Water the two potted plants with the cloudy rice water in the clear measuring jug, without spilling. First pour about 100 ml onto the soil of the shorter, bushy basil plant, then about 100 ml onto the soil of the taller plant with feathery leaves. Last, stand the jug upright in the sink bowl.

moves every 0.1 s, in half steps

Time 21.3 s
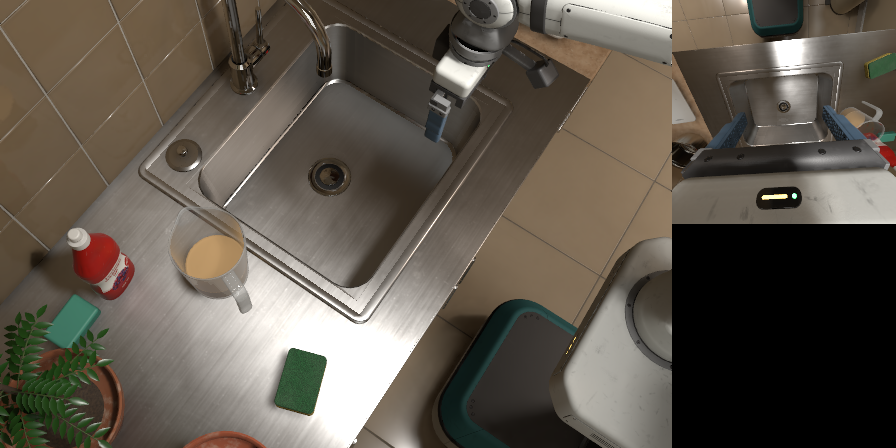C568 R544700374499600500443500418110e622626326

R500500500500500500460
R490506493499502499460
R476514485500502497460
R457524473498504496460
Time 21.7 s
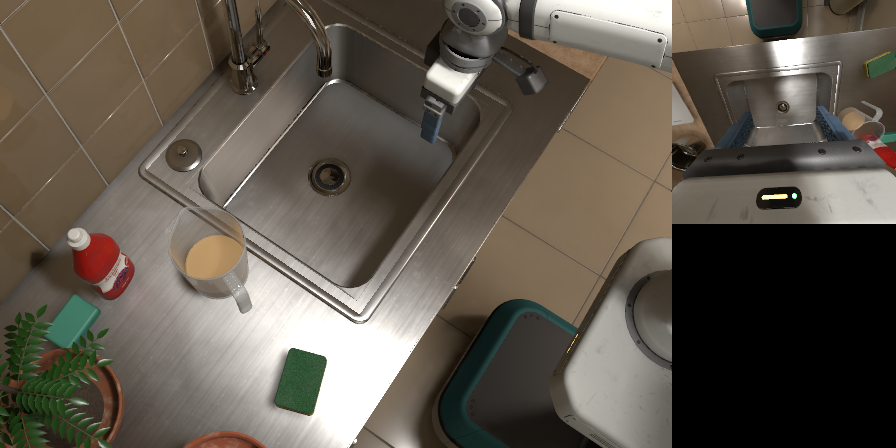C568 R540702372501600500442500419088e620626326

R444530463497506494468
R432538455494508495500
R422542451494510495500
R418546447494510495500
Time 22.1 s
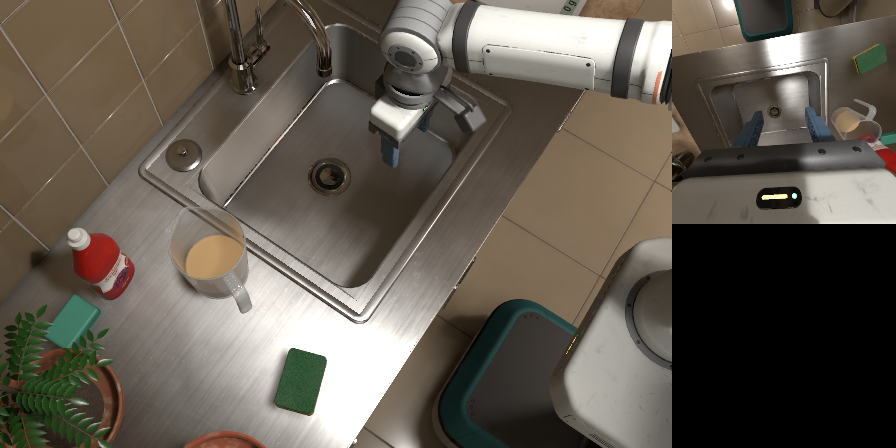C568 R525710362505600496437500423060e608630329

R415546444494510492500
R415546444493512493500
R413548443493514493500
R416548443493514493500
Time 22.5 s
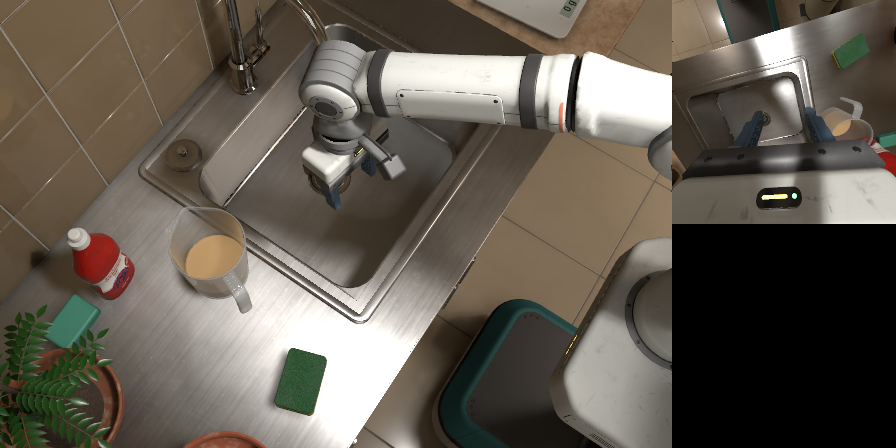C568 R507720350511599490430501429060e590639330

R415548444493512493500
R415546444491512495500
R413546443491514495500
R416546443491512495500
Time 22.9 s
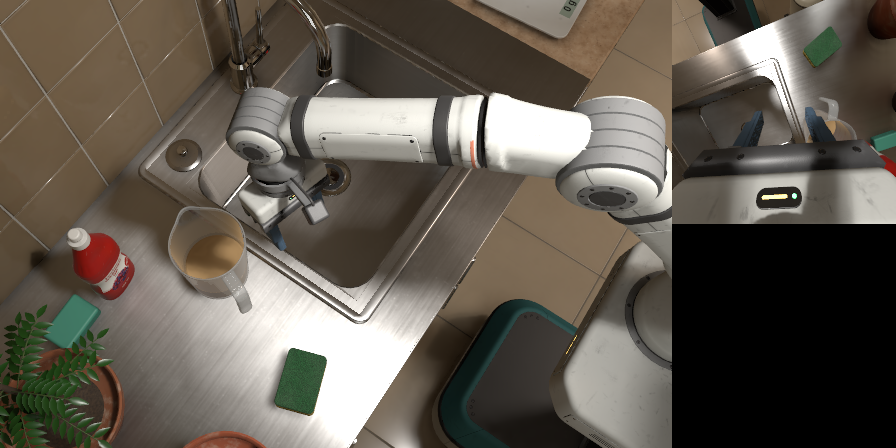C568 R488730338515597483423501436060e571652330

R416548446493512496500
R421544450493510496500
R428540454494508497500
R441534461496508499500
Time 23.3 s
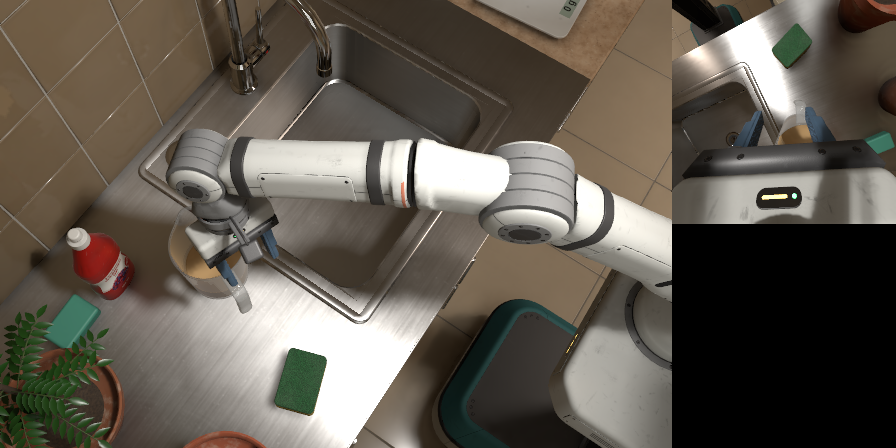C568 R472739328517596478419501441060e555671328

R454526467496506499500
R471514481497504500500
R487506493
hold
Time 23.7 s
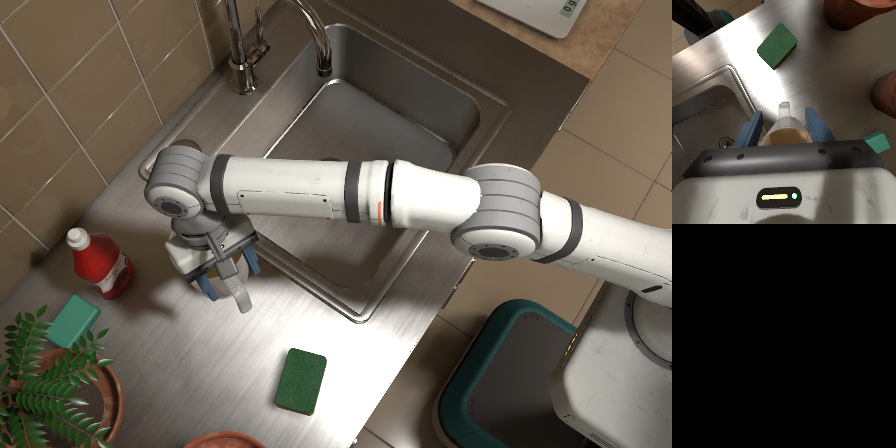C568 R467742324517596476418500443060e549682326

hold
R500502500
R497516503
R494530503
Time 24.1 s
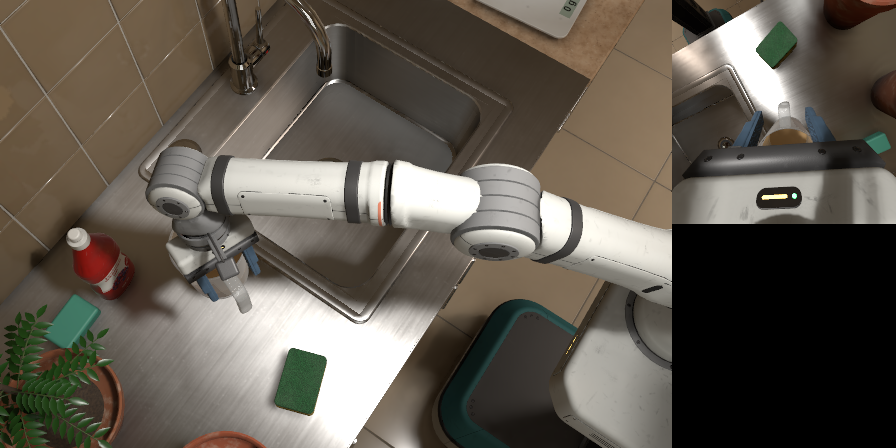C568 R467744324516596476418500443060e549682326

R496542502
R500550497
R504546496
R505540494500500500460
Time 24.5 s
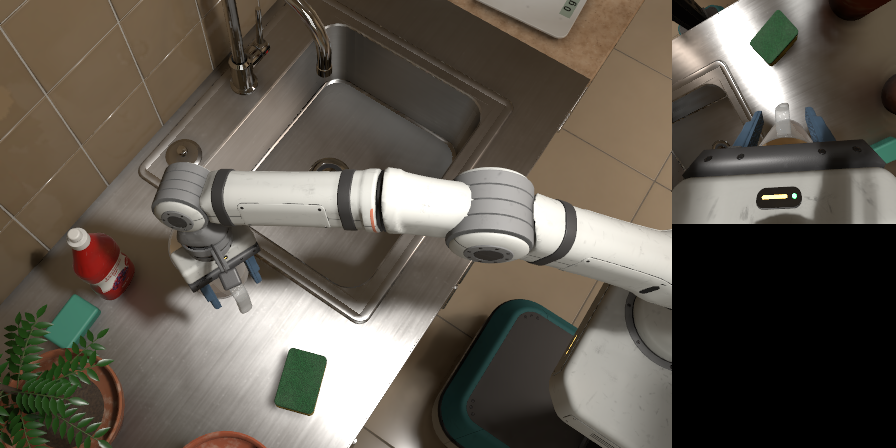C568 R467754324517596476418500443060e548685326

R504530496500500500460
R504520496500500500460
R503512497500500500460
R503506497500500500460
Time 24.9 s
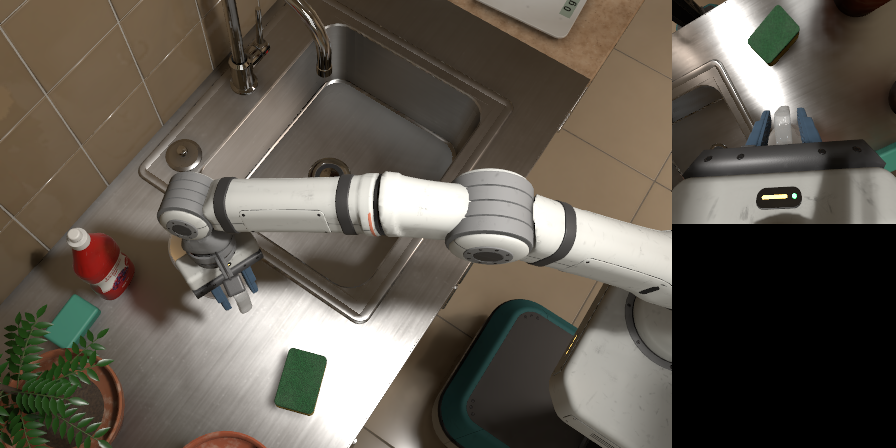C568 R467758323517596476418500443033e548685326

R501502499500500500463
hold
hold
hold
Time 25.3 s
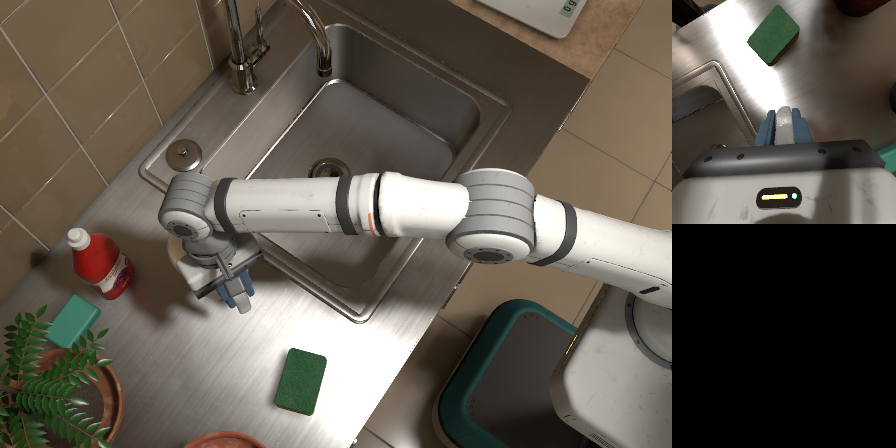C568 R467758323517596476418500443022e548685326

hold
R504498504500492500500
R512498508500482500500
R520498516500468500500
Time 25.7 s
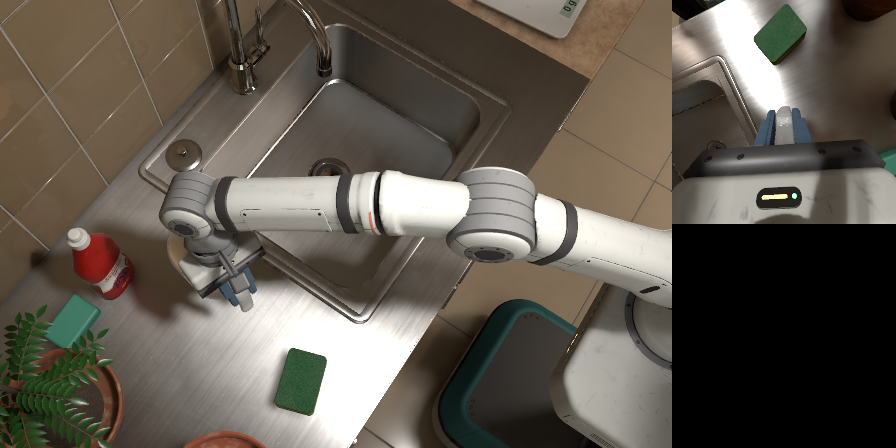C568 R469758324518596477423499436022e548684326

R526498525501456499500
R526498530501448499500
R526498533500446500500
R524498536500446500500
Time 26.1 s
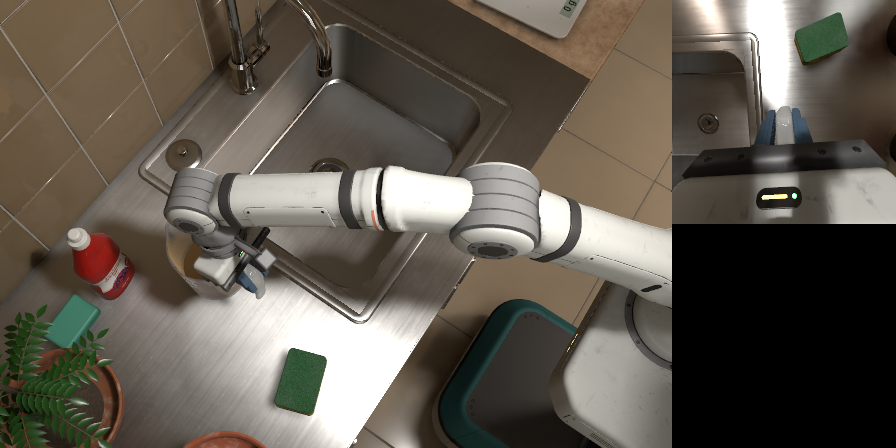C568 R474758331526596485452499412022e549683327

R520498540500446500500
R513498542500446500500
R510498542500446500500
R505500541500446500500
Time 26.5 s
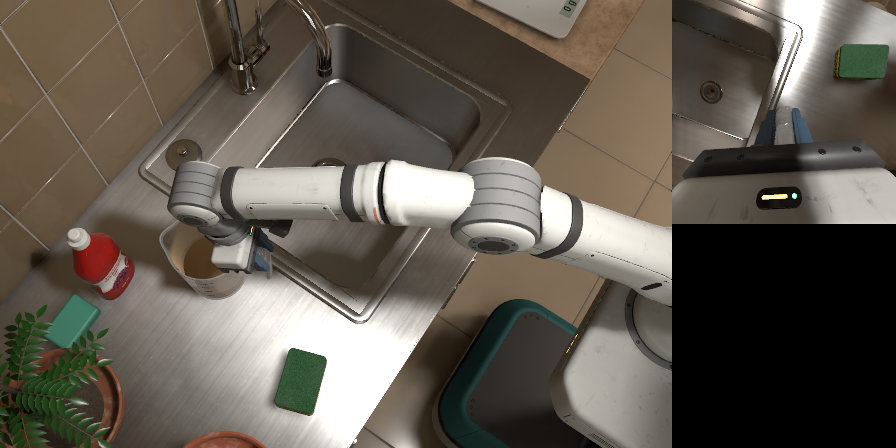C568 R477758340529596497490500401022e550682328

R503498541500446500500
R498498540500448500500
R494498538500450500500
R492498529500462500500
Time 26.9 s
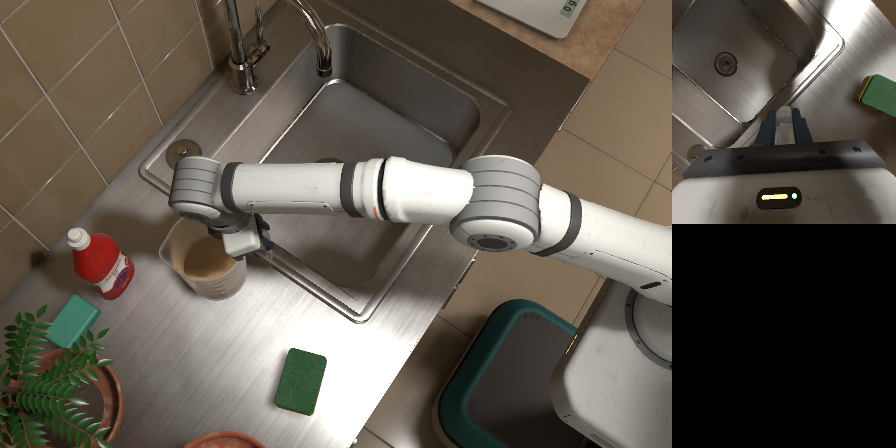C568 R476758348528596508527500404022e549683329

R495498517500476500500
R499500507500488500500
R500498503
hold
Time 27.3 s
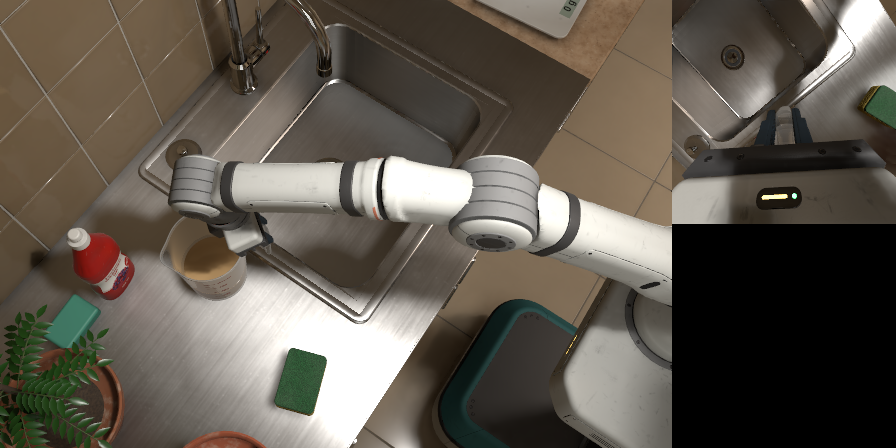C568 R476758350528595510534500406022e549683330

hold
hold
hold
hold
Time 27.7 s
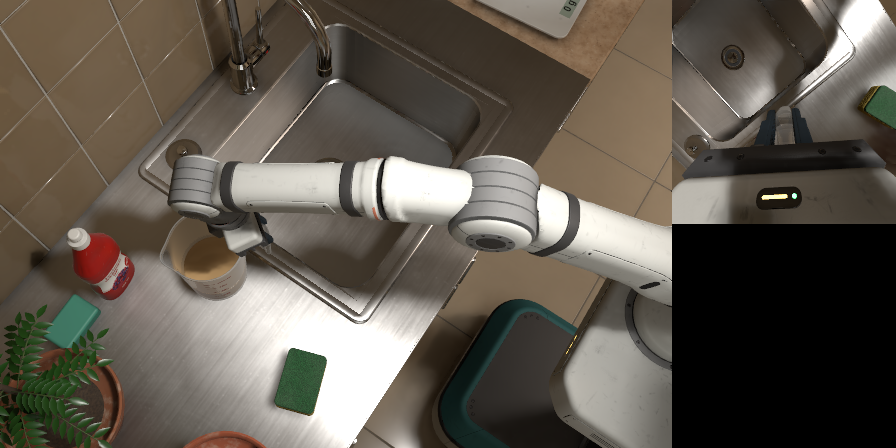C568 R476758350528595510534500406022e549683330

R501498499
hold
hold
hold
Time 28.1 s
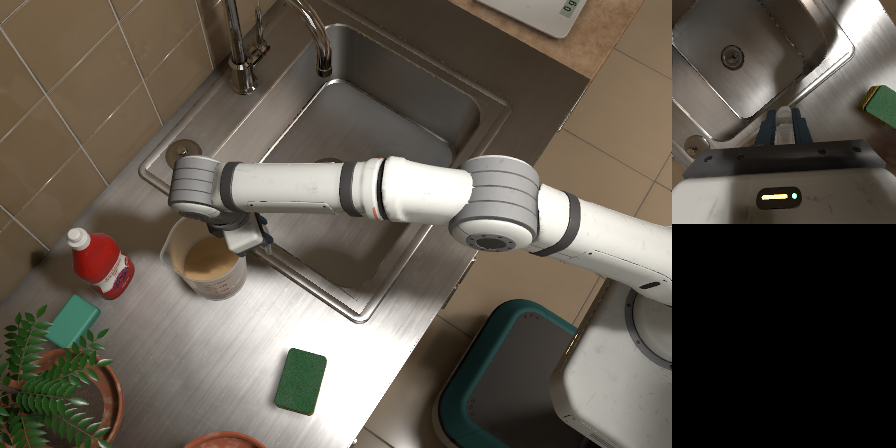C568 R476758350528596510534500406022e549683329

R500498500500500500522
hold
hold
hold
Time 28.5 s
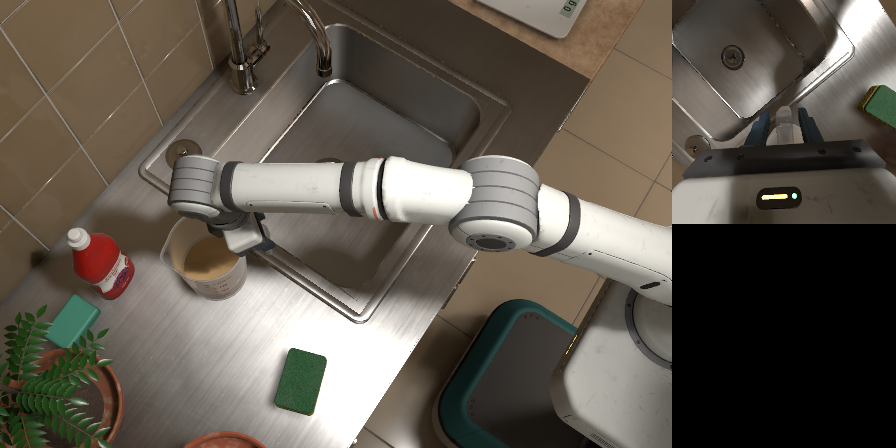C568 R476758350528596510534500406044e549683329

hold
hold
R501496499
R503488500
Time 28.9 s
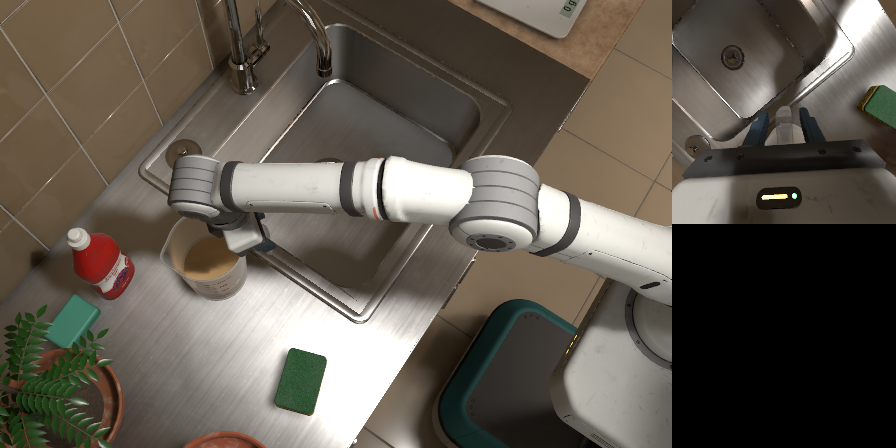C568 R476758350528595510534500406044e549683329

R504476501
R506466503
R510460504
R514456505
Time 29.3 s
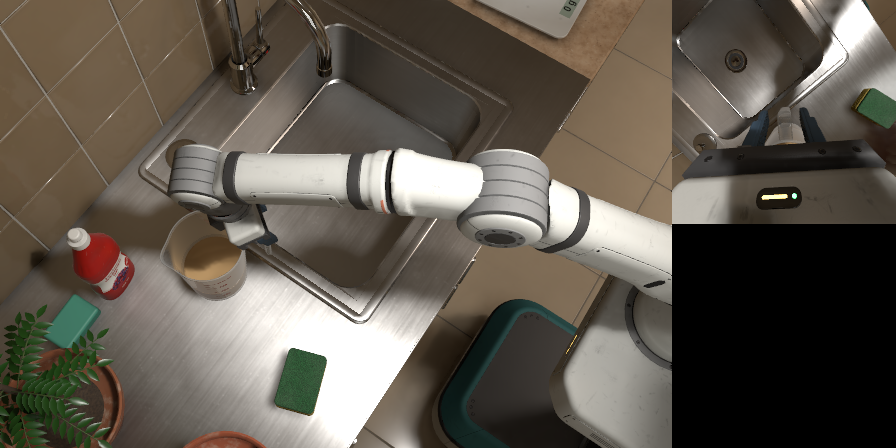C568 R477751350528596510534500406044e551679329

R519460504503494497500
R523468499504482490500
R525480494508472483500
R528488491512464478500
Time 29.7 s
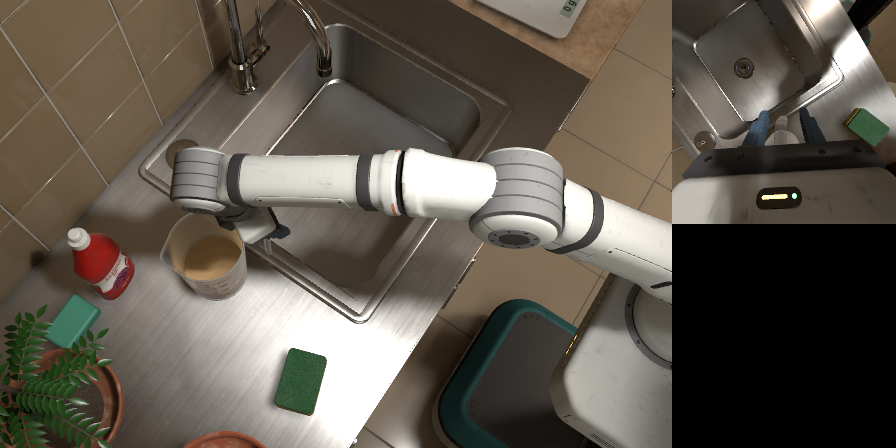C568 R482745350534592519547500412044e553675327

R528496488516458474483
R525502485519454474500
R521510484522452474500
R518514484525452477500
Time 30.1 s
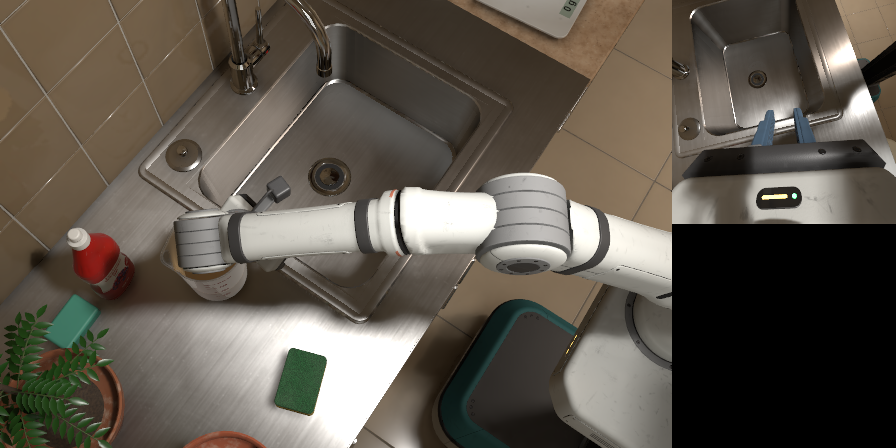C568 R487746347540581544574500433027e553673319

R514518483528454479500
R508524483529454481500
R502528483529454484500
R497532483531452488500
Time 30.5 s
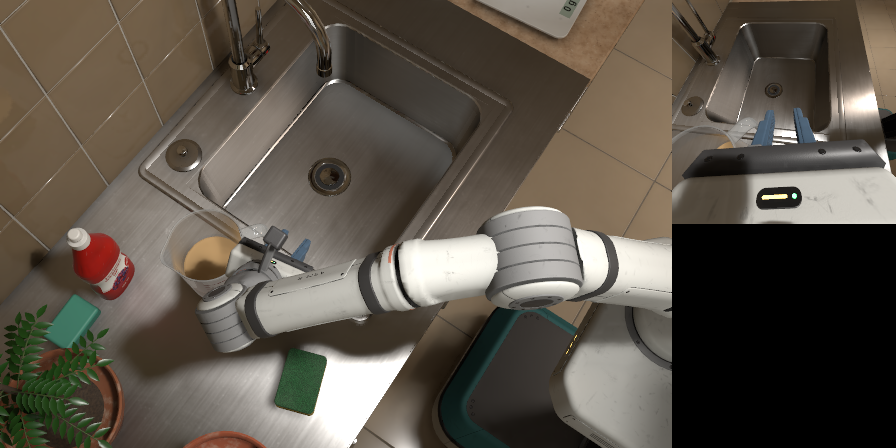C568 R489751344529563572593500462027e554672309

R492532485532452489500
R488534486532452492500
R481534488532454495500
R478530488532454498500
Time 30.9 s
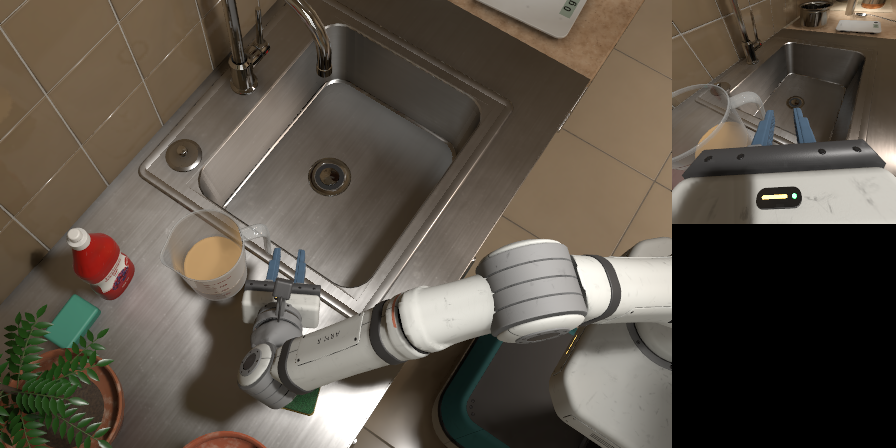C568 R485759341504542591600500496027e554674301

R477528489531454502500
R479526491530454503500
R481520491526460505500
R483516492521466506500
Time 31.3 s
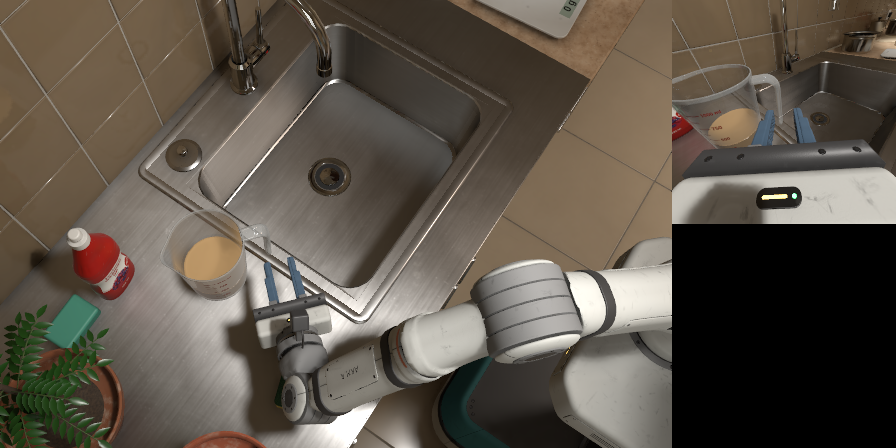C568 R481764339474522594596500527027e553677296

R489510495514476505500
hold
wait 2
R500500500
hold
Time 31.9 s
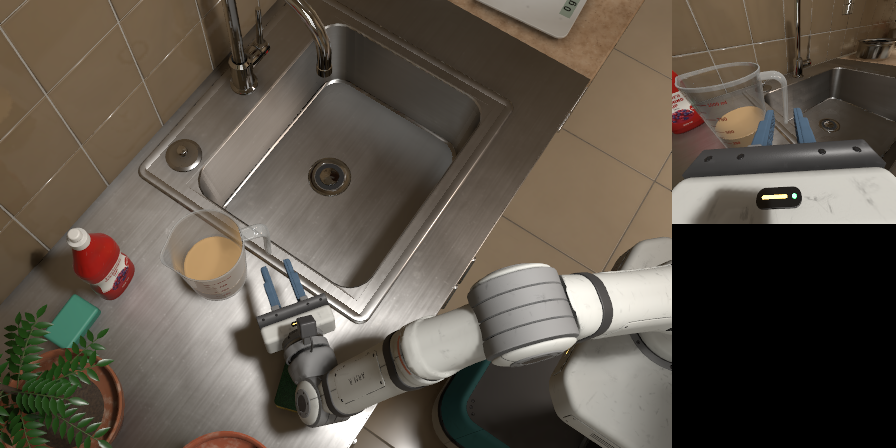C568 R480765338466518592594500534027e553678295

hold
R500500500
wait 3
R499516518500500503500
R495528537
R489526547499500504500
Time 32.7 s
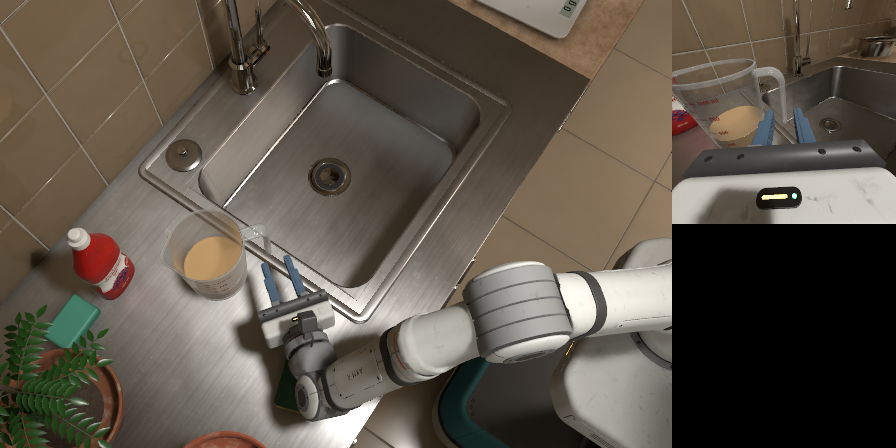C568 R480768342466517593594501534027e551681298

R483514547499500504500
R486508544499500504500
R486508539497500503500
R490506529
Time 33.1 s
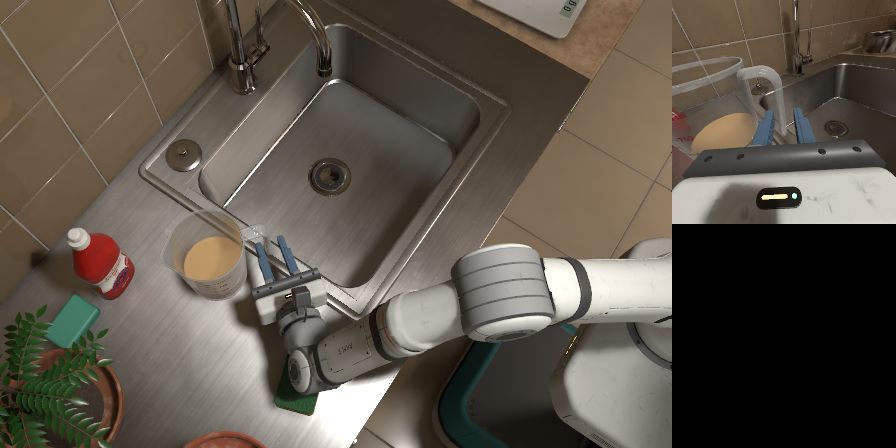C568 R476770351466517592594504534027e549684303

R493502519499500501473
R496502510
R499500504
hold
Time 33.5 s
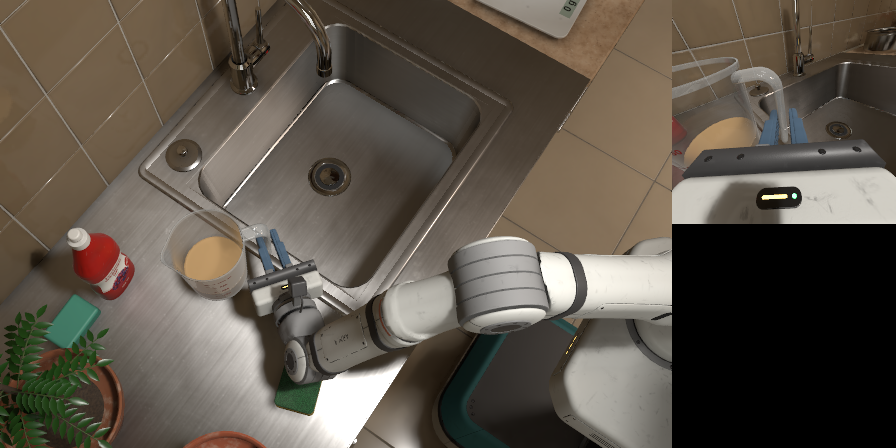C568 R475771354466518592594505534010e548684305

hold
hold
hold
hold
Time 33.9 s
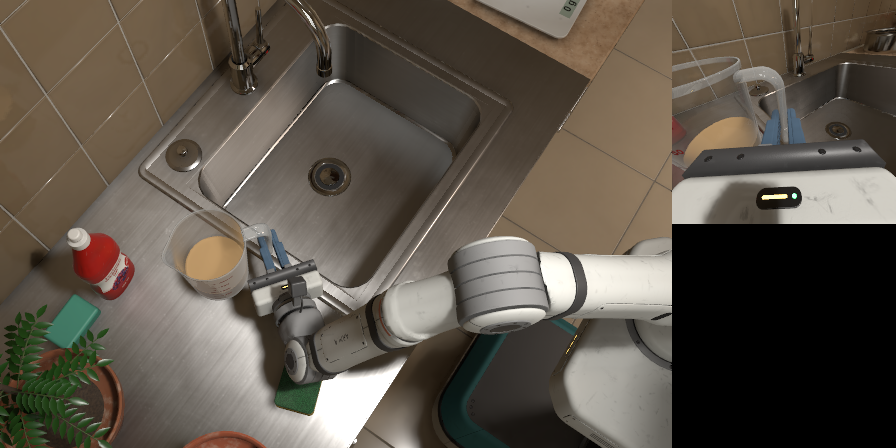C568 R475771354466518592594505534010e548684305

hold
hold
hold
hold
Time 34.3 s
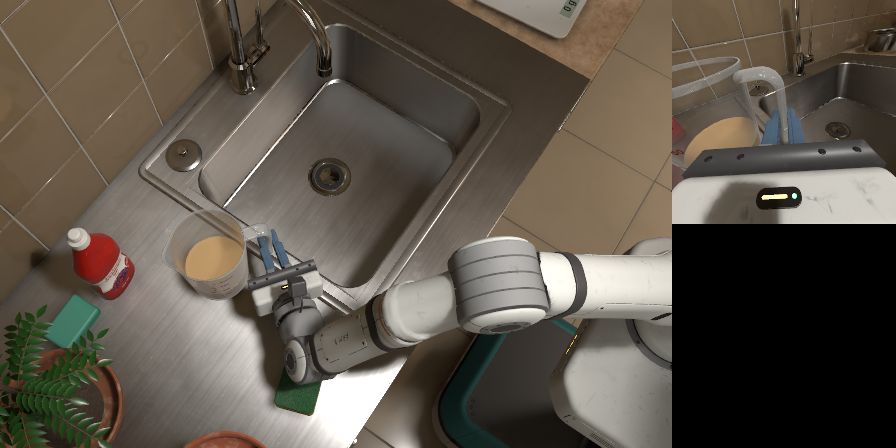C568 R475771354466518592594504534010e548684305

R501490501
R501482501
R500470500
R503462497
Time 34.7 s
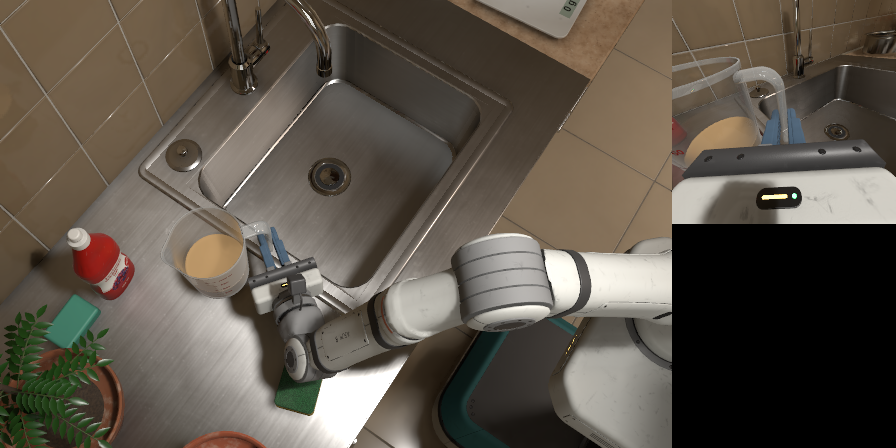C568 R475768354466518592594503534010e549682306

R512456484500496506500
R526456472500492506500
R541458456500488503500
R554462446500486503500
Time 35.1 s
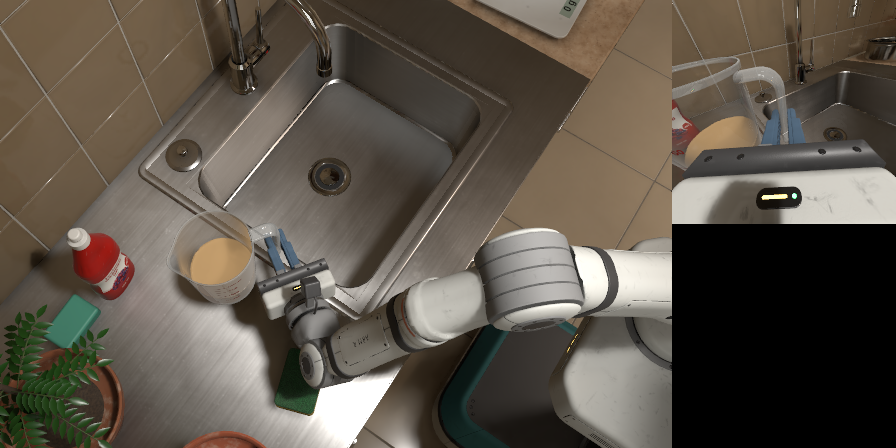C568 R480760349461518590592504539010e555672303

R559472440500486503500
R558482442500486503500
R548490452500488503500
R533494465497490503500
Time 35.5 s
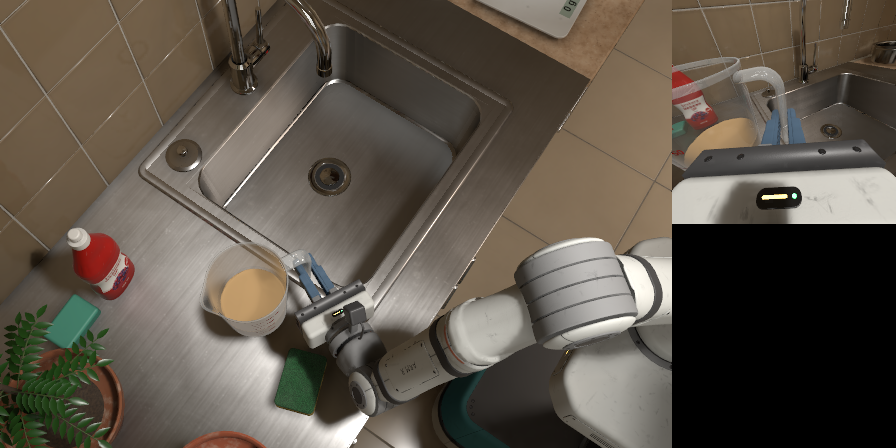C568 R492756337451517586587504549010e562663296

R516496483497494503500
R505498494
hold
hold
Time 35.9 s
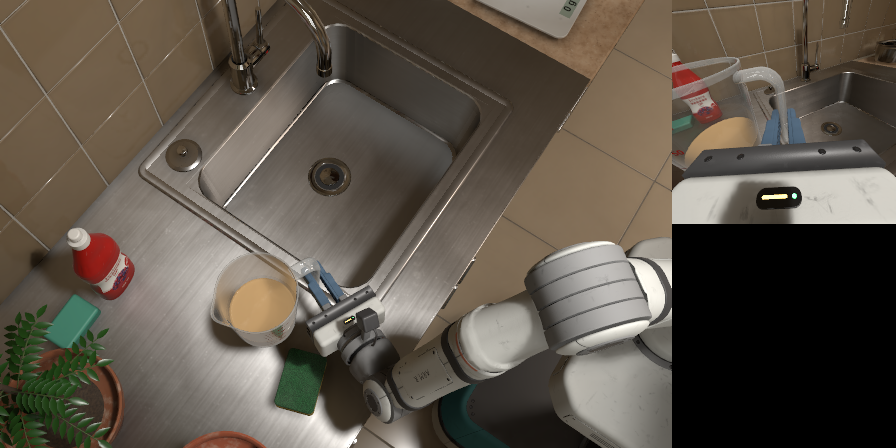C568 R494756334449518584586504551010e564662295

R505492491501498499500
R509486481505496494500
R510478469508494488500
R512474461511494486500
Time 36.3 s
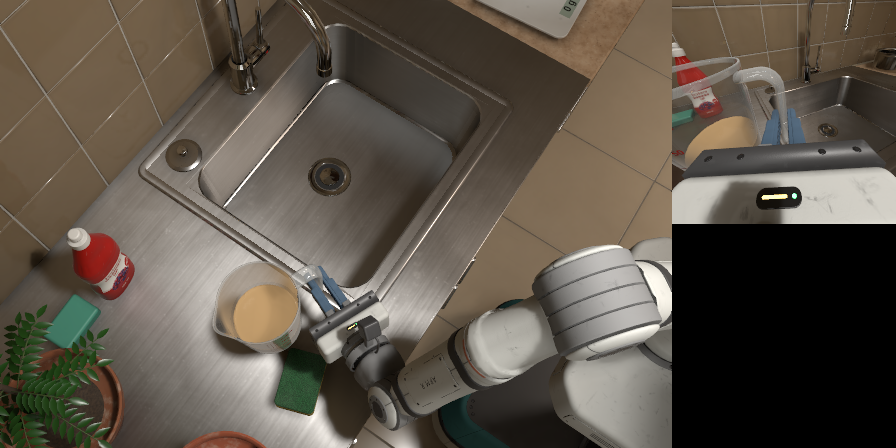C568 R495753331448518583584497554010e566660293

R514470456514492483500
R517466453516490480500
R517462447519490477500
R517460444521490475500
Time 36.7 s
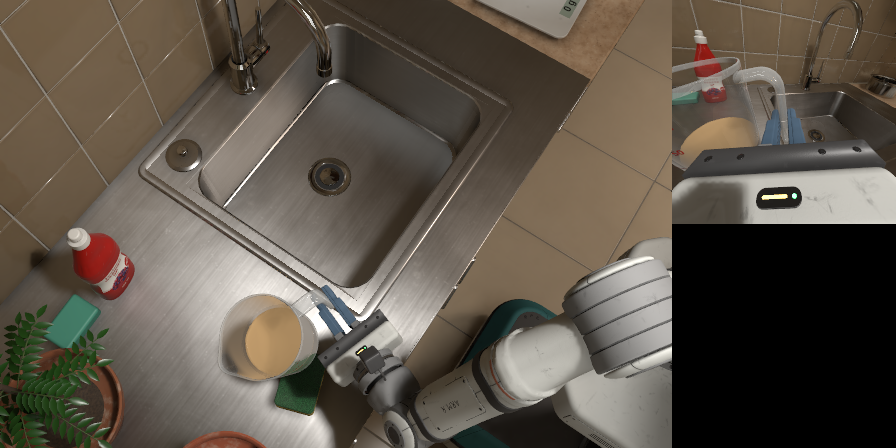C568 R499747321445517582578475557010e572655288

R515460443522490477500
R515460443522490477500
R514458442523490475500
R512458443523490475500
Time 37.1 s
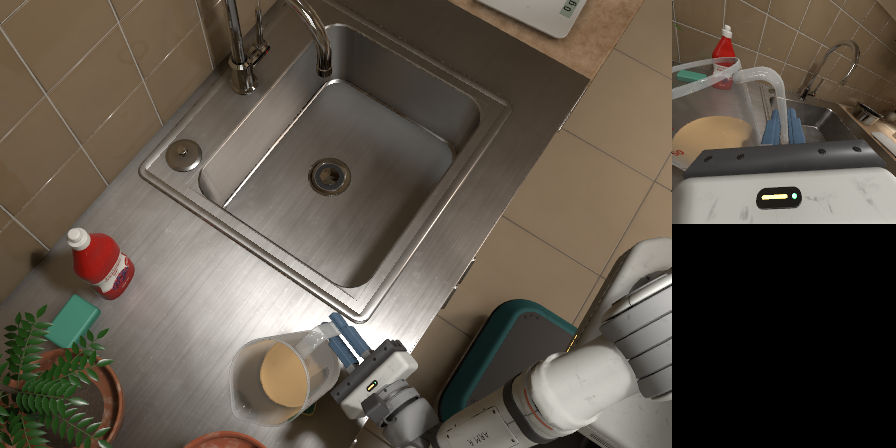C568 R502739308442514580566450556010e579651283

R508458447523492478500
R506462453522492480500
R500464459521494481500
R498466465518496484500
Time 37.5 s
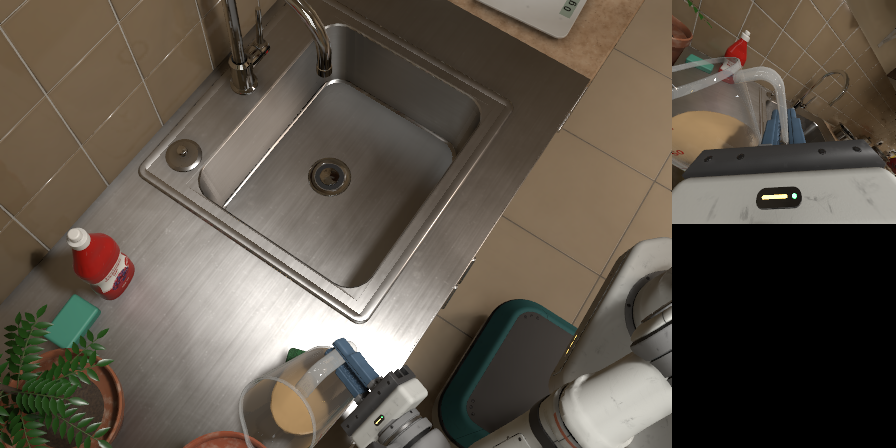C568 R503731298440511579552430549010e584649280

R492470476515498487500
R488474483514498488500
R488478489511498491500
R491480489510500493500
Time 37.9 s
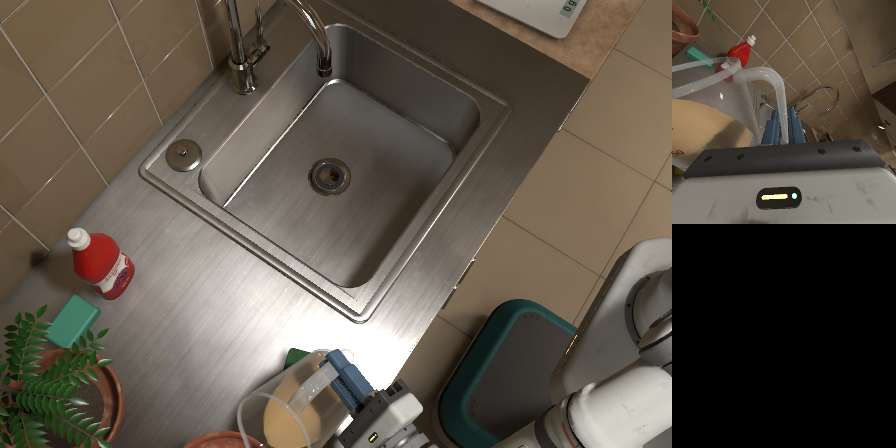C568 R501726294440509580544421542010e585648279

R493482490508500494500
R493484493507500496500
R496488496506500497500
R499490499503500497500
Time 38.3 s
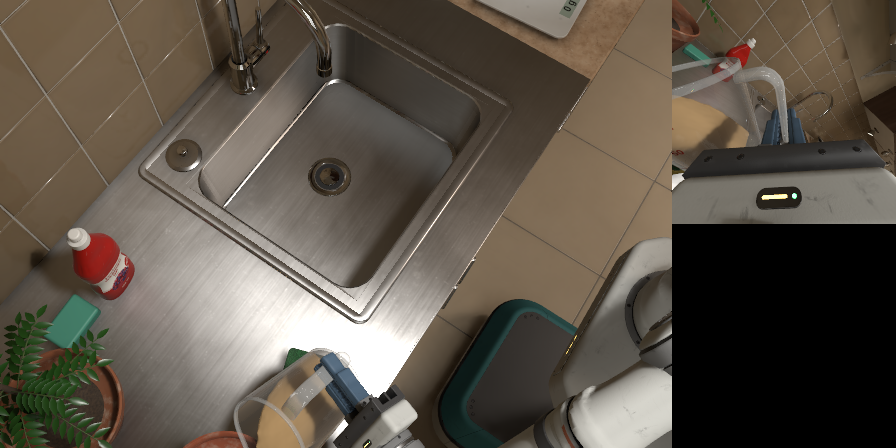C568 R499723292441507580540416537010e585648279

R497490497503500497500
R497490497503500497500
R497492497503500497500
R498492496503500497500
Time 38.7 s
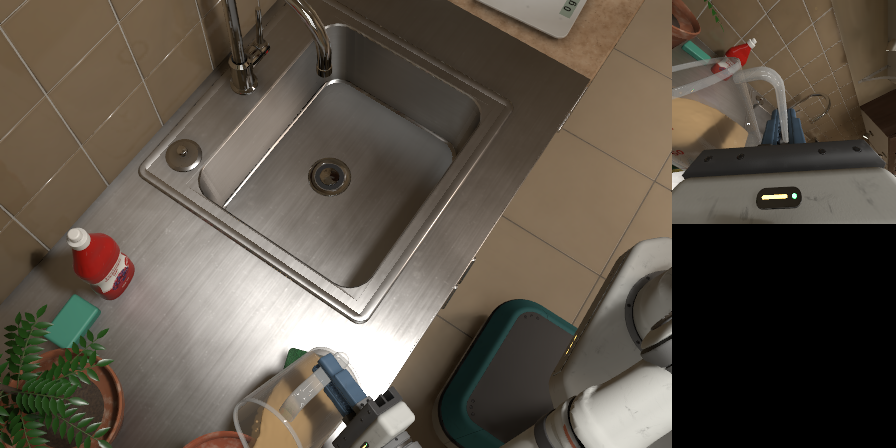C568 R499721291441507580537414535010e585648279

R498490496504500498500
R497490497504498498500
R497492497503498497500
R499492499503500497500
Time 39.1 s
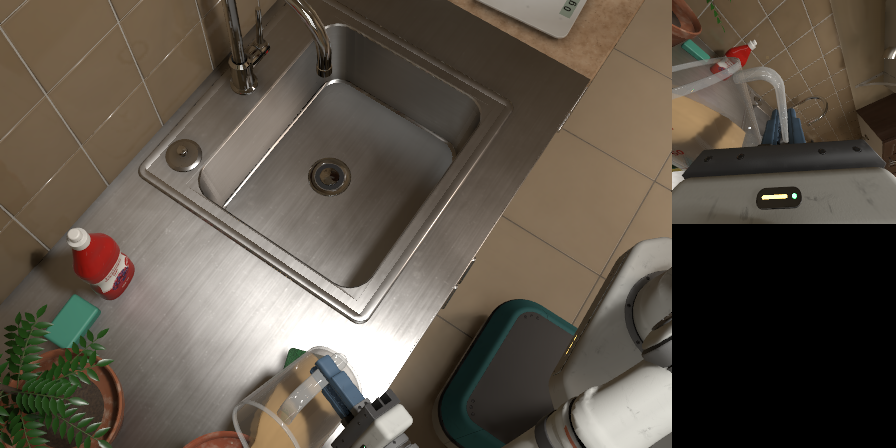C568 R498720291440506580534412533010e586648279

R498490496504500498500
R497492494504500498500
R496492496503500497500
R497490497503500497500
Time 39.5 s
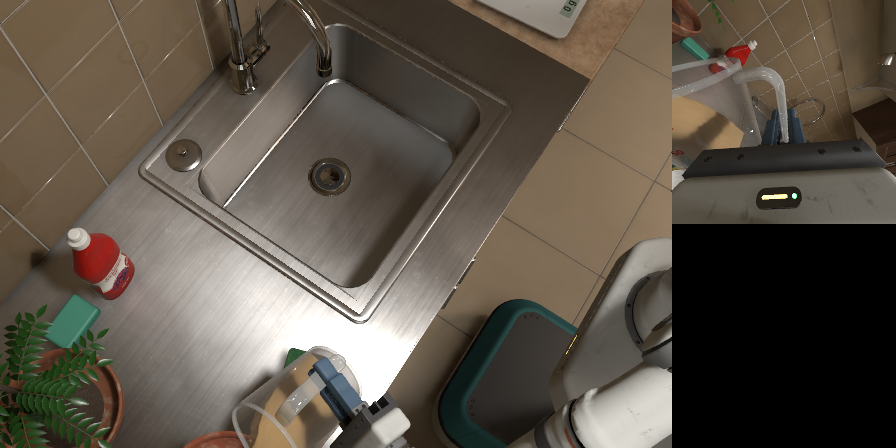C568 R497719290441506580532410530010e586648279

R497490497503500497500
R497492497504500498500
R497492497506500497500
R497494497
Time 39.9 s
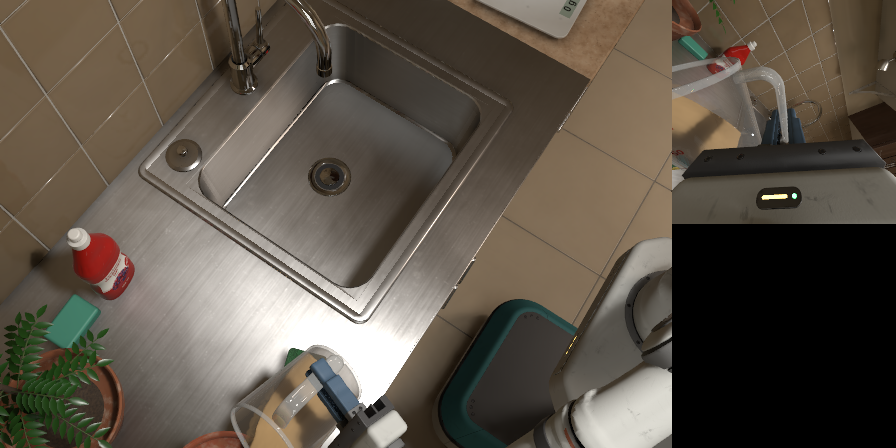C568 R496717289441505581529408527010e585648278

R503498500499500501500
R507506504495500506500
R510514510490500510500
R512522514485500513500
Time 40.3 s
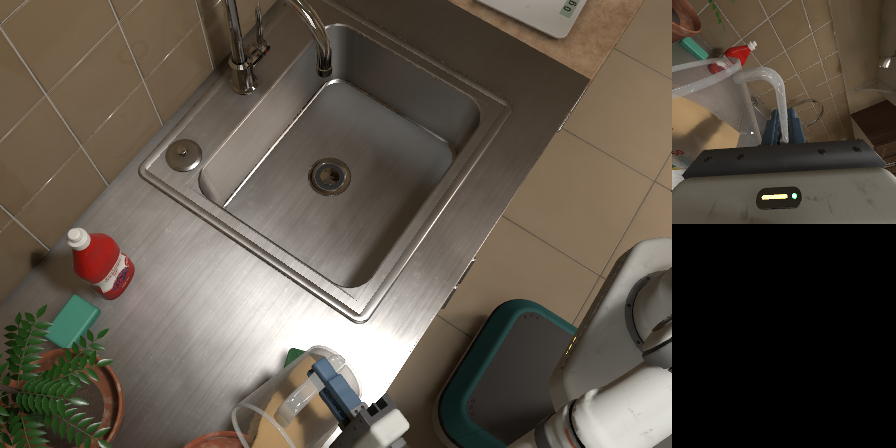C568 R497719290441505580533410530010e586648279

R516528515483500515500
R516530518482502516500
R514530526479500519500
R510528537478500520500
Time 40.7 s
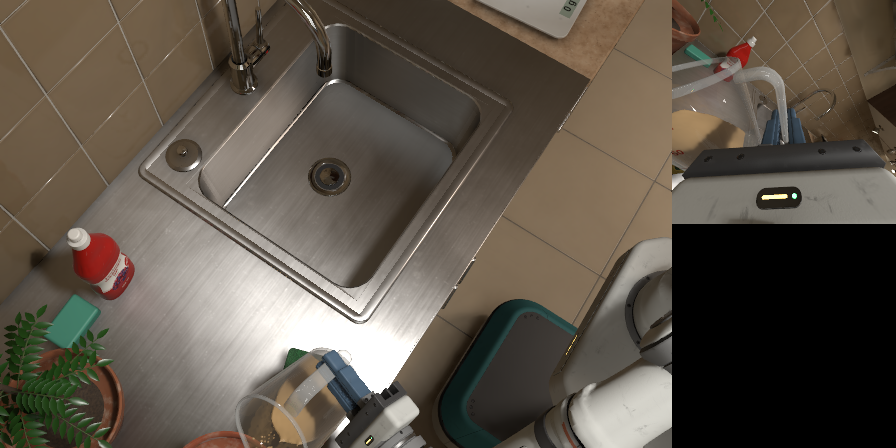C568 R500725294440509579543420541010e585648280

R504526548478498520500
R499526551477498522500
R492526553475498523500
R486522553474498525500
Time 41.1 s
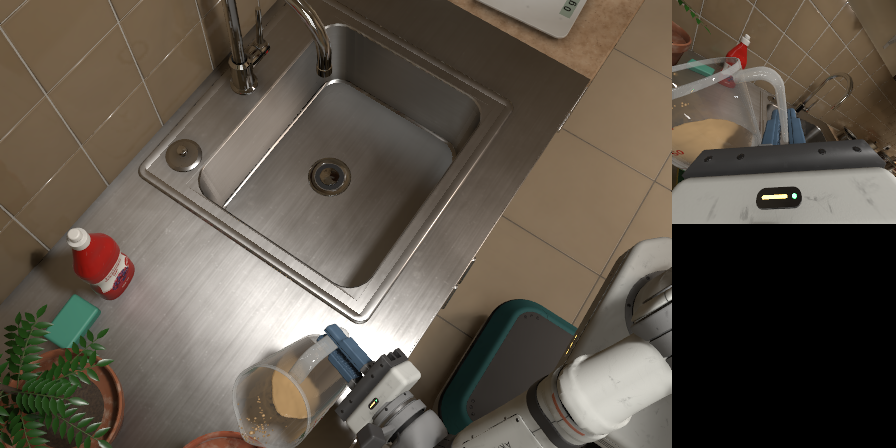C568 R500731305437512577554436555010e583647284

R479518552471496525500
R473514549471494525500
R470512546471494525500
R467510543471494525500
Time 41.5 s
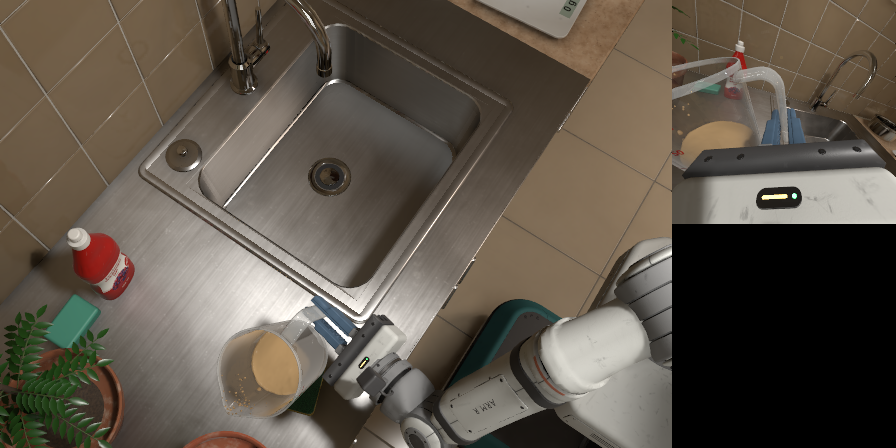C568 R494735315432515571562459568010e580647291

R466508542471496525500
R464504538472496523500
R466502534475494521500
R467502529475494518500
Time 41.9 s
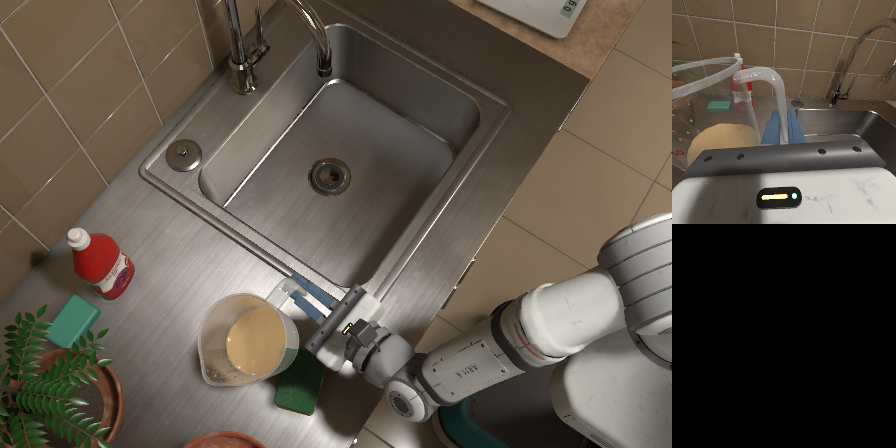C568 R486736324426517566564484575010e577648298

R471500525478496518500
R474498522481496515500
R479500516483496512500
R485498513488498510500
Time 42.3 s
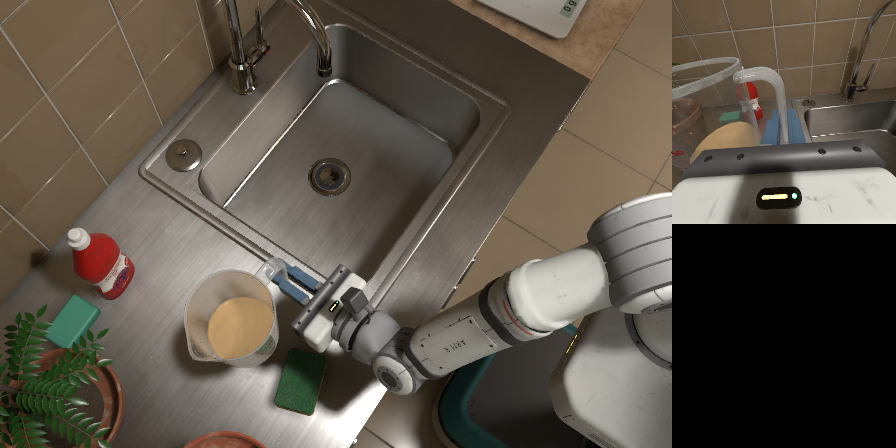C568 R481737329423518561562501579010e576648303

R492498506
R497498500497500503500
hold
R503496500
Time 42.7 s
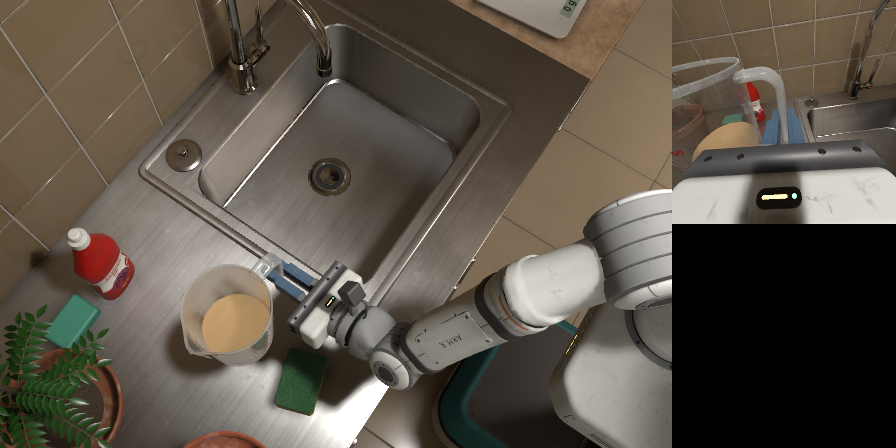C568 R479737329422518560562504579010e575649303

R501496501497500503500
hold
R494500503500500500500
R485506508507500496500
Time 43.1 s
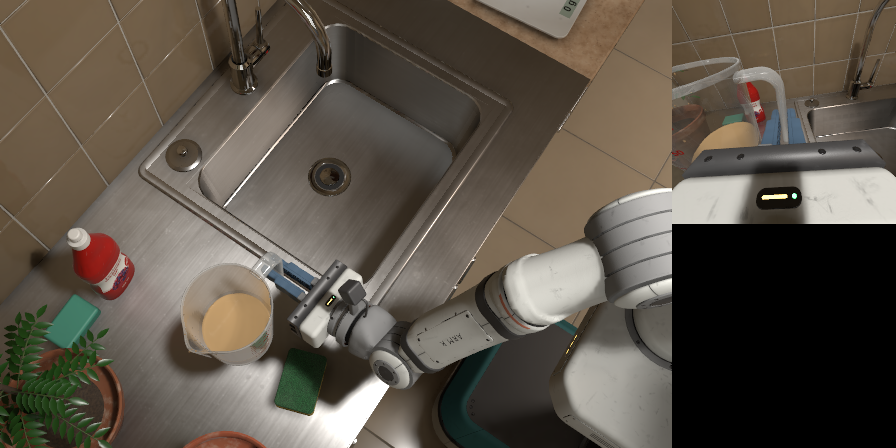C568 R479737330422518560561504579010e575649303

R474512516513498493500
R464516521517498488500
R457518522521498487500
R448516523524498484500
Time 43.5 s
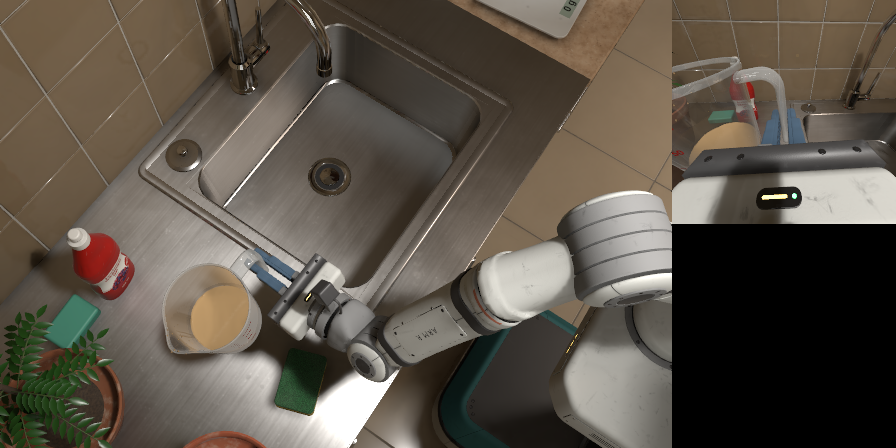C568 R472741334423517562561488579010e569654305

R444512521525498482500
R441508522528498482500
R440502517529496481500
R438494513531494479500
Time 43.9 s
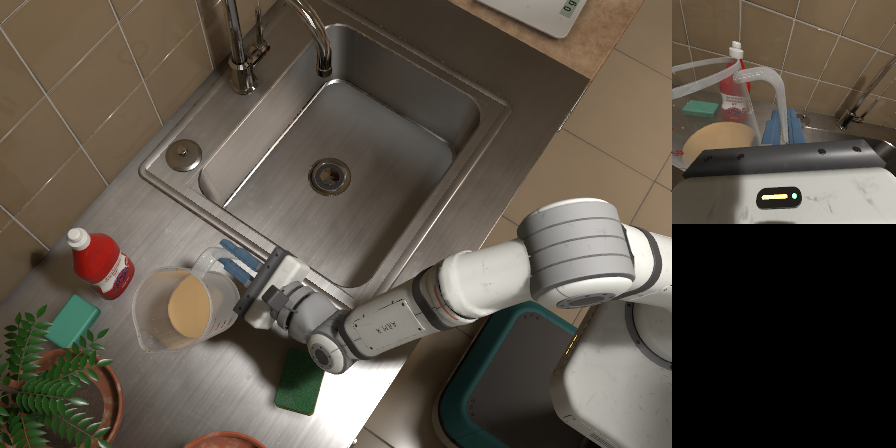C568 R459743339425515564556462574010e562662307

R438482505529494481500
R439470498529494484500
R442460486526492484500
R446450479525492485500
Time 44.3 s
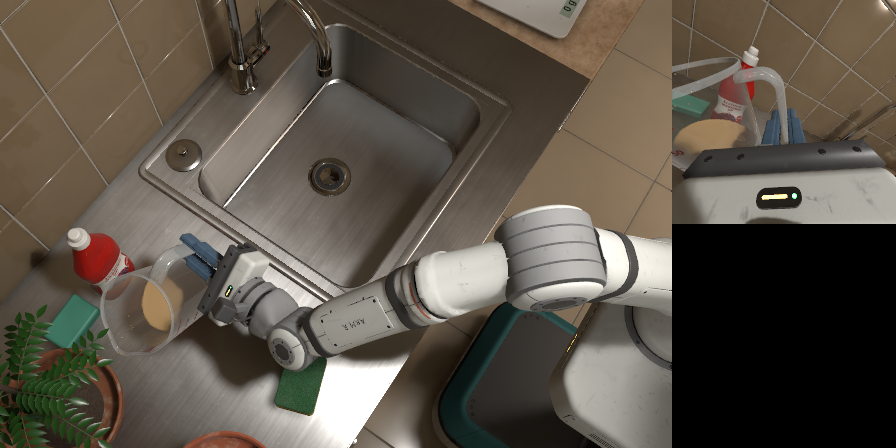C568 R446738339424512564545439565010e558667307

R450446472524492487500
R454452467524492487500
R461458466522492488500
R466466466521494489500
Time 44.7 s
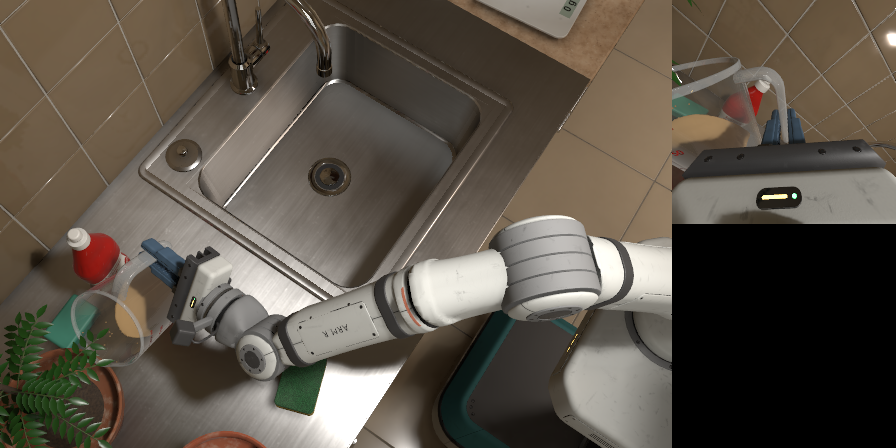C568 R435728332422509562534423554010e557669305

R475472471520496491500
R482476475520498491500
R488476481515498492500
R492478485513500495500
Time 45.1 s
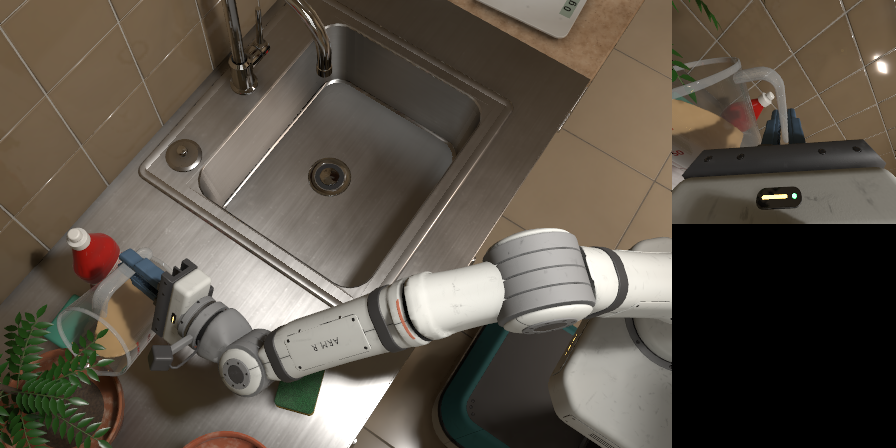C568 R431723327422507562527414543010e556671302

R495482487510500495500
R495488490510500495500
R496488493508500497500
R497490494506500497500
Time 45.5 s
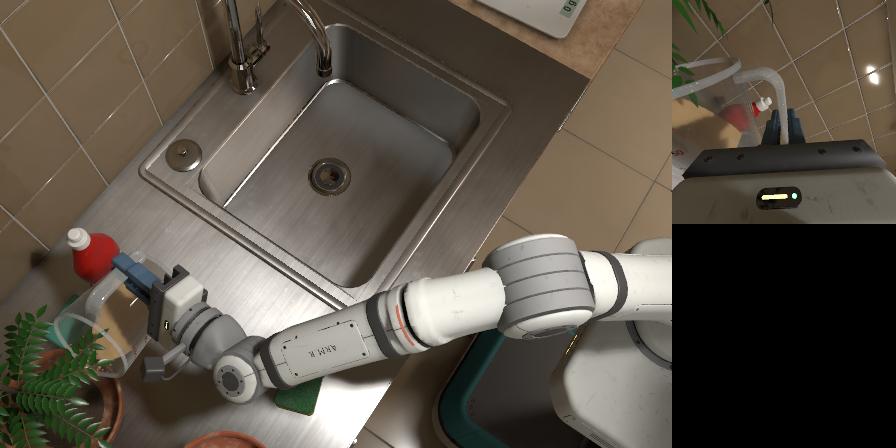C568 R430721325422505562524410536010e555672301

R497490494506500497500
R498492496506500497500
R497492494506500497500
R497492494506500497500
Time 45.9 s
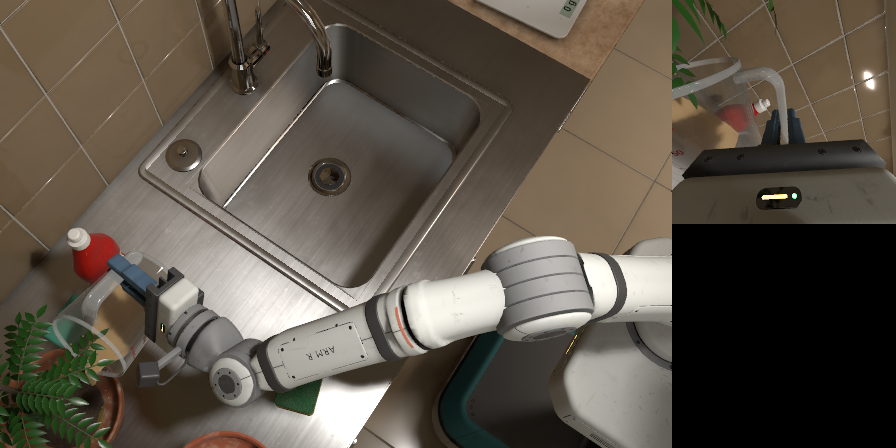C568 R429719324422504563521408532010e555672301

R497492494506500500500
R498492496506498500500
R498492496504498498500
R498492496503500497500
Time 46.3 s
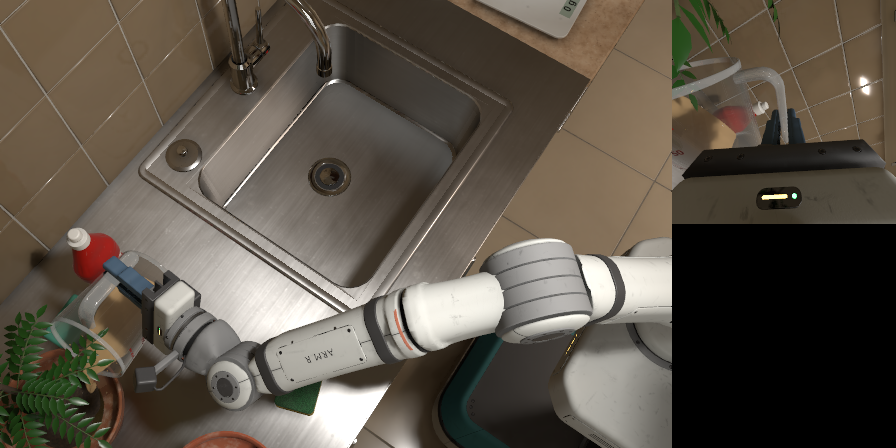C568 R428718323422503562519406529010e555672300

R498492496504500498500
R498494496504500498500
R497494497504500498500
R498494496504500498500
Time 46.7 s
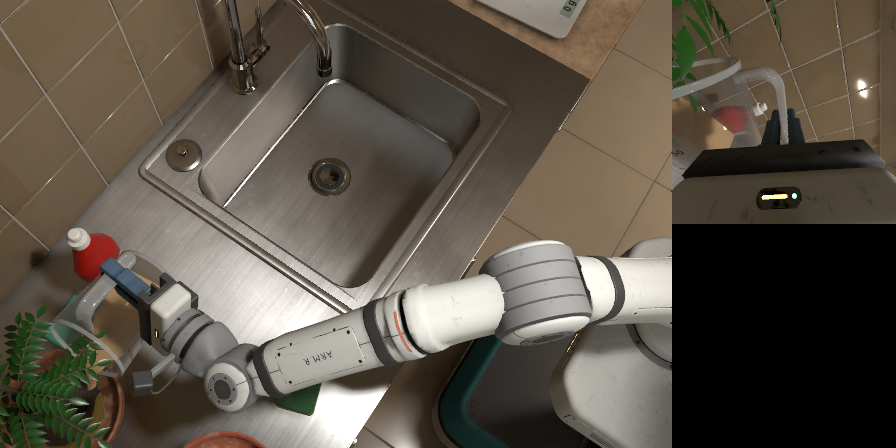C568 R427717322422503563517405526010e555673300

R498494496
R500494497503500500500
hold
R499496499501500499500
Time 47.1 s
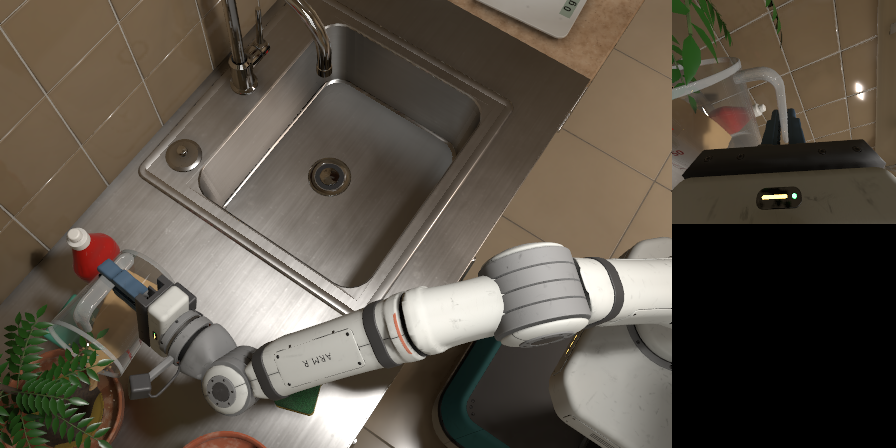C568 R427717321422502563517404523010e555673299

R500498500500500500500
R504502504494500503500
R510508510489500506500
R512512514486500509500
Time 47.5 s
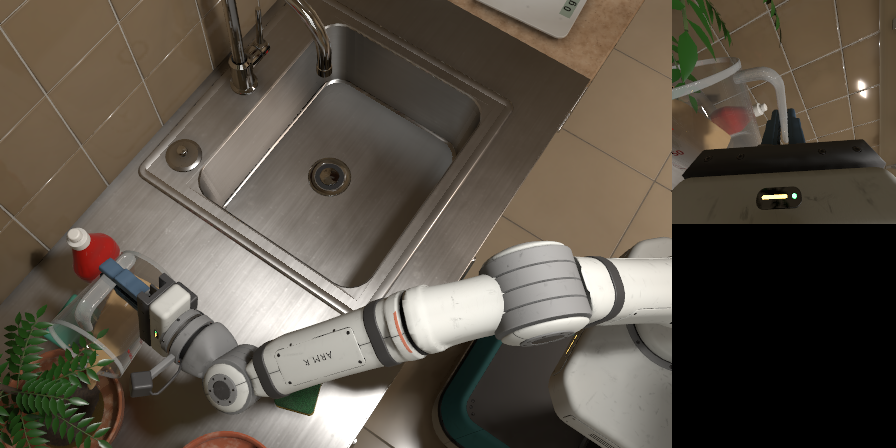C568 R428718322422503562518405527010e555673300

R513516515483500509500
R513522518479502511500
R518524522476502513500
R525526526476504513500
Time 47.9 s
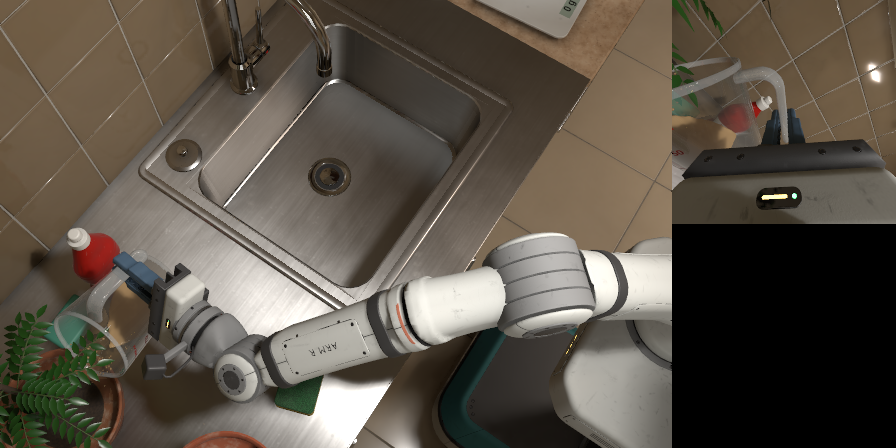C568 R431722326422506562526412540009e556671302

R532526533475506515500
R538528539472508515500
R541532544472508515500
R545536548474510516500
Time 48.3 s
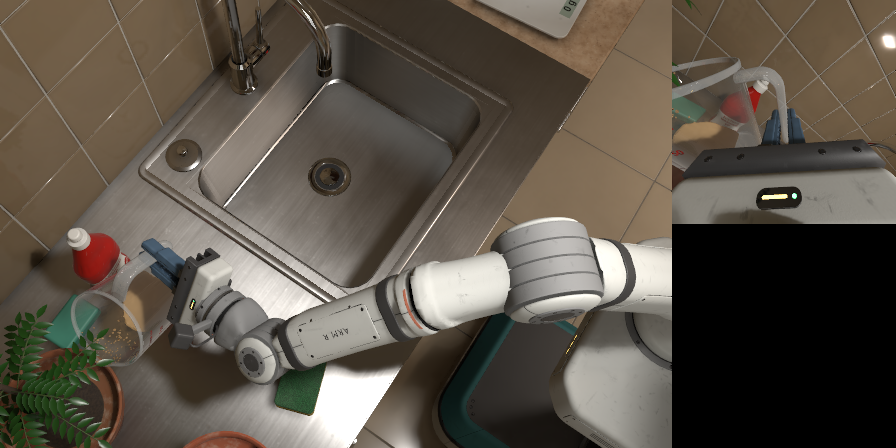C568 R438729334424510564537425555009e557668305

R550538552472512518500
R551536554471512519500
R548530554471512522500
R547526555471512522500
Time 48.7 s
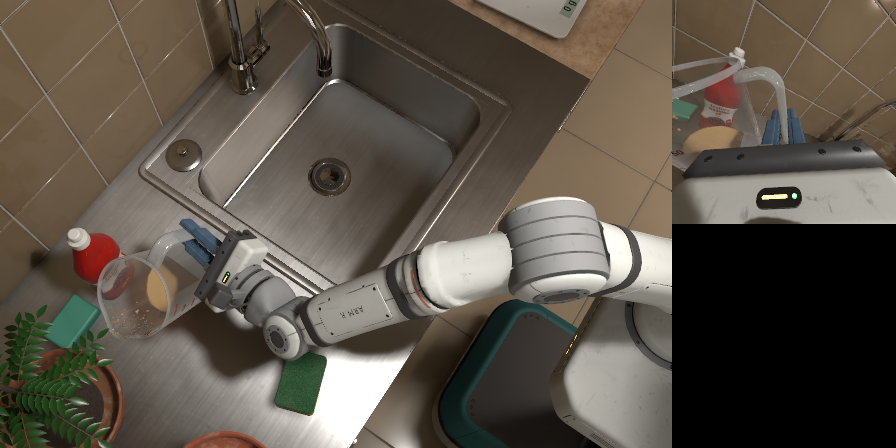C568 R448737345428513568551444565009e559665310

R544522555471512522500
R541516555471514522500
R535512553471514525500
R531508549472512523500
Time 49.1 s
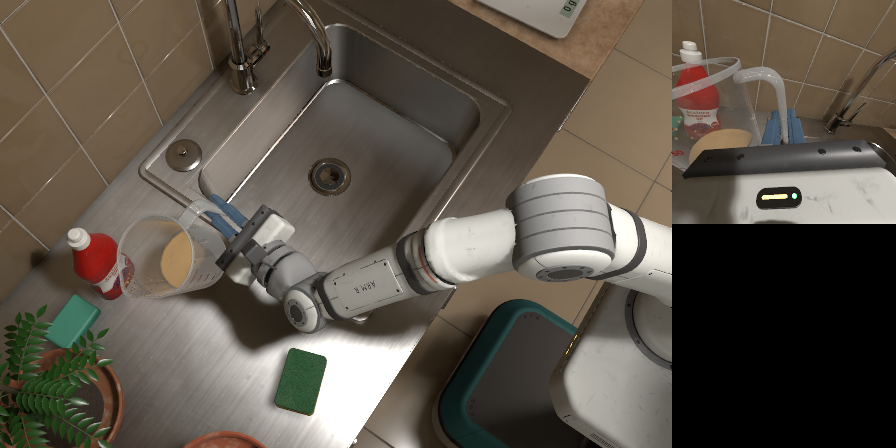C568 R457741357432515572565468569010e560663315

R528506546474512522500
R525502543475512523500
R521500536478510523500
R516498532482508519500
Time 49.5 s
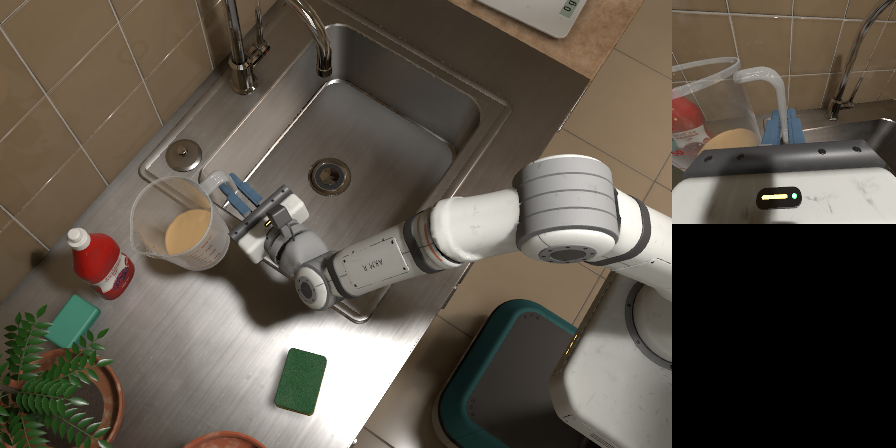C568 R462742366435517574574492567010e562661319

R514498526485508516500
R511496521488506513500
R507496513492504509500
hold
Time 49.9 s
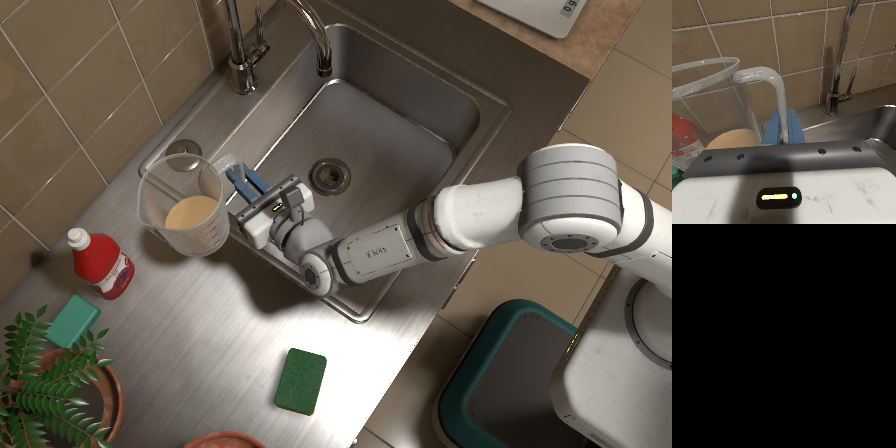C568 R465742371436518575577504564010e562661321

R500498500499500504500
hold
hold
hold
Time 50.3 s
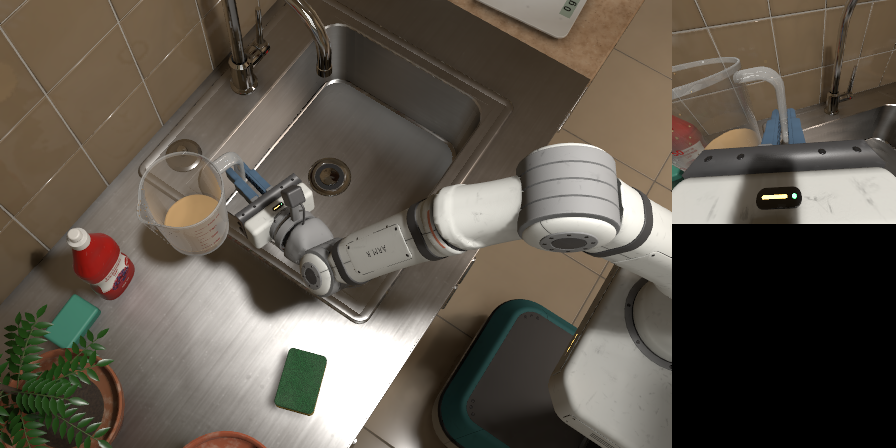C568 R464742371436517575577505564010e562661321

R516508512499506501500
R529520527499512501500
R542532540500518500500
R551540548500522500500
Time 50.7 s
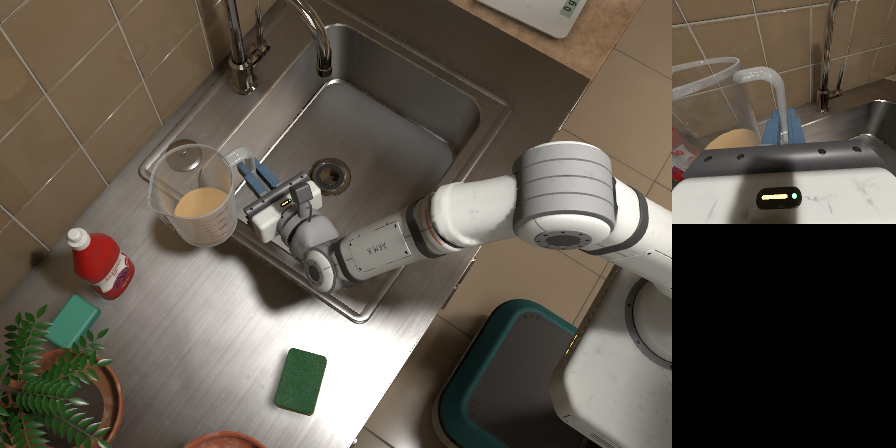C568 R470746376442517580581505558010e561662323

R561548558499526501500
R568552565499530501500
R573556566499534501500
R574558567499536501500
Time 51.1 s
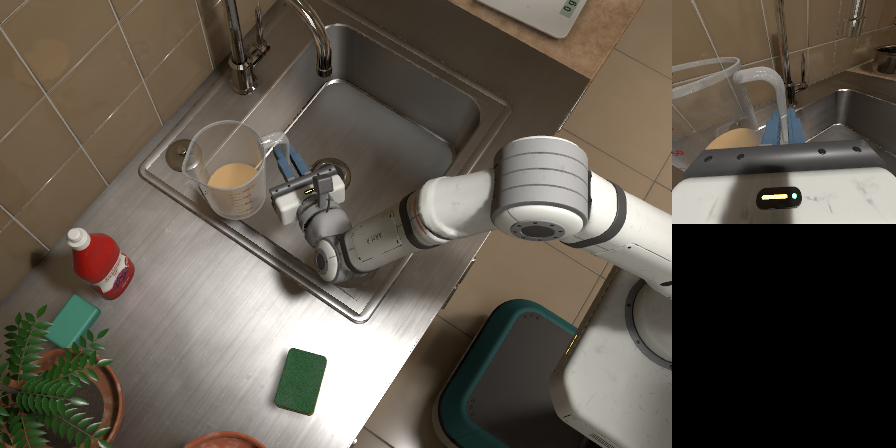C568 R484757389461518590592505539010e557669328

R577560567500538503500
R578562568501538501500
R575564566500538500500
R574564564499538501500
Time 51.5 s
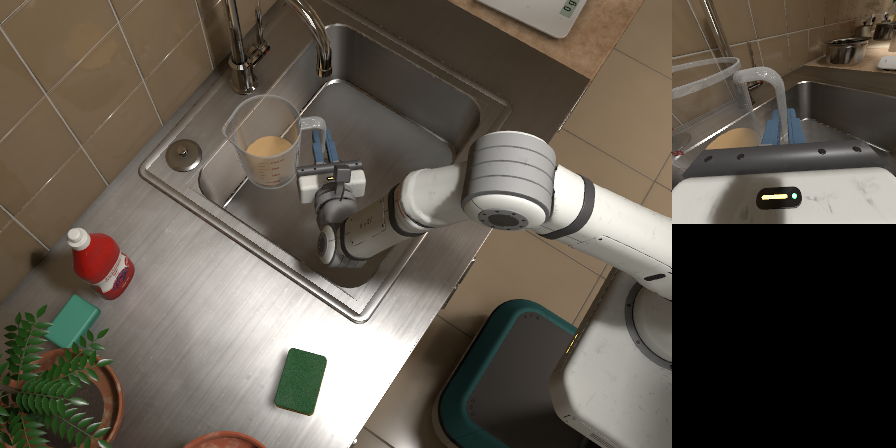C568 R500771403488517598599505512010e552679335

R575566563499538501500
R575568560499536501500
R570570557501534501500
R567570555501532501500
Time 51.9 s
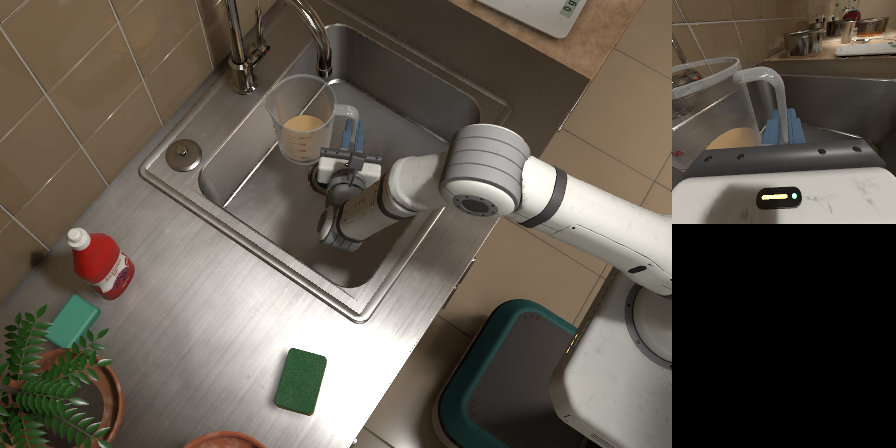C568 R516785417515518597599505484010e549693345

R561570549499526501500
R554568542500522503500
R543566536501518501500
R532562527501514501500
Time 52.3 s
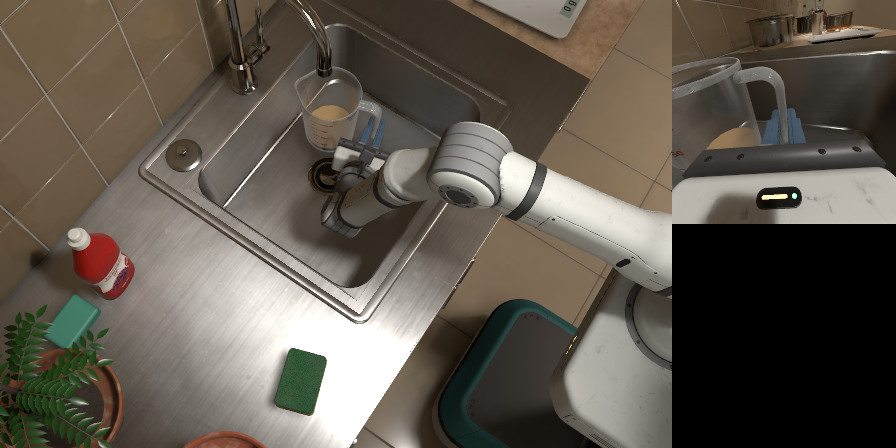C568 R528801426532518593594505467010e549708354

R517554514
R506546503500502503500
R500536497
R499524499
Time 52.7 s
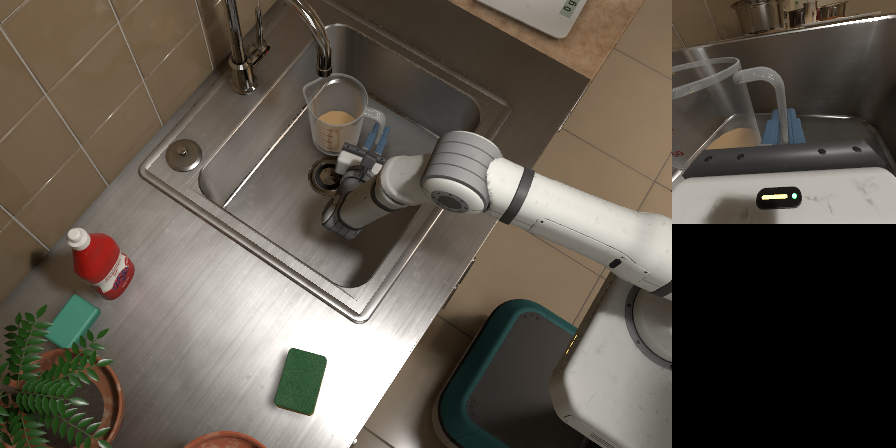C568 R530811428535518592593505464010e548718356

R500514500
R500508500
hold
hold
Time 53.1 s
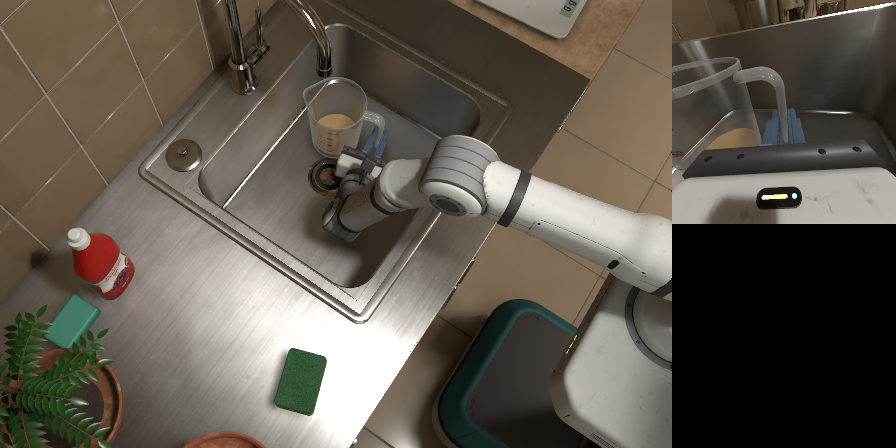C568 R530814428535518592593505464010e548720356

R500500500500500500517
hold
R500502500500500500500
hold
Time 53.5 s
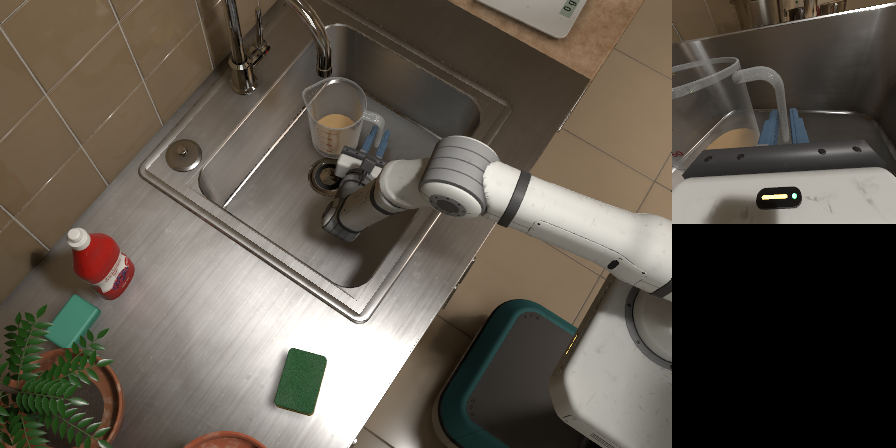C568 R530814428535518592593505464020e548721356

hold
R501498499
hold
R498496490
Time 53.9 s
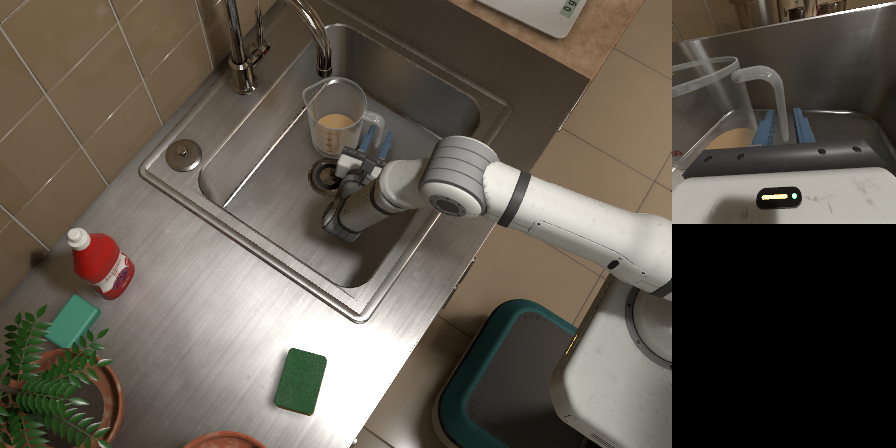C568 R530814428535518592593505464027e548721356

R492492479500502497500
R488488466
R485482461
R485470458499500499500
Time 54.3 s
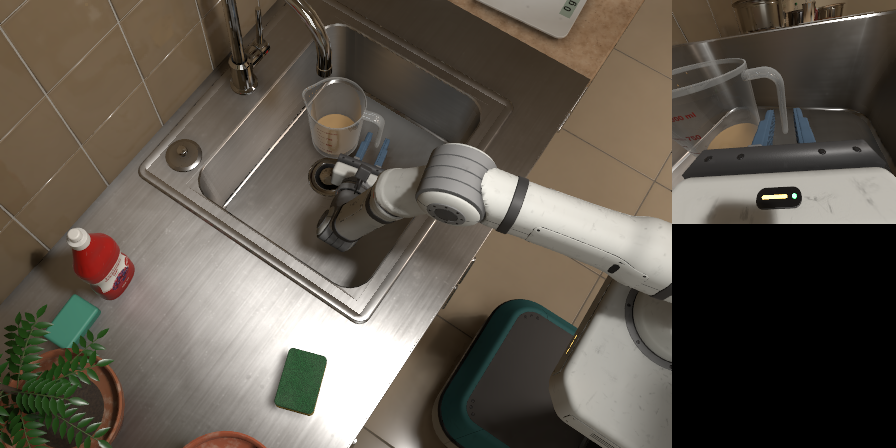C568 R527811422536517592593504463027e546719352

R488458464
R495442476499498499500
R502426489499498499500
R501408493499498499500
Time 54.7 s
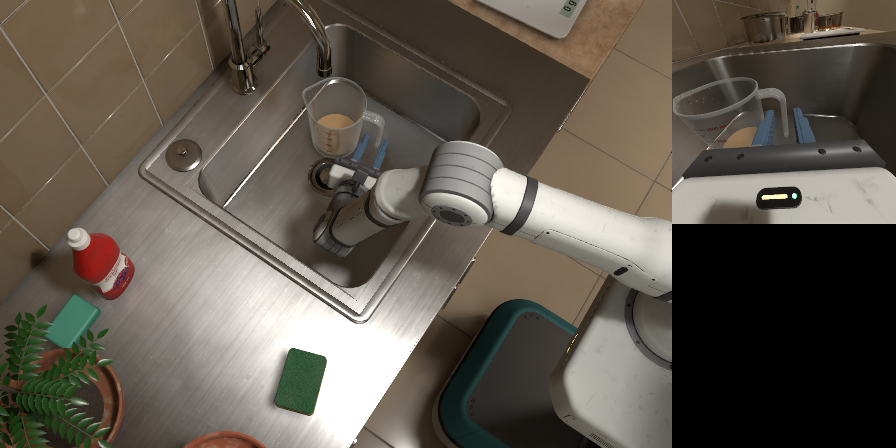C568 R526800416535518592593503464027e546707348

R498394490
R495388487
R494388489500502497500
R493392490
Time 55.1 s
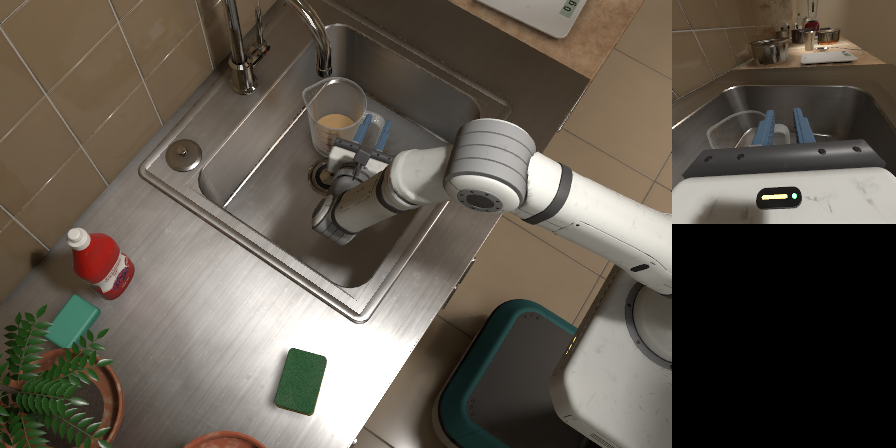C568 R525777414535518592593501465027e551687344

R494402492
R497422492501502499500
R497444494
R497470497500500497500
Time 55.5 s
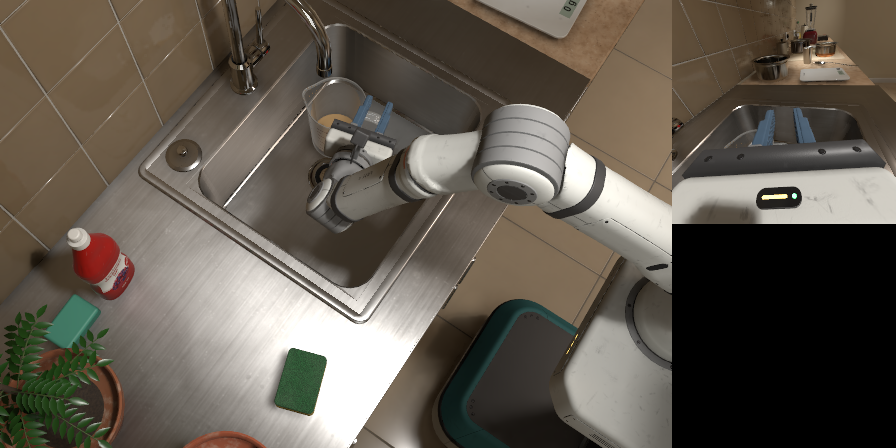C568 R524760412536518592593501464027e556675341

hold
hold
hold
hold
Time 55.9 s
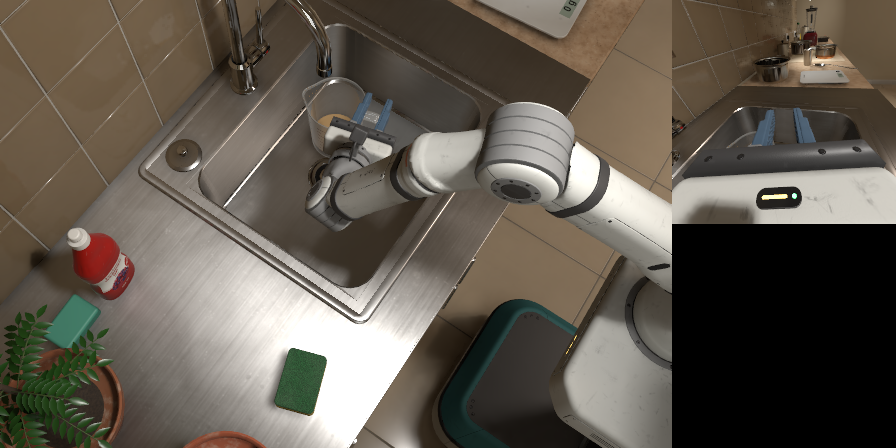C568 R524758412536518592593500464027e557674341

hold
hold
R497500500
hold
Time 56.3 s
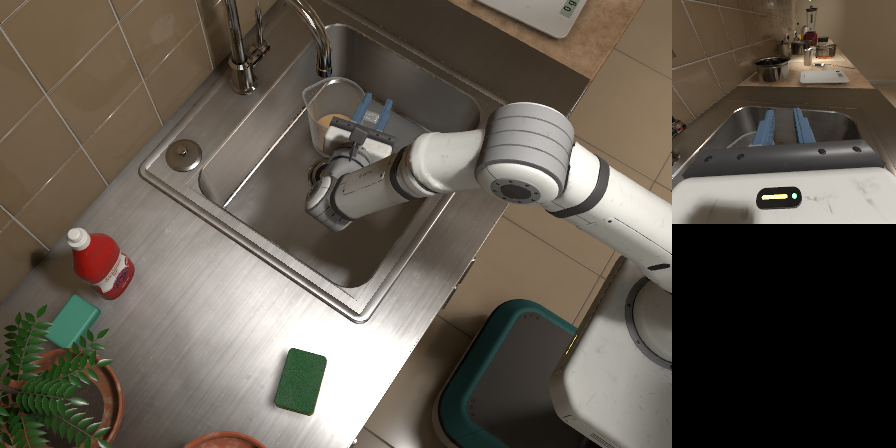C568 R524758412536518592593500464027e557674341

R500500500
hold
hold
hold
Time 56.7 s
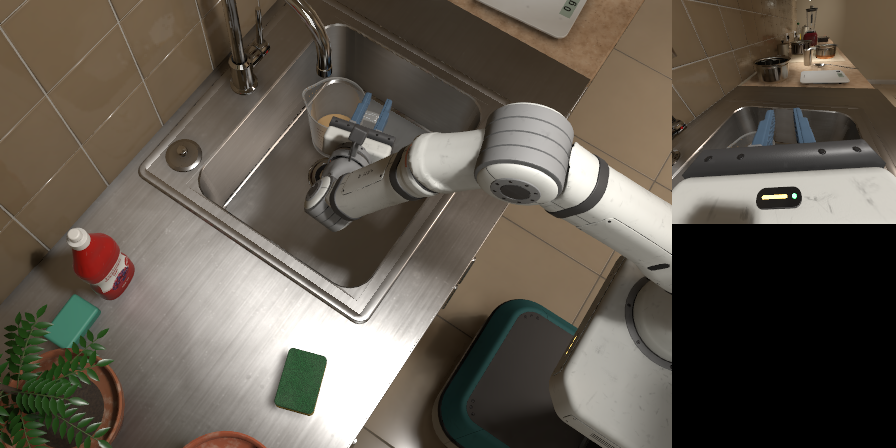C568 R524758412536518592593500464027e557674341

hold
hold
hold
hold
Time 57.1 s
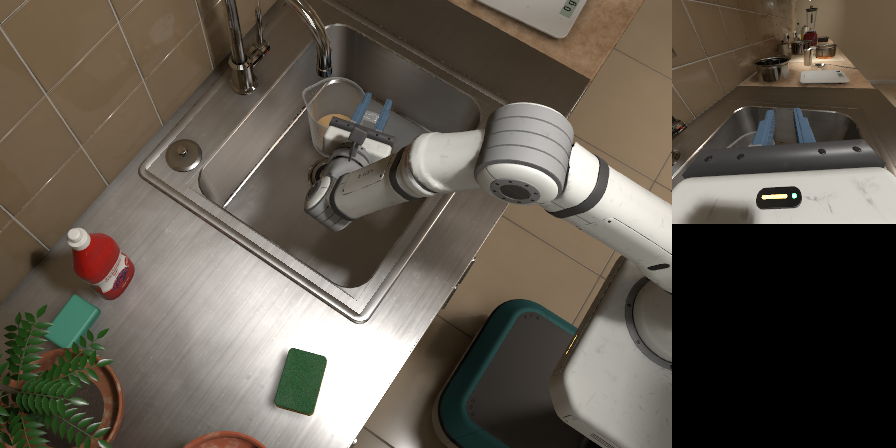C568 R524758412536518592593500464027e557674341

hold
hold
hold
hold
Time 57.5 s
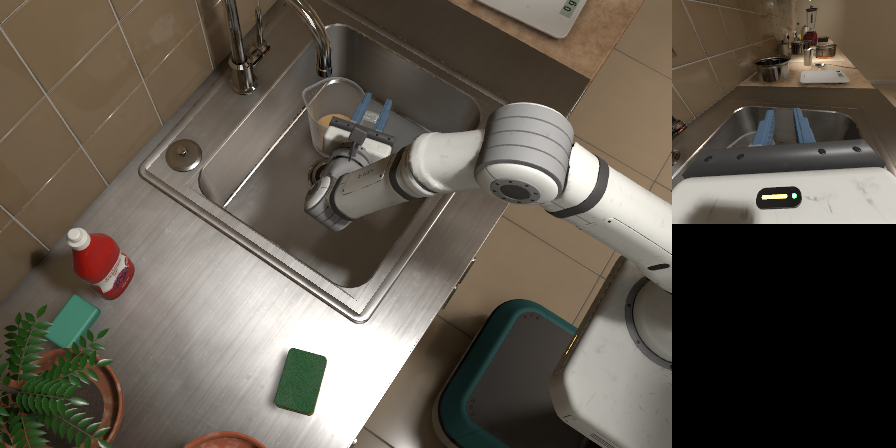C568 R524758412536518592593500464027e557674341

hold
hold
hold
hold
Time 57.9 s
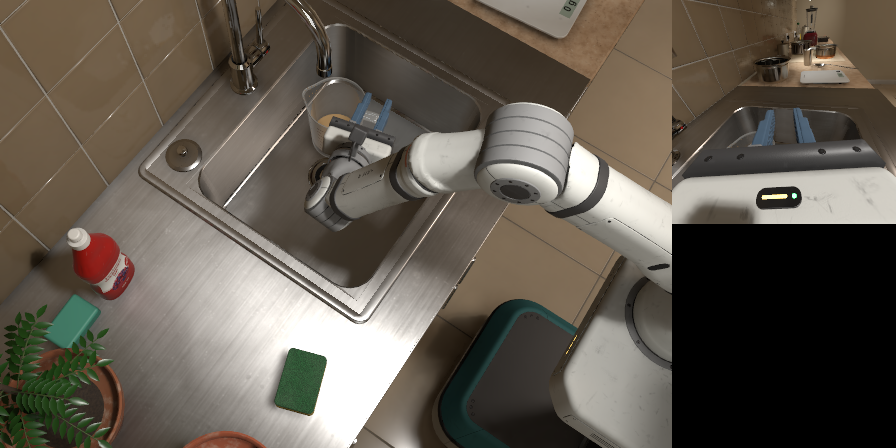C568 R524758412536518592593500464027e557674341

done
